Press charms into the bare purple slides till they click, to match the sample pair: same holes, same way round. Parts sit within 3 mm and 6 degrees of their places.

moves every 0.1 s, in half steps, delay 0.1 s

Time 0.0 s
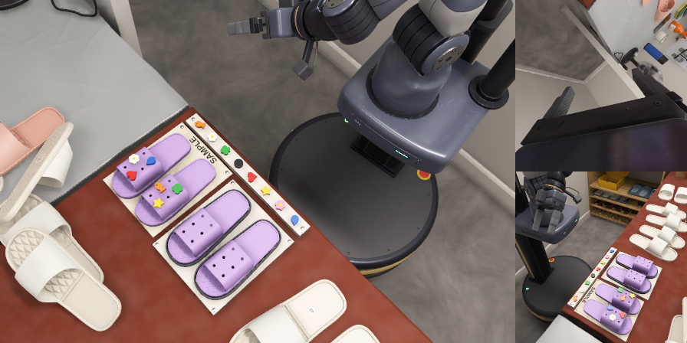C564 R509681416441566547420462453110e602590417

hold
R499502498
R496506493496500500500
R489516483489498502500
R483528473482498502500
R479540463475496502500
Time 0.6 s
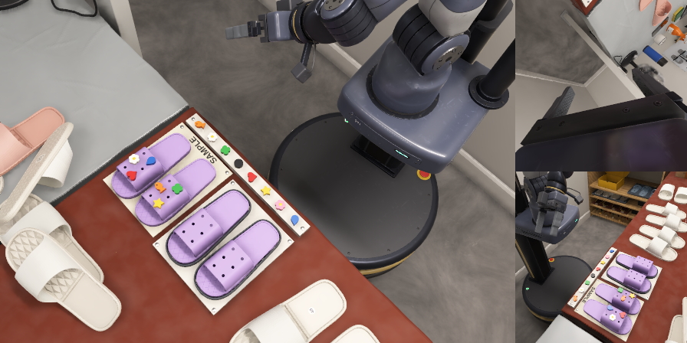C564 R507684413440568543421458455110e600590416

R477550453466496502500
R480558442461498501500
R481566432452500499500
R486568426448502497500
R493568422444504493500
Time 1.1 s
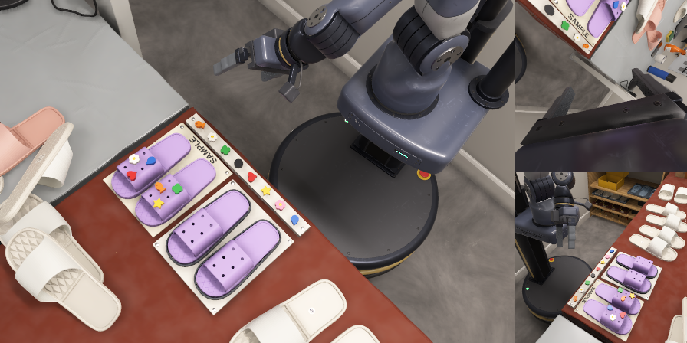C564 R502699398439578515422444472110e589589411

R500564417439504489500
R506560416437508486500
R513554419434510482500
R519546422435512480500
R522534427437512476500
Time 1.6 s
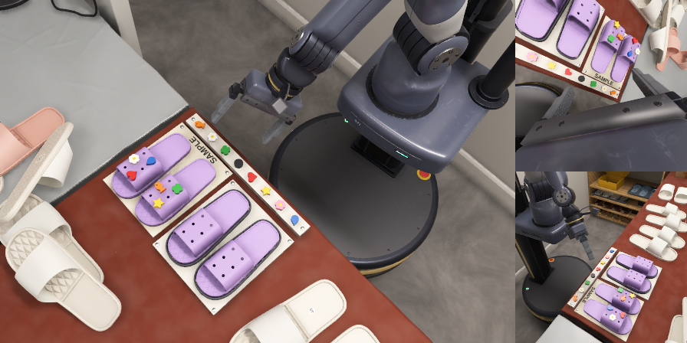C564 R503715375448581473414449511110e571592405

R524524433441512474500
R522516441443514474500
R519508452450512477500
R519502462457510477500
R515498472467508481500
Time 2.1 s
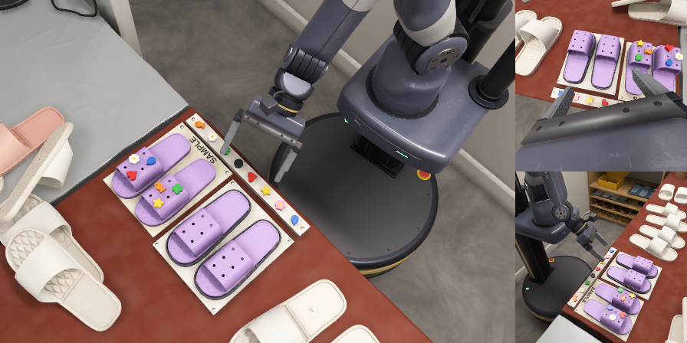C564 R508720359460569439410483540110e555598401

R512498478474506485500
R508498486482504490500
R504498495490502495500
hold
hold
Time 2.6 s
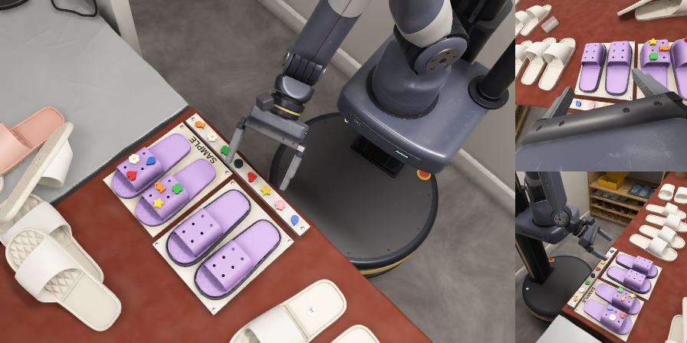C564 R510719355464561429411500546110e548601401

hold
R503508501501500502460
R506520501503500501460
R512538504503500498460
R516552506503500498460
R518560505503500498460
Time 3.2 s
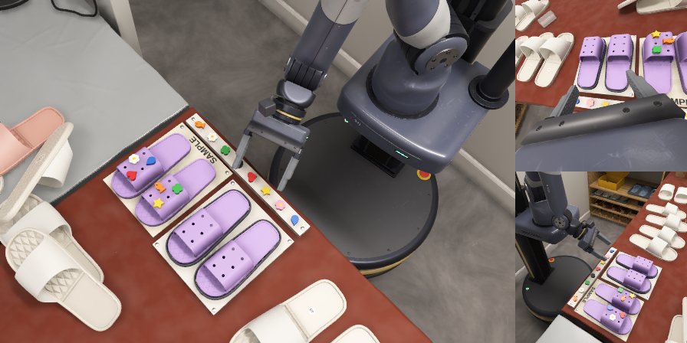C564 R512725356464562431411500546086e544604399

R519562504504500500460
R518556505504500500462
R515546505
R509530504502500499500
R507518503
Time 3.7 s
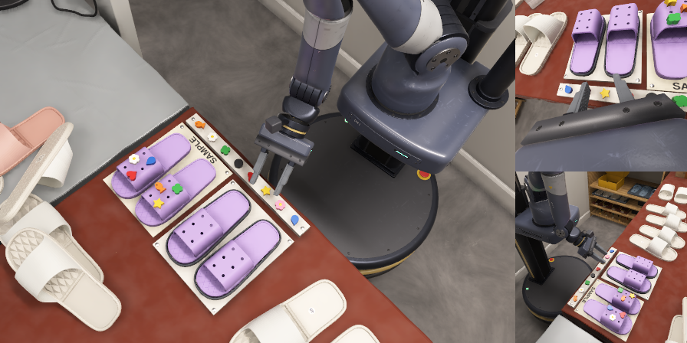C564 R516740357465565432411500546041e529617394

hold
R501502502
hold
R500500500
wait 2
R500508500
R500516500
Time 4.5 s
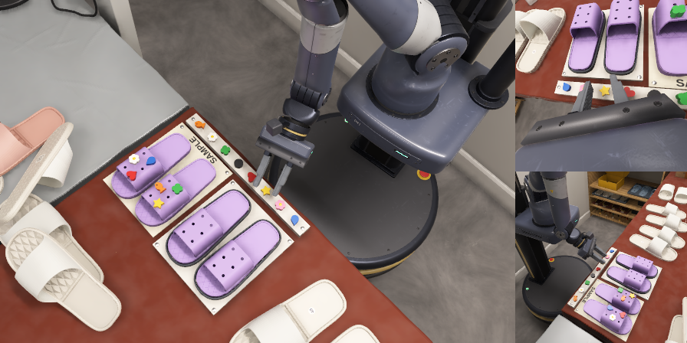C564 R517741357465565433411499546034e526620393

R500518500499498498500
R501518502
R501514502
R501508502
R500504500
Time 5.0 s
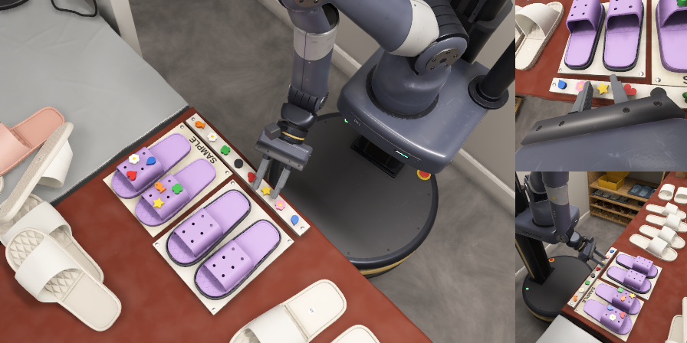C564 R517746357466565432411500545034e522625393

hold
hold
R501498502500500500466
hold
hold
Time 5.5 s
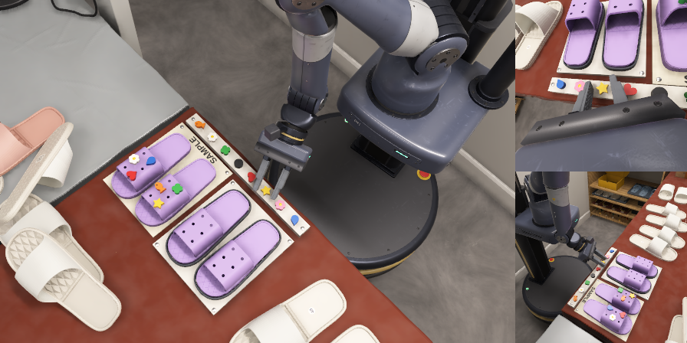C564 R517747357466565432411500545028e522626393

hold
hold
hold
R500480500
R498462494500502500500
R487450468500506500500
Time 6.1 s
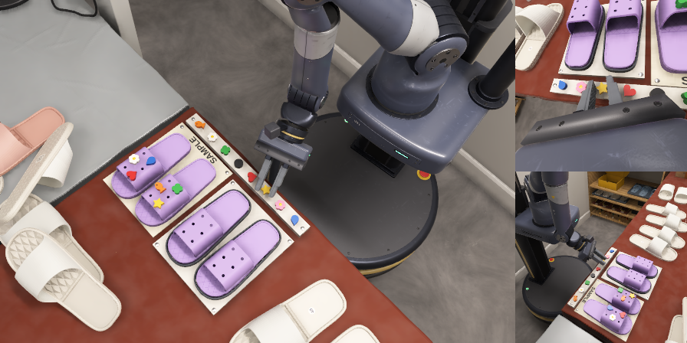C564 R516744357466565432411500545022e523624393

R473446439500512500500
R463452419501516502500
R461460411501520502500
R460472410500520500500
R458478408500520500500
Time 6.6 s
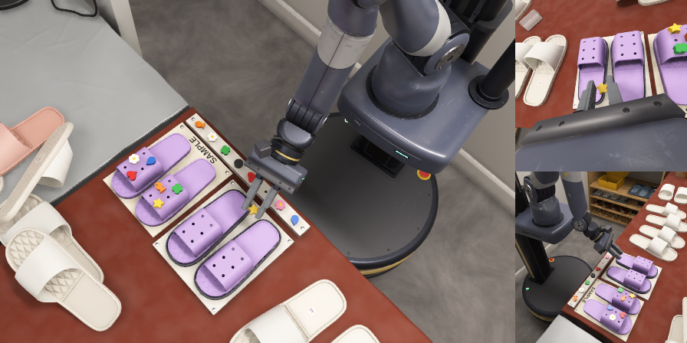C564 R509733341458565437417499556022e541611382

R457486406500520500500
R460494410498518501500
R461500416498518501500
R464502421500516500500
R477508448500512500500
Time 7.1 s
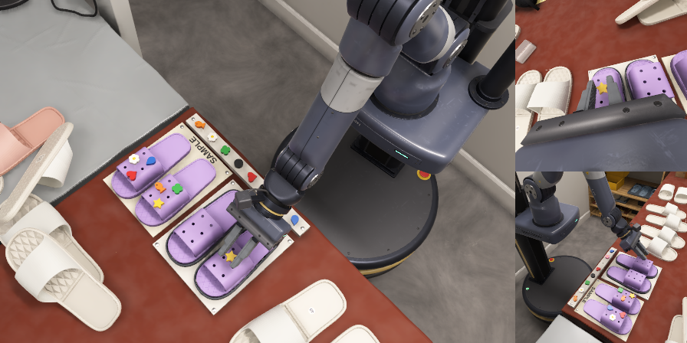C564 R496730314446565447429500571022e549613369

R490514476
R495510492
hold
hold
hold
hold
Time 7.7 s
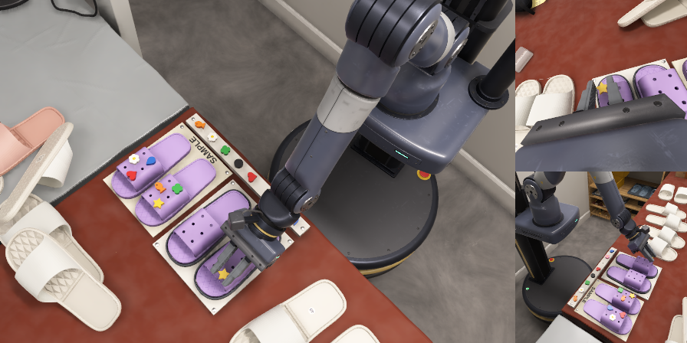C564 R494733308444565449432500573022e548617363

hold
hold
R499496503
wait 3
R500506504500502500500
R502512506
R500514504
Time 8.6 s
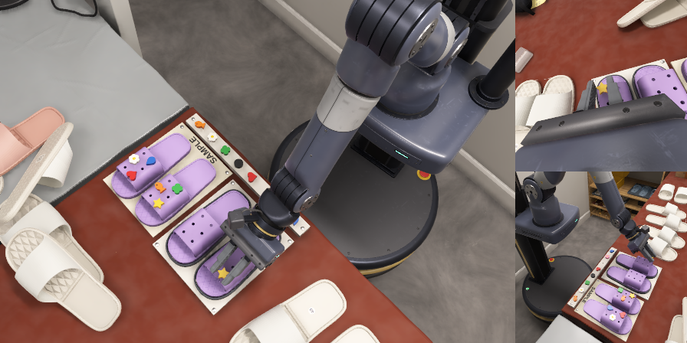C564 R494732308444565449432500573022e548617363

R499510503
R499510503
R501512502
R501514502
R501516502
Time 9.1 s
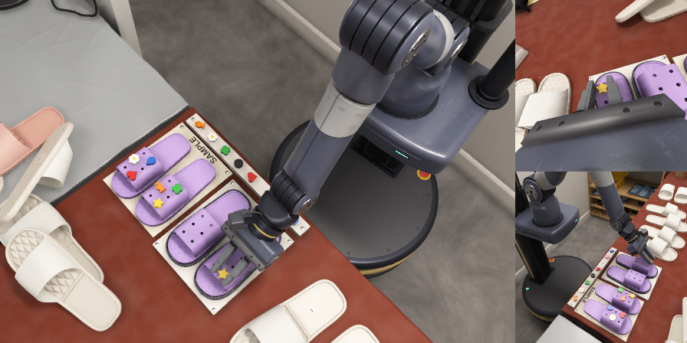C564 R493736309444565449433500574022e547620362

R501520502
R501524502
hold
R501522502
hold
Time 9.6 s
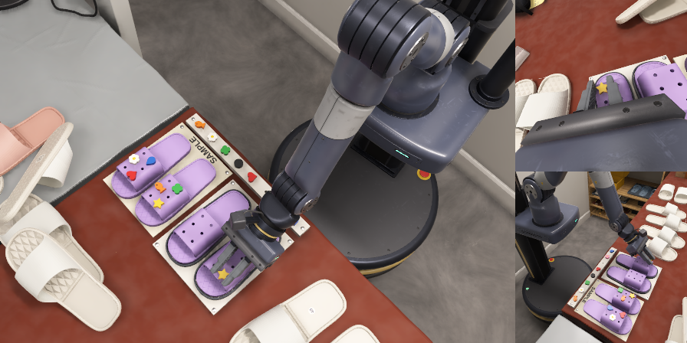C564 R494736309442563448433500574022e546621361

hold
R501512502
R501504502
R501500502
R501498502502500499510
R501498502502500499509
hold
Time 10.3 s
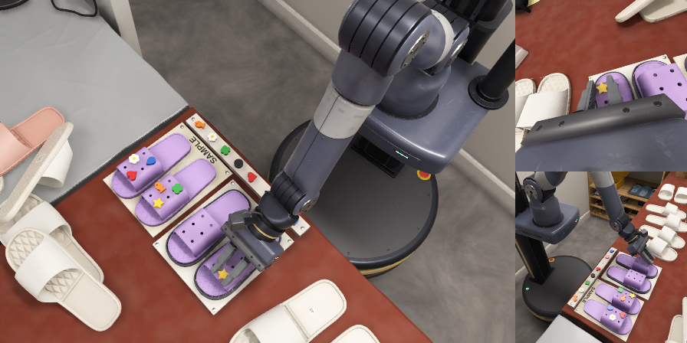C564 R494736309443565449433499574022e547620361

hold
hold
hold
hold
hold
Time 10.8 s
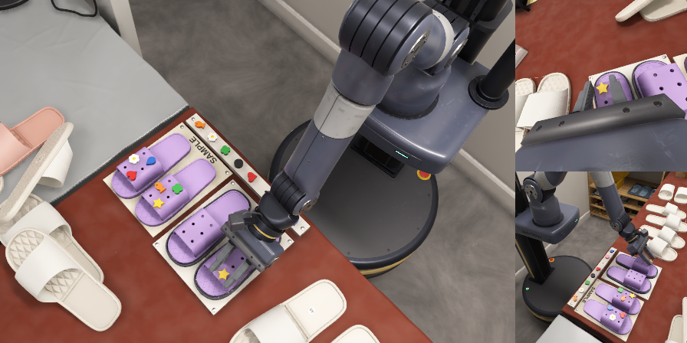C564 R494736309444565449433499574031e547620361

R500480504
R503462512498502501500
R511464547498514501500
R520482584500526500500
R525494603500530500500
R526502609500532500503
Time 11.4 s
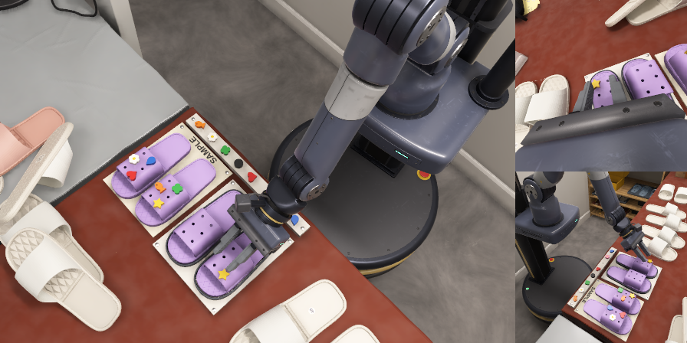C564 R495731315440565453438500578031e551613366

R526510612500534500500
R524516610500534500500
R525526607500532500500
R526532604501530502500
R524536598501530502500
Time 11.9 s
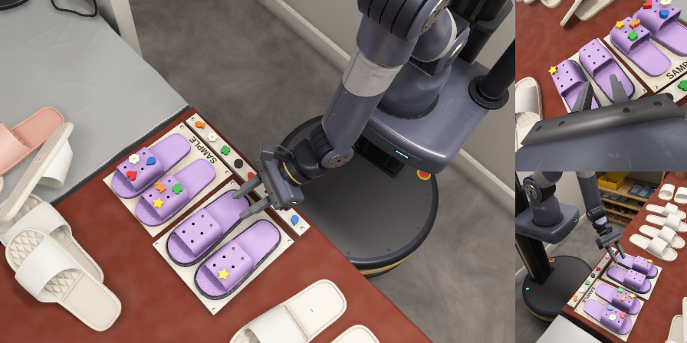C564 R503733347429565474466500594034e551612369

R521534586498528501500
R514524564500520500500
R510516541500512500500
R504508521
hold
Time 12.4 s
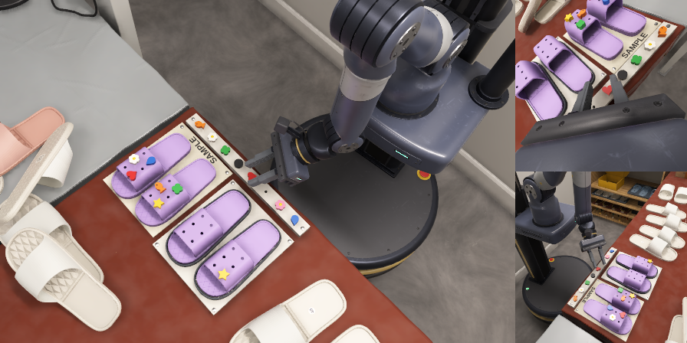C564 R508741367424564490487500599034e544620364

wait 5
R500500500
hold
hold
hold
R498508501
R498516501
R498520501
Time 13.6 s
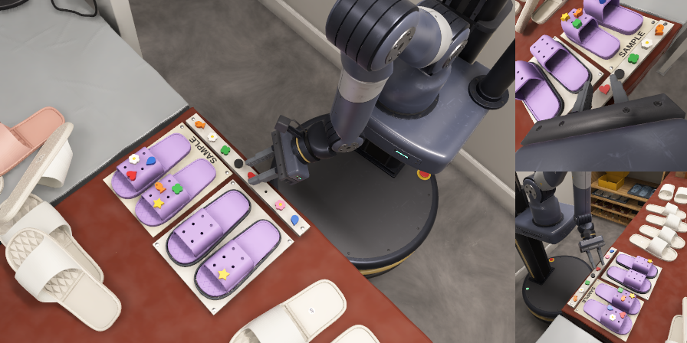C564 R508742367424564490487500599034e542621364

R498518501
R498514501
R498508501
R501504502
R501502502
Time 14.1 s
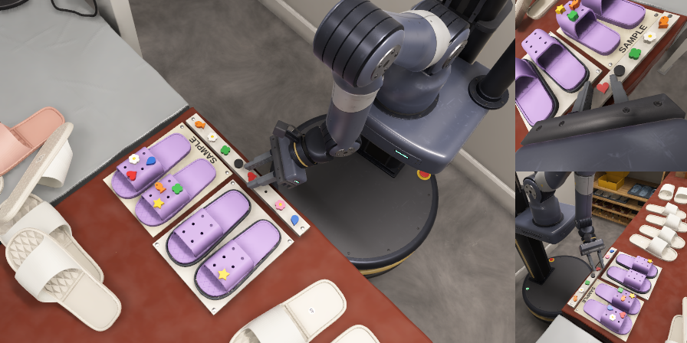C564 R507746367424564490487500599034e539626361

hold
R500500500500500500466
hold
R501498502
hold
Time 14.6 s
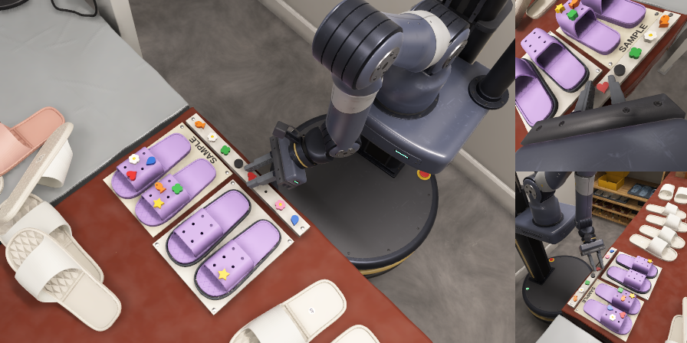C564 R507747367424564490487500599024e539627361

hold
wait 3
R500482500
R497462495500498500500
R481448474500488500500
R464444450500478500500
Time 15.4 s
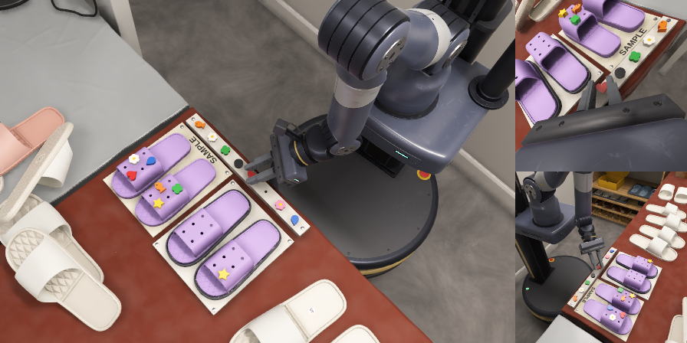C564 R507743367424564490486500599021e542622364

R451450434500472500500
R446460425500468500500
R444470422500466500500
R443478420500466500500
R443486420500466500500
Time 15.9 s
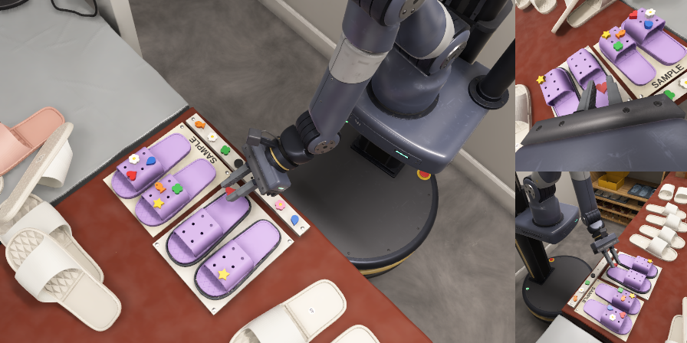C564 R494731349429565471461499592021e547610375

R444494419498466501500
R446500423498466501500
R454506434499472498500
R469514458499480498500
R487520480500490500500
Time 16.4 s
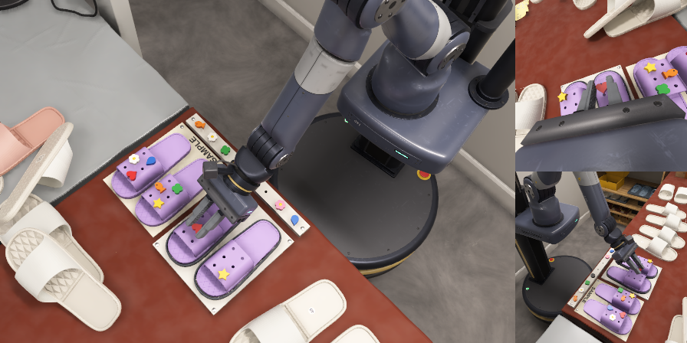C564 R480730328441565451436500577021e540615376

hold
R502502499
R501500502
hold
hold
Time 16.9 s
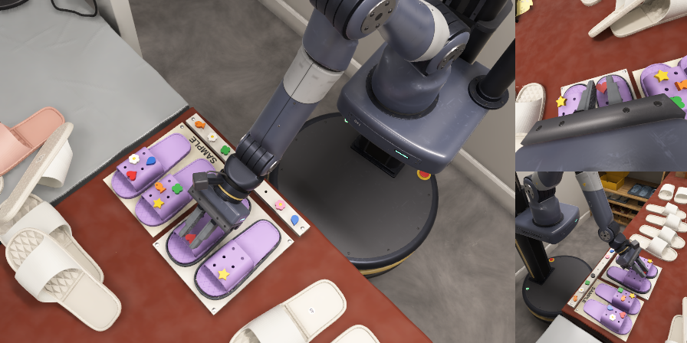C564 R478733326443565449433500574021e538618375

hold
R501506502
R501512502500502500500
R501510502
R501508502
R501510502
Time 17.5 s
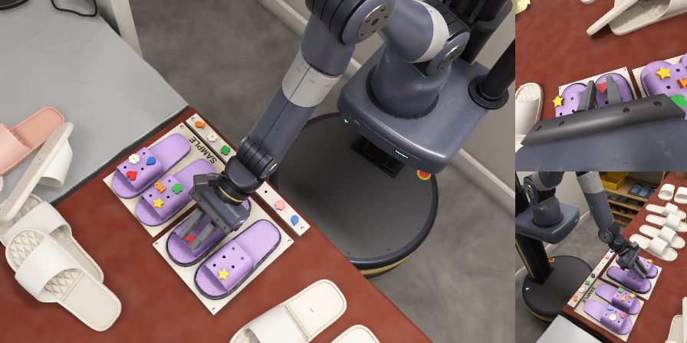C564 R478735326443565449433500575021e537619374

R501514502
R501514502
R501520502
R501524502
R501526502
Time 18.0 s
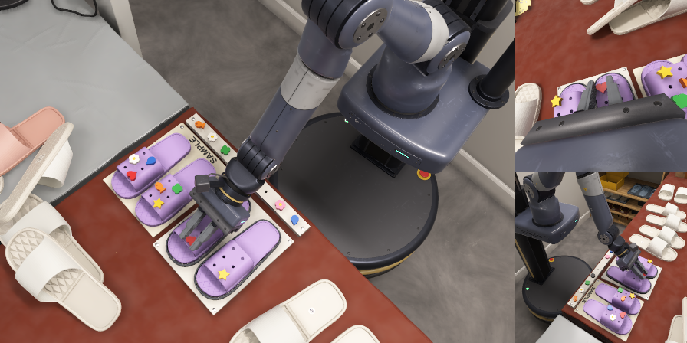C564 R478737326442563448433500575021e535621373

R501526502
hold
hold
R501514502
R501504502
R501500502
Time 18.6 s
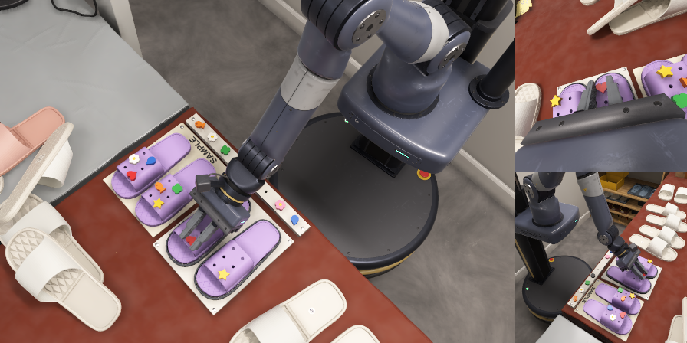C564 R478737326442563448433500575021e535621373

R501498502502500499510
R501498502500500500509
hold
hold
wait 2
R500478504
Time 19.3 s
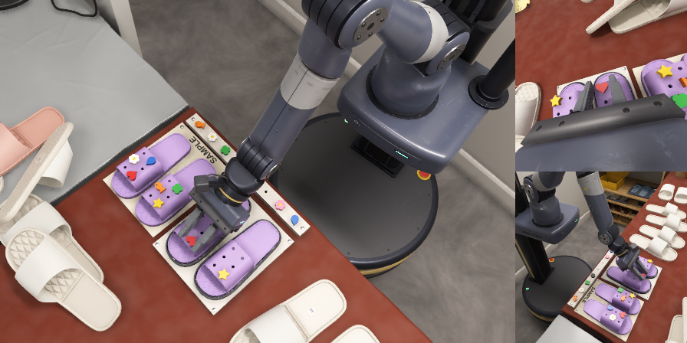C564 R478737326443564449433500575030e536620373

R501460513500498500500
R502466551500490500500
R500484590500482500500
R499494612500478500500
R502500615498476501504
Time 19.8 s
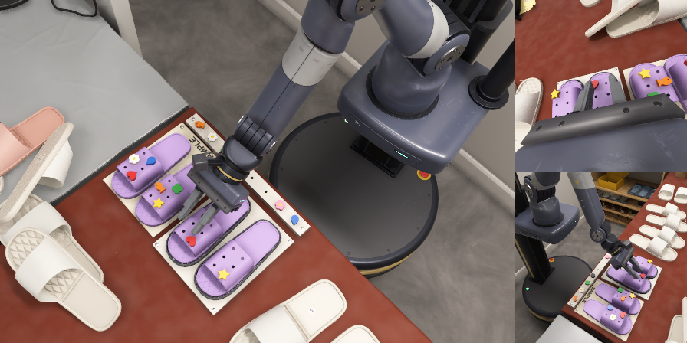C564 R478731336446564445428499570030e536615383

R504504611498476501500
R505510608500476500500
R503516609500476500500
R503520609500476500500
R503526609500476500500
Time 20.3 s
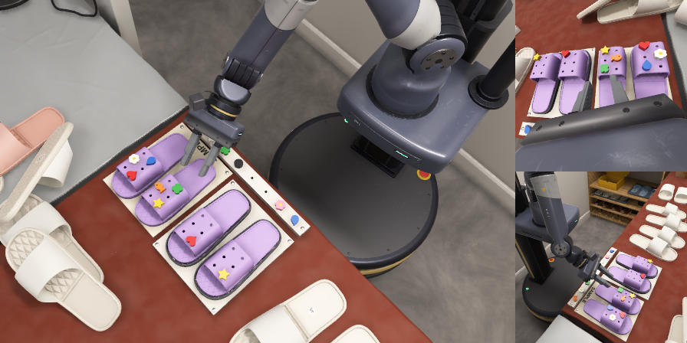C564 R478732363458563435416500554034e528615407

R504530604500478500500
R503532602500478500500
R503528591500480500500
R503522569500486500500
R502512541500492500500
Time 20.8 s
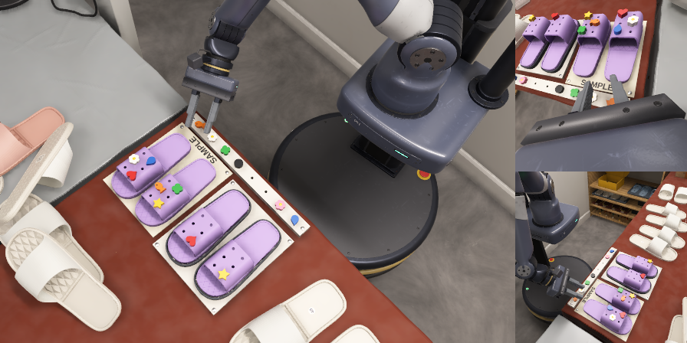C564 R479739392472563427406500535034e522624430

R500506519
R500502504501498502500
hold
hold
hold
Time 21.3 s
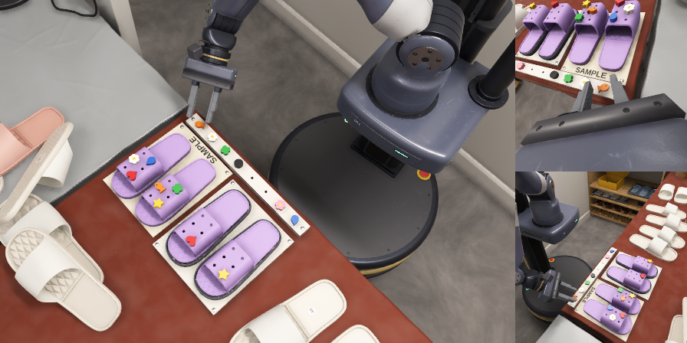C564 R479742400477562425405500530034e522627435

R500508496502500499500
R500516493502498499500
R501520494
R501518497
R502512499
R502508499
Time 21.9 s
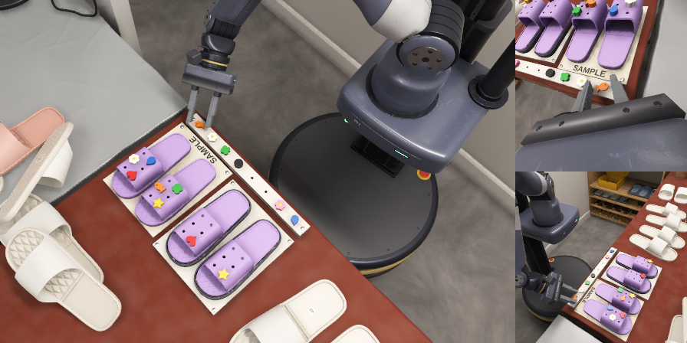C564 R479745399477563426404500529034e519629434

hold
hold
R500500500500500500466
hold
hold
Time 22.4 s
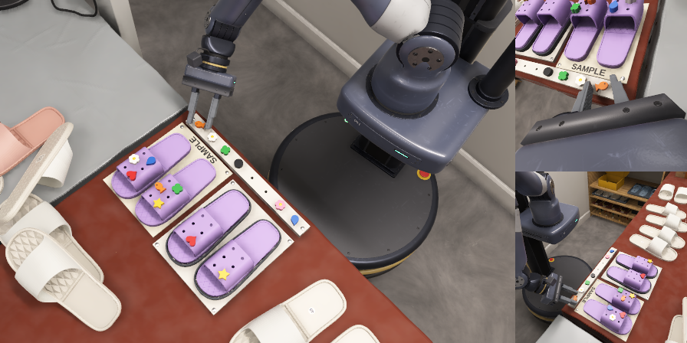C564 R479747399477563426404500529034e519630434

R502498499
hold
hold
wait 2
R502478499
R502458492500502500500
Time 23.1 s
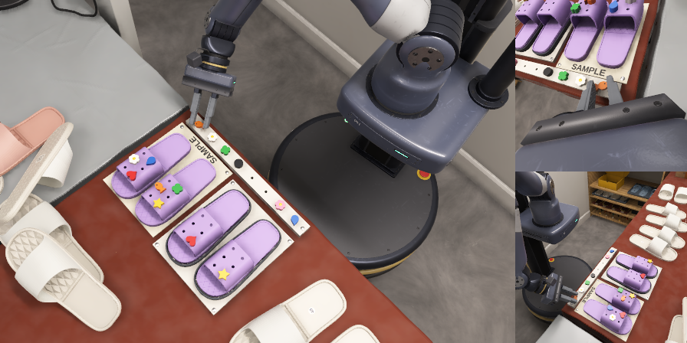C564 R479746399478563426404500529022e519630434

R509452459500508500500
R516458424500514500500
R520464400500518500500
R521472395500520500500
R522476396500520500500
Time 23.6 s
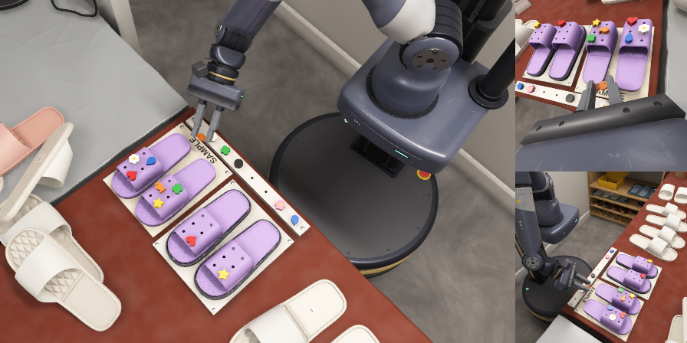C564 R482735382470563429408500540022e525619423

R523476393498520501500
R523478393498520501500
R523482393500520500500
R523486391500520500500
R521490395498522501500
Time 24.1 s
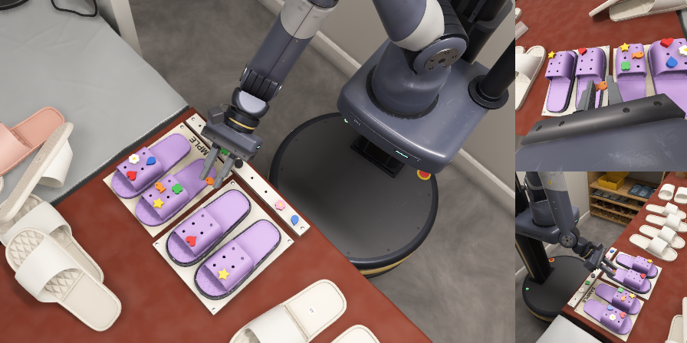C564 R488730353457564436417500556022e533612399

R522496396497522499500
R522498396499520498500
R520500400500520500500
R518502408498518501500
R513512442498512501500
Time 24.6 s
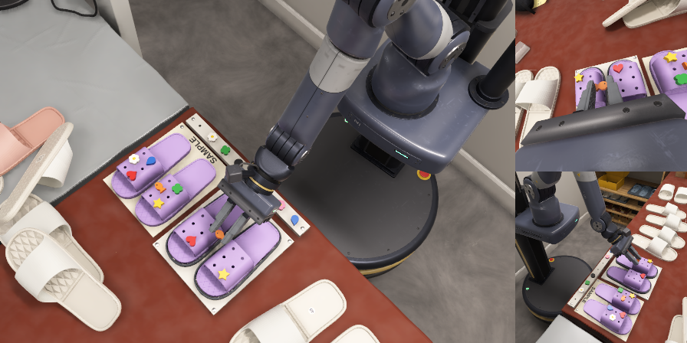C564 R493730325445563445429500571022e544612375

R506520472500506500500
R502514492
R500504500499502498500
hold
hold
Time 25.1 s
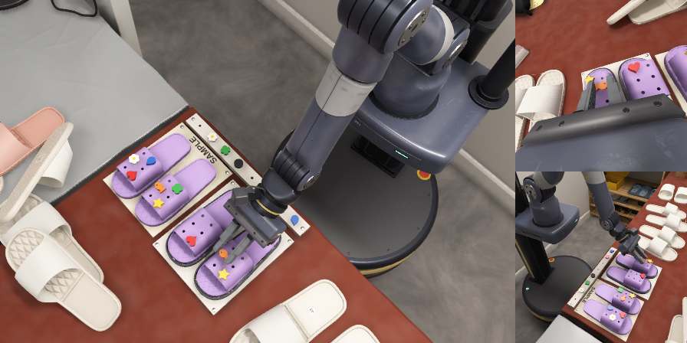C564 R495733319443564448432500574022e546616367

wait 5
R499504503
R499510503
R501510502
R501508502
R501510502
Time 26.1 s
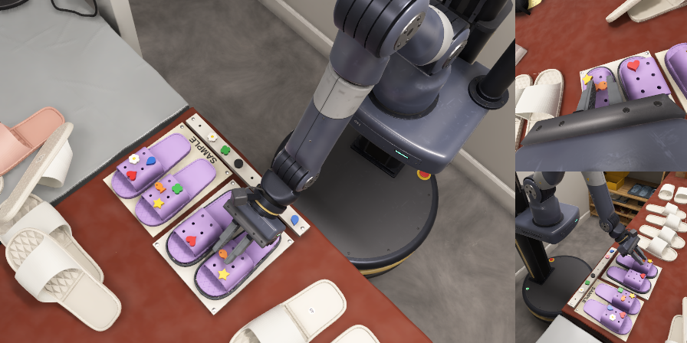C564 R494735319443563448433500574022e545617367

R500512500
R501514502
R501518502
R502522503
R501524502
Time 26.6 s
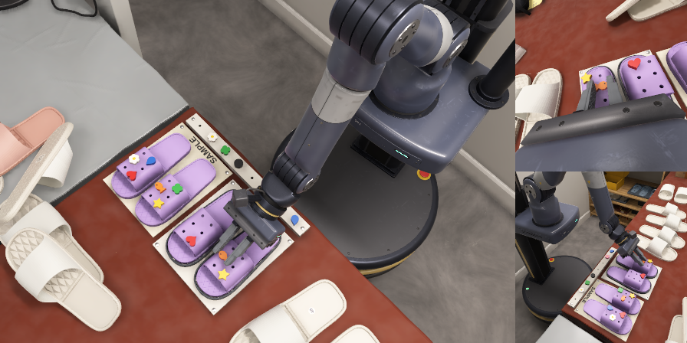C564 R494736319442562447433500574022e544619365

hold
hold
R501512502
R501502502
R501500502
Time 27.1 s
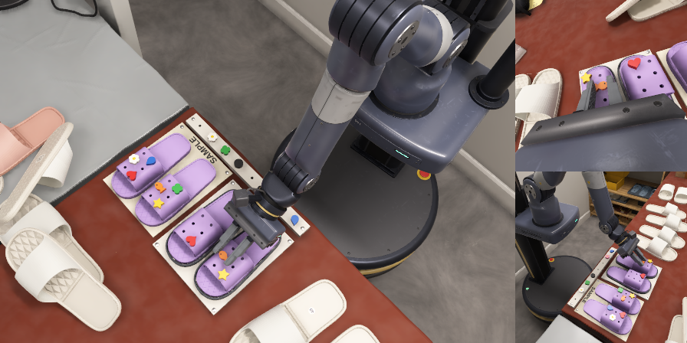C564 R494737319442562447433500574022e544619365

R501498502502498499510
R501498502500498500509
hold
hold
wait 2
R500478504
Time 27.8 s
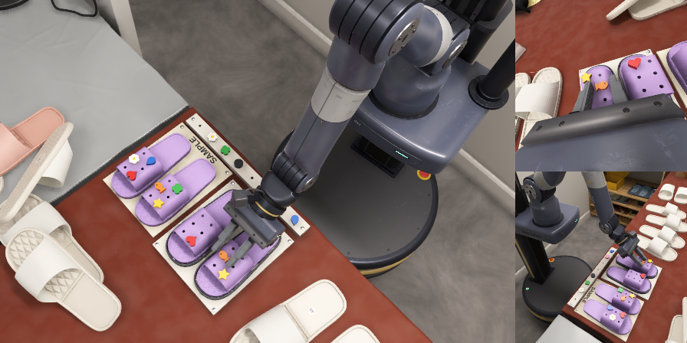C564 R494737319443563447432500573031e544619366

R499460513
R495466548500498500500
R489482587500494500500
R486492606500492500500
R487500610500492500500
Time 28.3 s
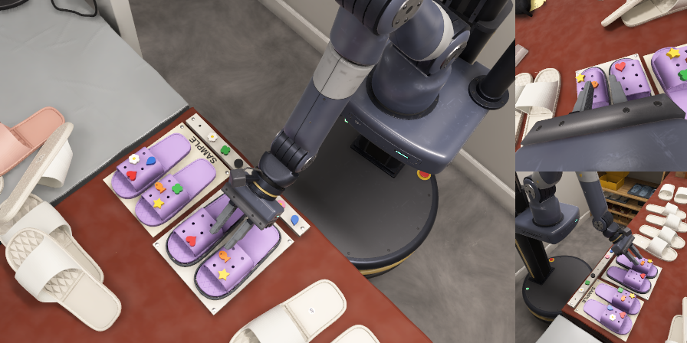C564 R494731326444563446431500572031e544612375

R488508612500494500500
R488512612500494500500
R487518607501492502500
R486524606501492502500
R486528608500492500500
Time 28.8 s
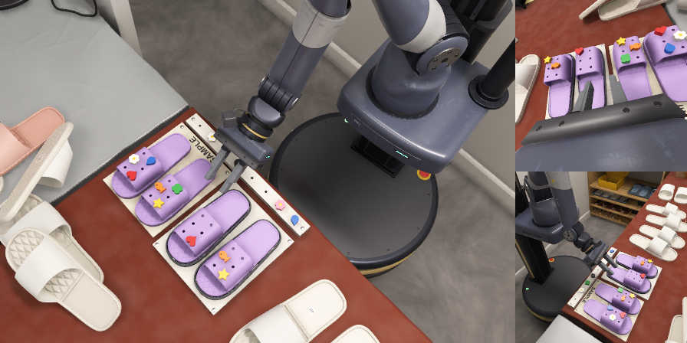C564 R490732355448563443426500568031e533613396

R486528606500494500500
R487526603500494500500
R490526594500494500500
R493520568501494502500
R497510540
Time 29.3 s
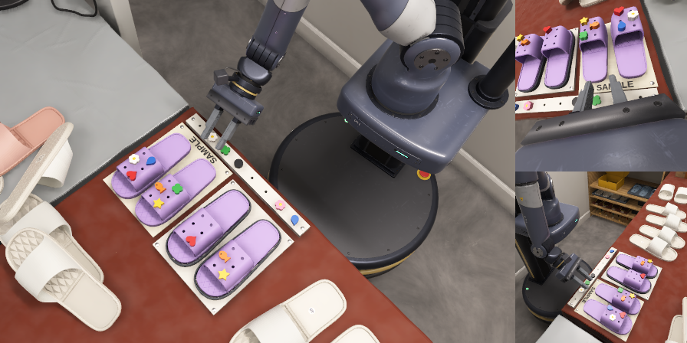C564 R487740386452563439422500562031e524620421

R497504518
hold
hold
hold
hold
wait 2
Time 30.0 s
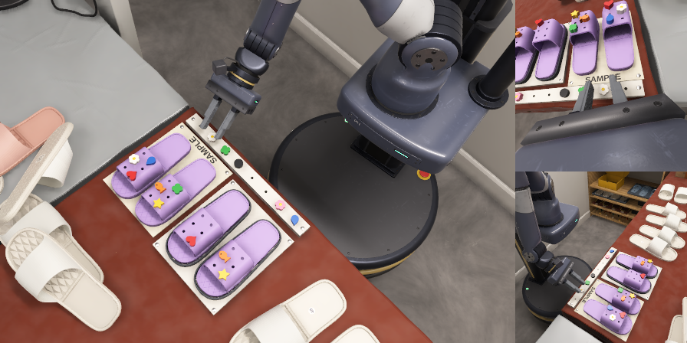C564 R486741391452563438421499561031e524621426

hold
R501500497
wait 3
R503508501499498498500
R503516498
R503520498
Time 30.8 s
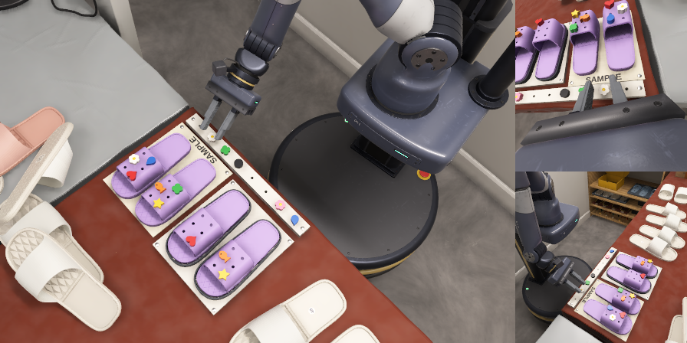C564 R486742391452563438421500561031e523622425

R502518499
R500512500502500499500
R500508500
hold
hold
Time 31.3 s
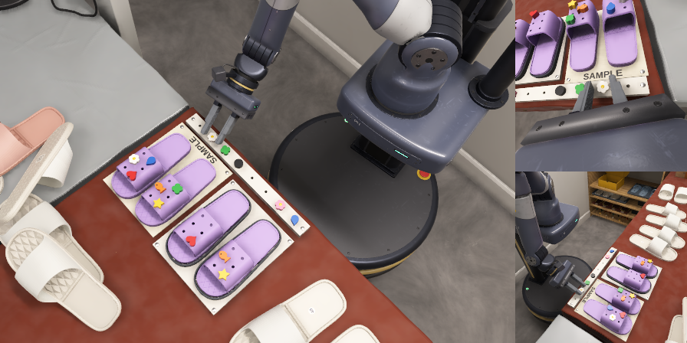C564 R486746390454563438420500560031e520625426

R502500499500500500468
hold
hold
hold
hold
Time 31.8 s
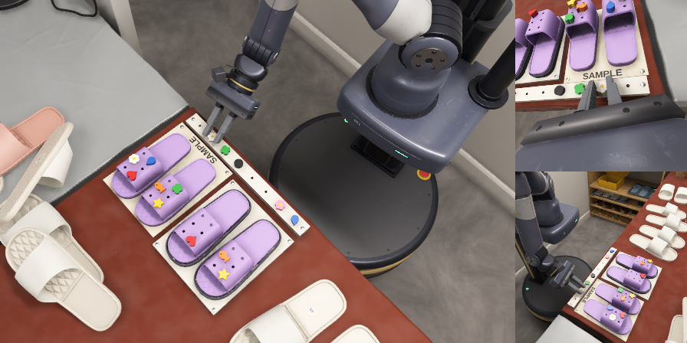C564 R486747390454563438420500560020e520626426

hold
R502480499
R500460493
R498450463500502500500
R491450430498506501500
R488454406498510501500
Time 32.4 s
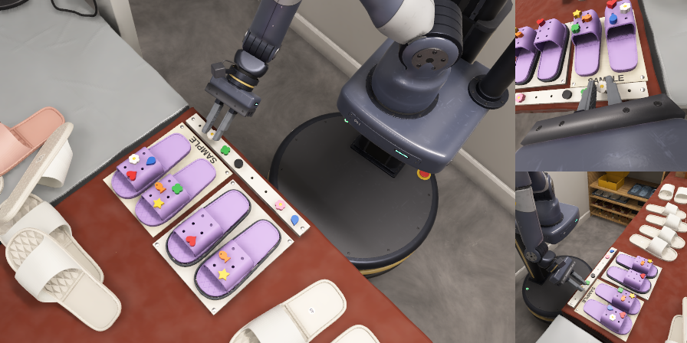C564 R486741389454563438420500560020e525620422

R486464400498510501500
R488472399501510502500
R489476396501510502500
R489484396498510501500
R487490397498510501500
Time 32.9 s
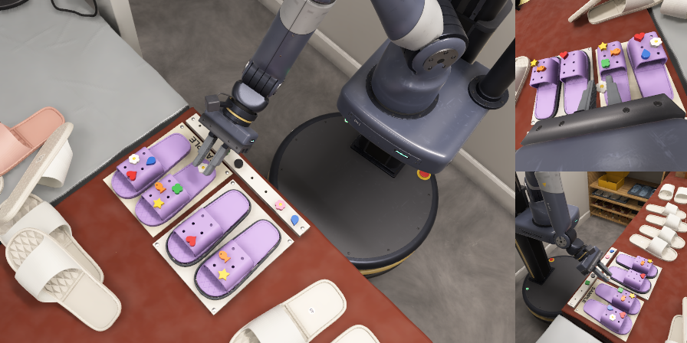C564 R482731361447563443426500568020e533612399

R486498400500510500500
R488502410500508500500
R494512442
R498520475500502500500
R498514494
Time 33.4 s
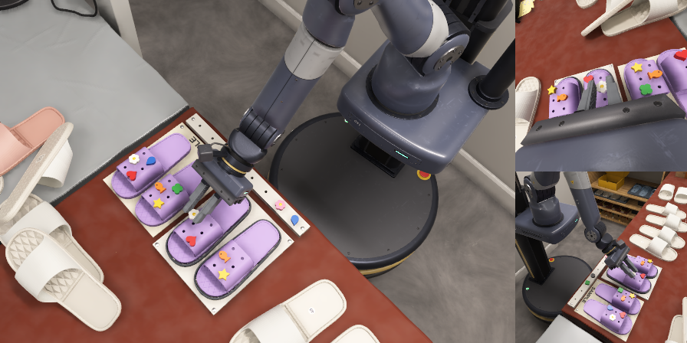C564 R479731337443563447432500573020e536615382

hold
hold
R501498502
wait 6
R498504501498502501500
R496508500
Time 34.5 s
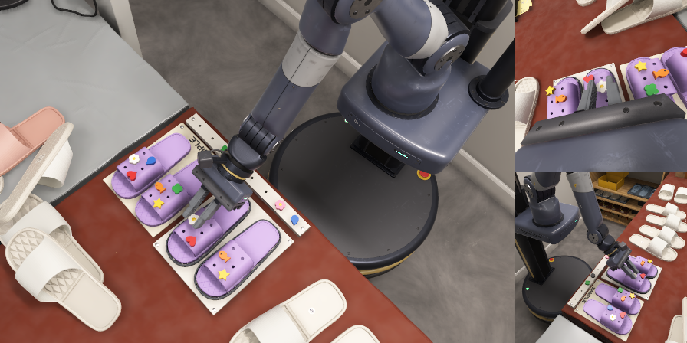C564 R479733336443563447432500573020e535617380

R498508501
R501508502
R501512502
R500514500
R501514502
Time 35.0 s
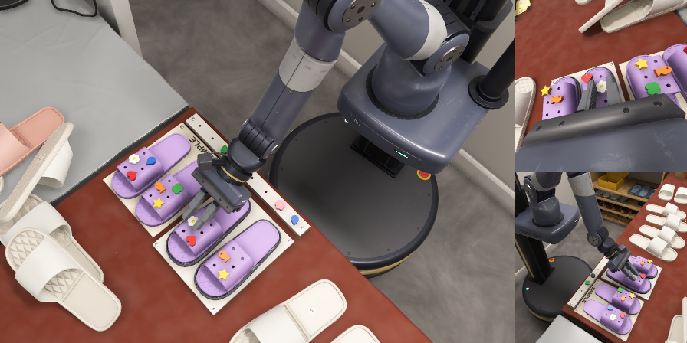C564 R478736336442562447433500574020e533619379

R501518502
R501522502
R501524502
hold
hold
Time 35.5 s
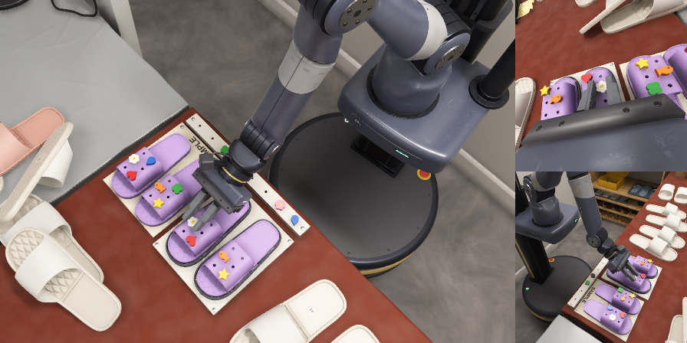C564 R478736336441560446433500574020e532620378

R501512502
R501504502
R502500503
R501498502503500498510
R499498503502500499509
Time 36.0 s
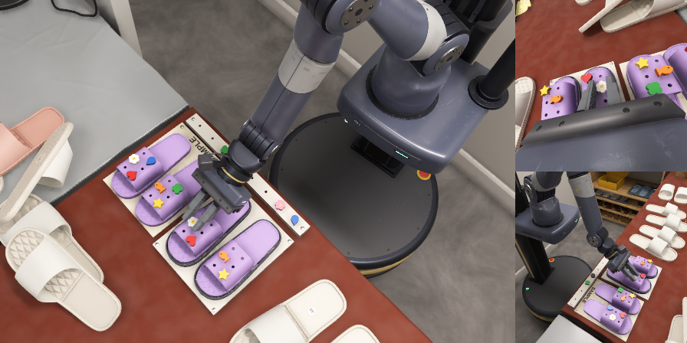C564 R478737336442562447433500574020e533620379

hold
R501498502
hold
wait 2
R502478503
R504462514500498500500
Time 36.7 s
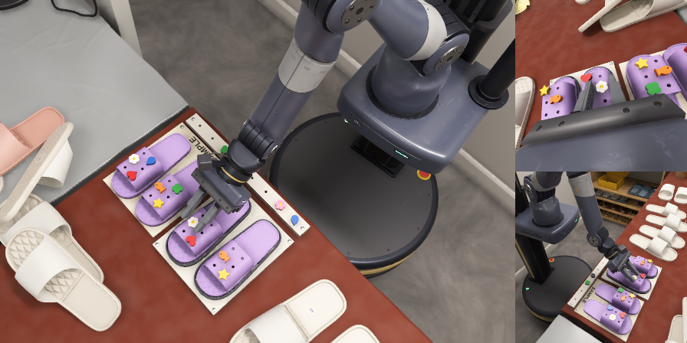C564 R478736336442563447433500574029e533619379

R515466550500492500500
R527484587500486500500
R533502605500484500500
R536516605500484500500
R535528601500482500500
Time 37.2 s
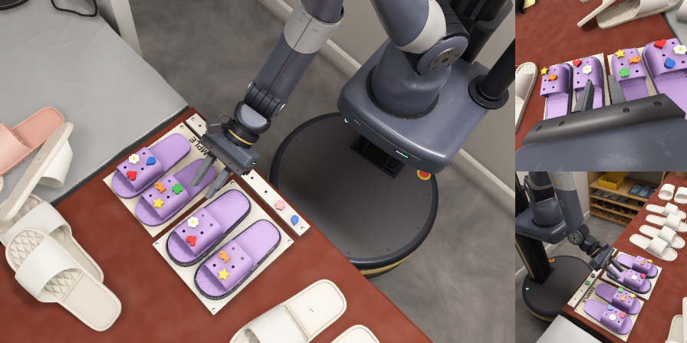C564 R483731351447563443427500568029e534613392

R534534599500482500500
R532536596500484500500
R531534587500486500500
R523526563502490499500
R512516537502494499500
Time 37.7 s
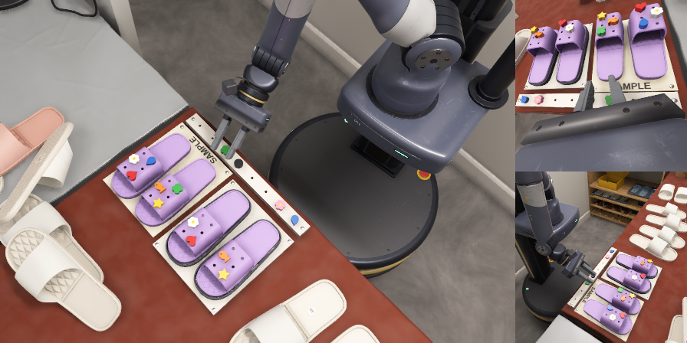C564 R493740379457562435417500555029e524619415

R506508517
hold
R501498502500500500500
R500498500
hold
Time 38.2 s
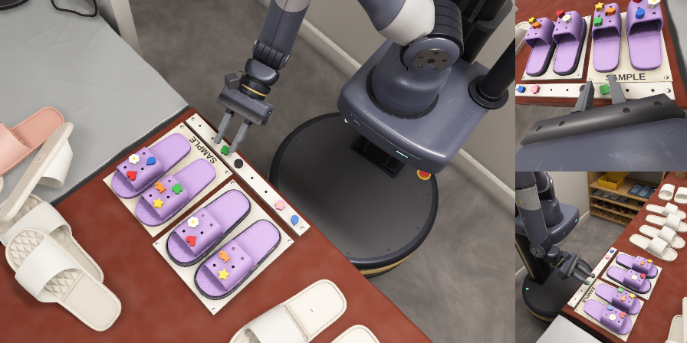C564 R494741382458563434416500554029e523621421

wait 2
R500508500
R500516500
R501520502
R501518502
R500512500
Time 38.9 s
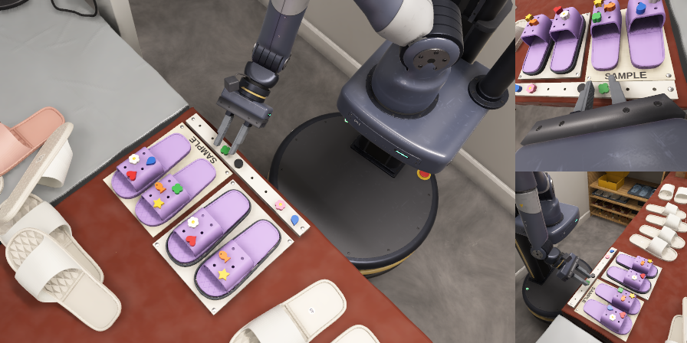C564 R494744382458563434415500553029e521624421

R500508500
R500504500500498500500
hold
hold
hold
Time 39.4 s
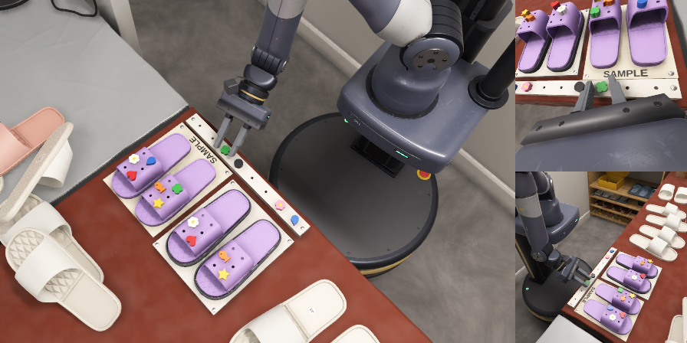C564 R494746382459563434415500553029e519626421

R503500501500500500471
hold
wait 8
R499500498
hold
hold
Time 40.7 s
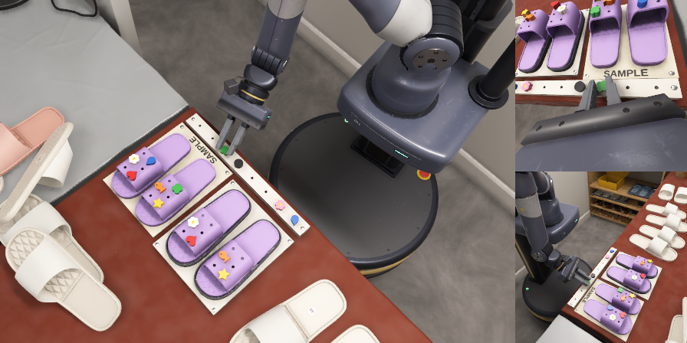C564 R494746382459563434415500553019e519626421

R502480499
R502462492500502500500
R507454462500506500500
R512456429500508500500
R515464408500510500500
R517470399500512500500
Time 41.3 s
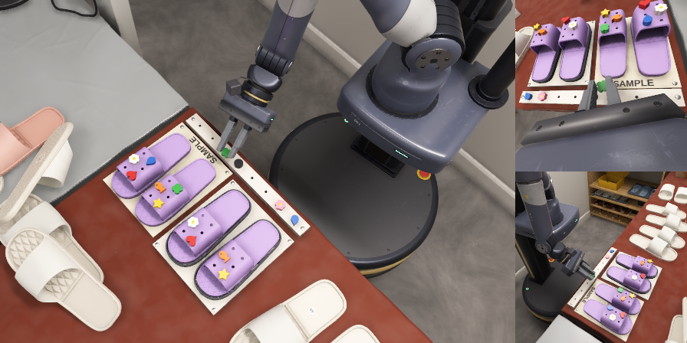C564 R495738375457563435417500556019e526617413

R518476397500512500500
R516476398498512501500
R517480399498512501500
R516482398500512500500
R515486396500512500500
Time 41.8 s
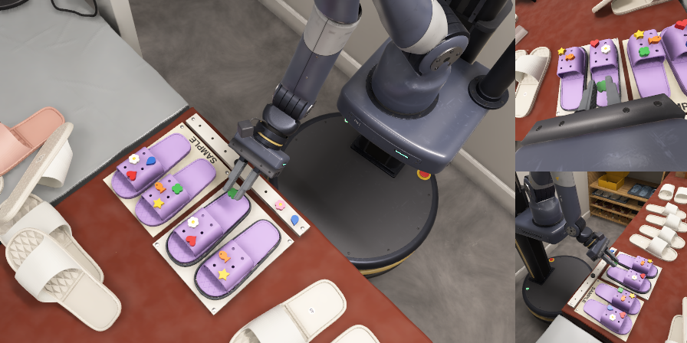C564 R499732350450563440423500564019e538611387

R517492399500512500500
R517498407500512500500
R515504415500510500500
R510514444500506500500
R504520476
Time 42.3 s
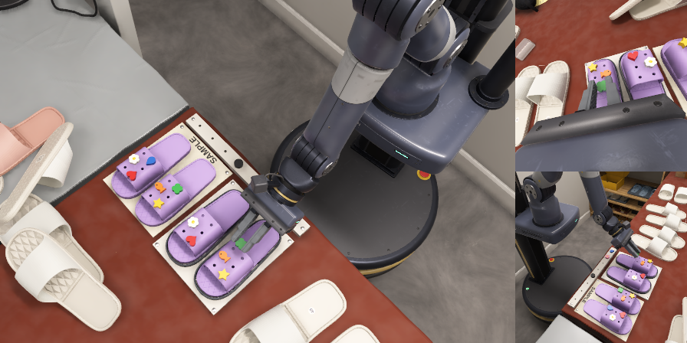C564 R503730321444563447431499573019e551612368

R500512496498502501500
R498504501
hold
hold
R501498502
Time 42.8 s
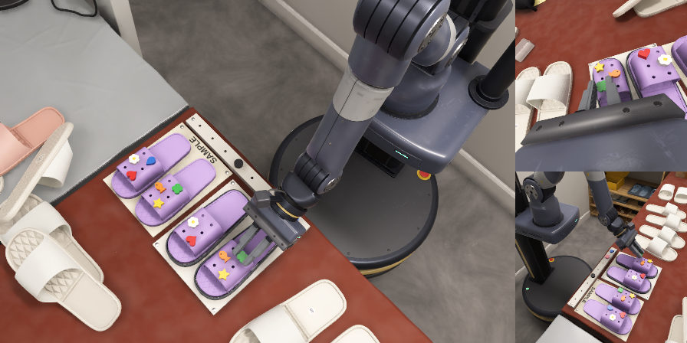C564 R504733318442563448432499574019e551615364

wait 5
R499498503
hold
hold
hold
R500504504500498500500
R502508506500496500500
R500508504
R499508503
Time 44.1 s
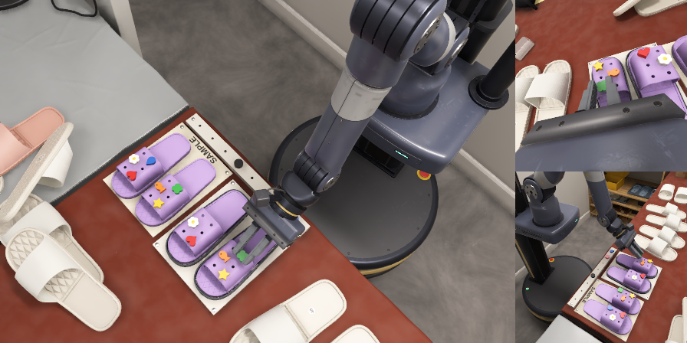C564 R504734318443563447431499573019e550616364

R500510500
R501512502
R501514502
R501518502
R501522502
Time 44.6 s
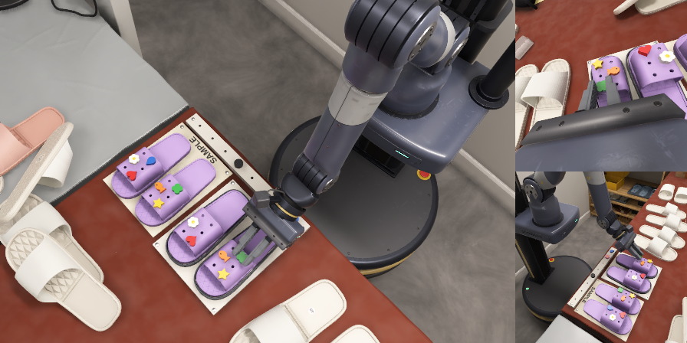C564 R503736318443562446431499572019e548618363

R501524502
hold
hold
R500514504
R500504504
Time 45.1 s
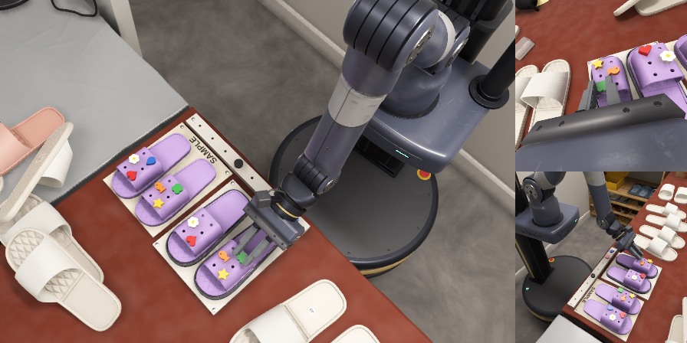C564 R503736318442560445431499573019e548619362

R500500504504500495500
R502500503502500496510
R501498502502500499508
hold
hold
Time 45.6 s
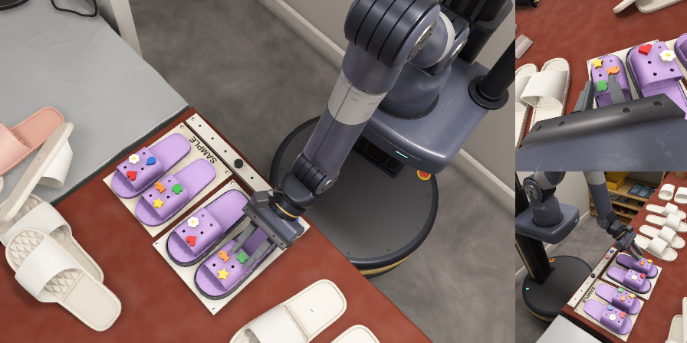C564 R504736318443563446431500572026e548617363

hold
hold
R499484503
R504468507500498500500
R527468523500486500500
R547482541502476499500
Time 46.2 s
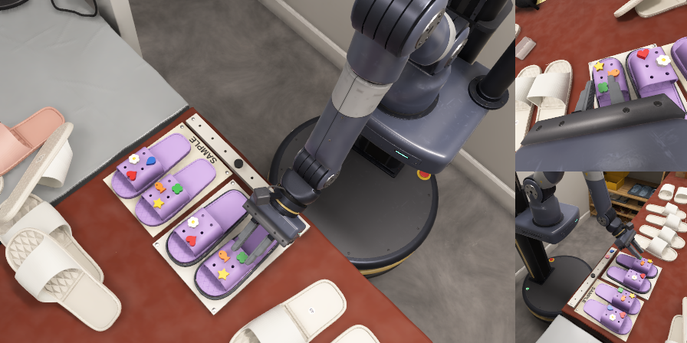C564 R504732319444563446430499571027e550614365

R559500553502470499500
R562516553501468497500
R564526552501468497500
R565532554502466499500
R563534550502468499500
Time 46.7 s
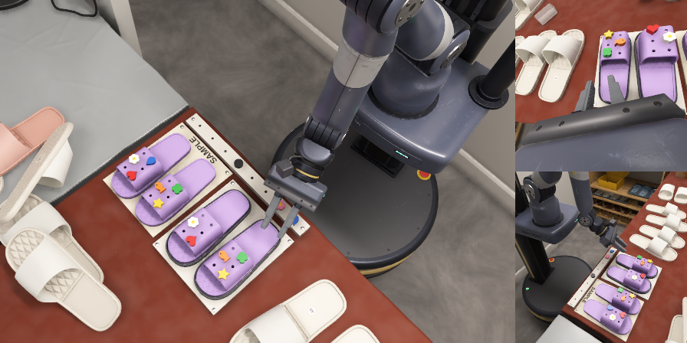C564 R519734331461564434414500551027e546612373

R555532546501472497500
R541524535502480499500
R526514522500488500500
R513506509500494500500
hold
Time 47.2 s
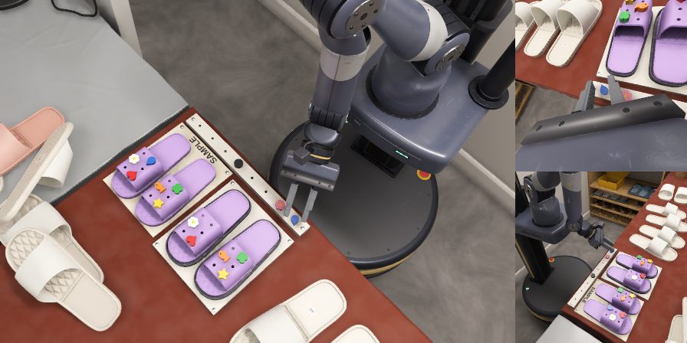C564 R532741342477565428405500531027e534620377

R501500502
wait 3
R500508500
R501516502
R499520503
R498520501
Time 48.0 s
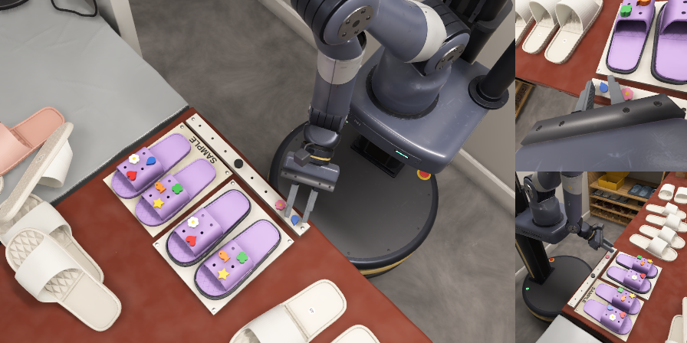C564 R533743342477565428405500530027e532622376

R500514500
R501508502
R501504502
hold
hold
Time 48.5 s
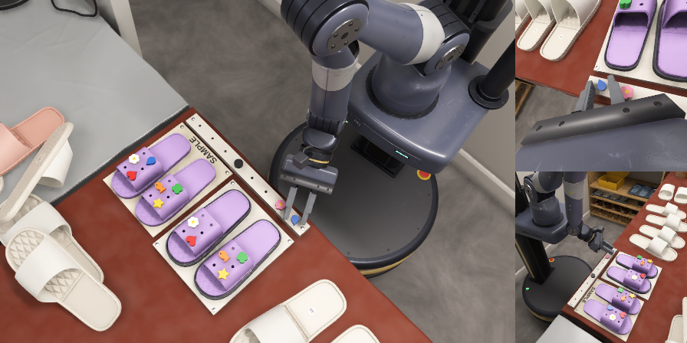C564 R532746342477565428405500530027e529626374

R500500500500500500473
hold
hold
R501498502
hold
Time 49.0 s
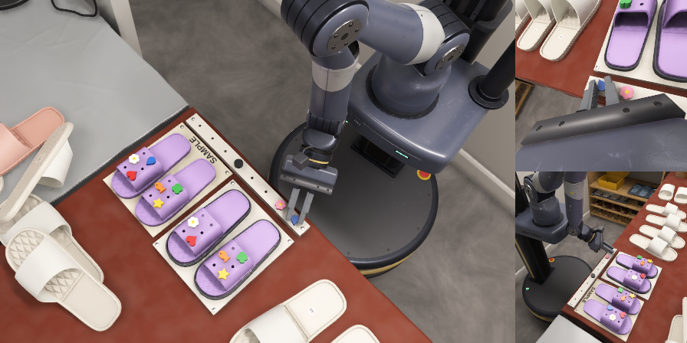C564 R532747342477565428405500530015e529627374

hold
hold
R500480500
R493458500500502500500
R467450497500514500500
R441454492500528500500
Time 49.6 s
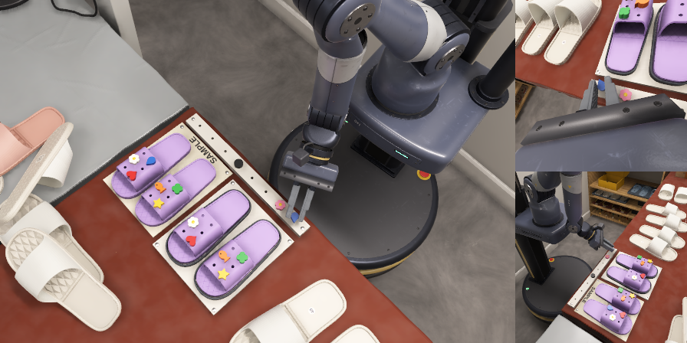C564 R531741342476565428405500532015e533621376

R424462489500534500500
R420470486500536500500
R420474489498538501500
R420476489498536501500
R420480489500536500500
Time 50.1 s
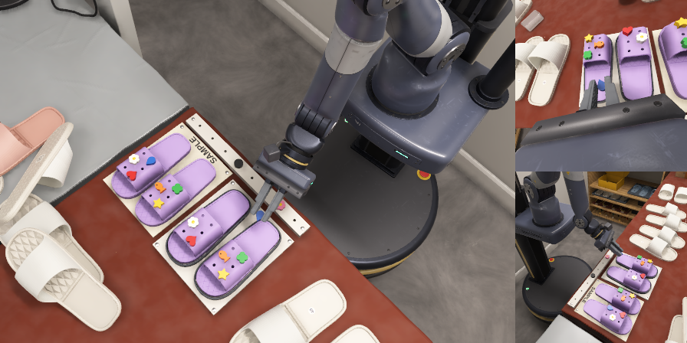C564 R513733339457565438418500558015e543611379

R420486489500536500500
R421494491500536500500
R426502492500534500500
R449512494501524502500
R475518497501514502500
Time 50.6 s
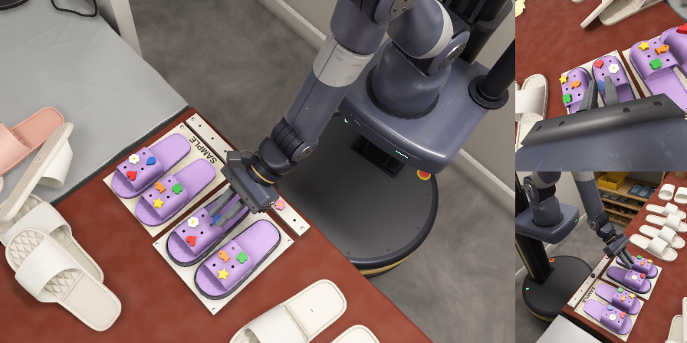C564 R489731336438565457443501582015e545611376

R491514501
hold
hold
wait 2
R501504502
R501508502499502498500
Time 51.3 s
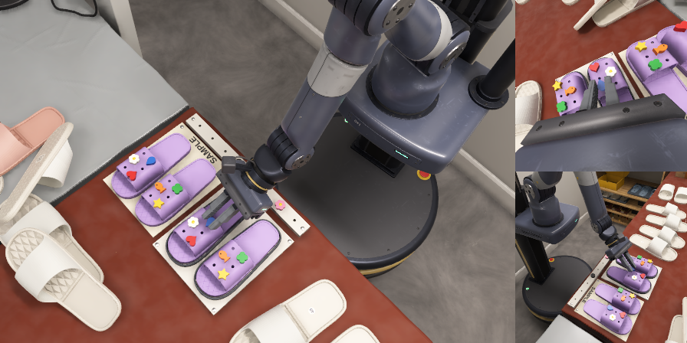C564 R488733336436565459447500585015e543614373

R501510502
R501508502
R501510502
R501514502
R501516502
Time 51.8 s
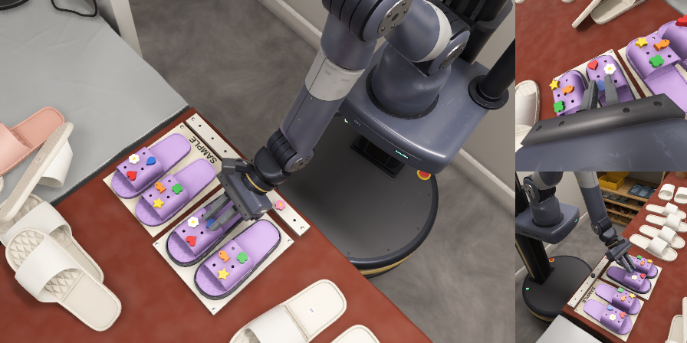C564 R488736336436565460447501585015e541616372

R502520503
R502524503
R502526503
hold
hold
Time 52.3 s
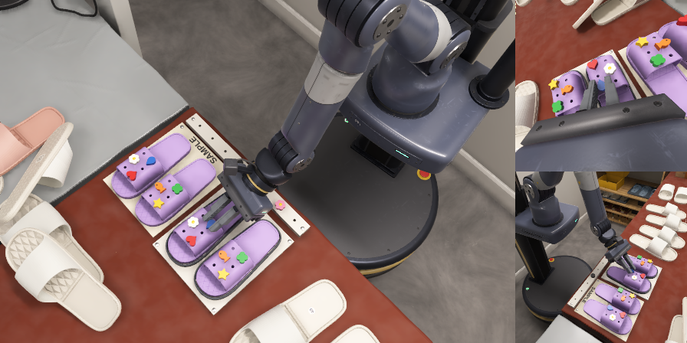C564 R488737336434563459447501585015e540618371

R501514502
R502504503
R502500503
R502498503502500496510
R501498502502500499508
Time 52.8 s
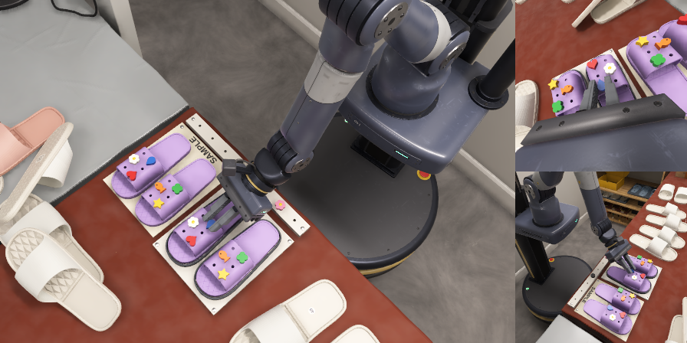C564 R488737336435565459447501585015e541617372

R501498502
hold
hold
hold
R501482502
R502464503500500500540
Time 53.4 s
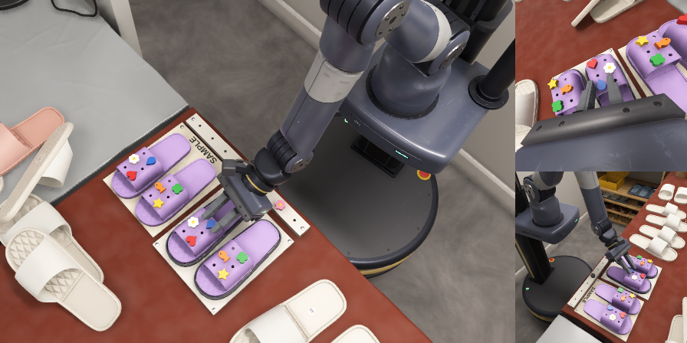C564 R488736336436565460447500585023e541617372

R513442509500500500540
R521426515500500500540
R532424520500500500540
R536434523500500500540
R528454518500500500536
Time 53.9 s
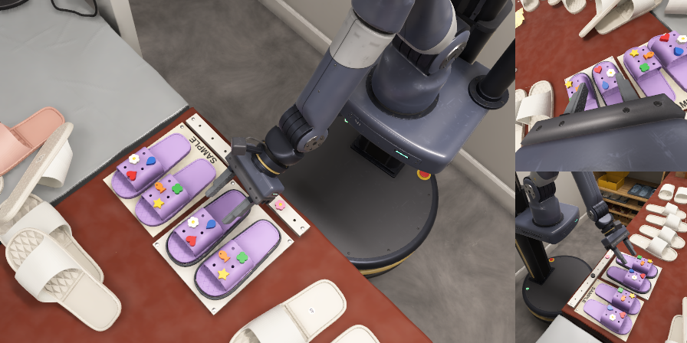C564 R492721338436565460447500585054e553604381

R516472511
R508488505
hold
hold
hold
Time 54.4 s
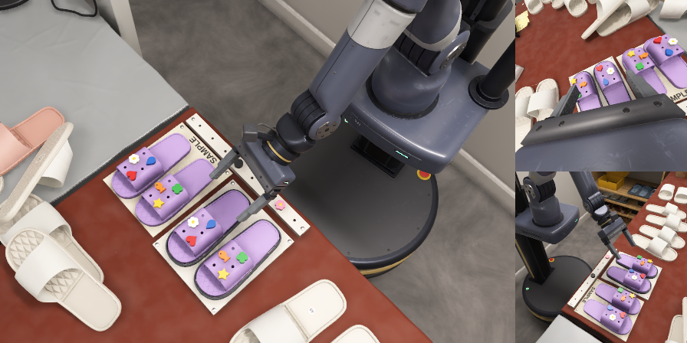C564 R496714341436565460447500585090e560599386

hold
hold
hold
hold
hold
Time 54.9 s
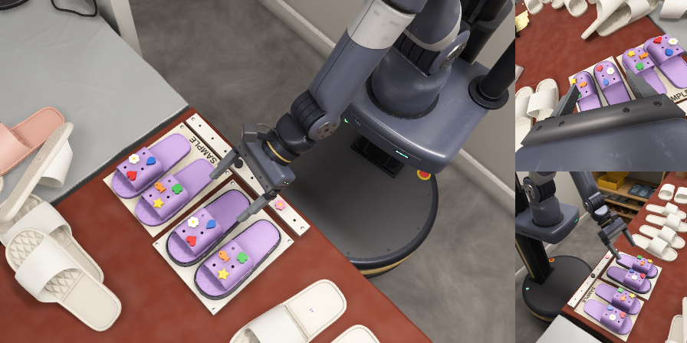C564 R496714341436565460447500585090e560599386

hold
hold
hold
hold
hold
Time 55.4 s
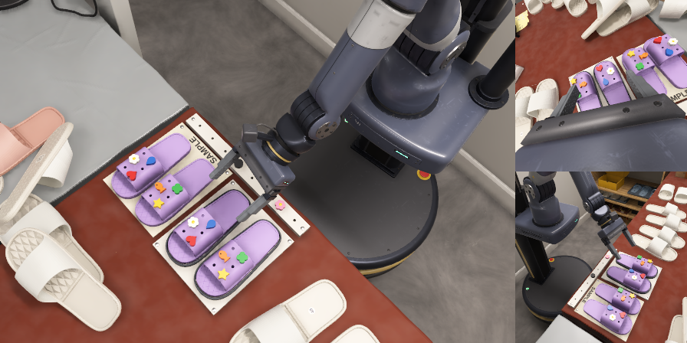C564 R496714341436565460447500585090e560599386

done
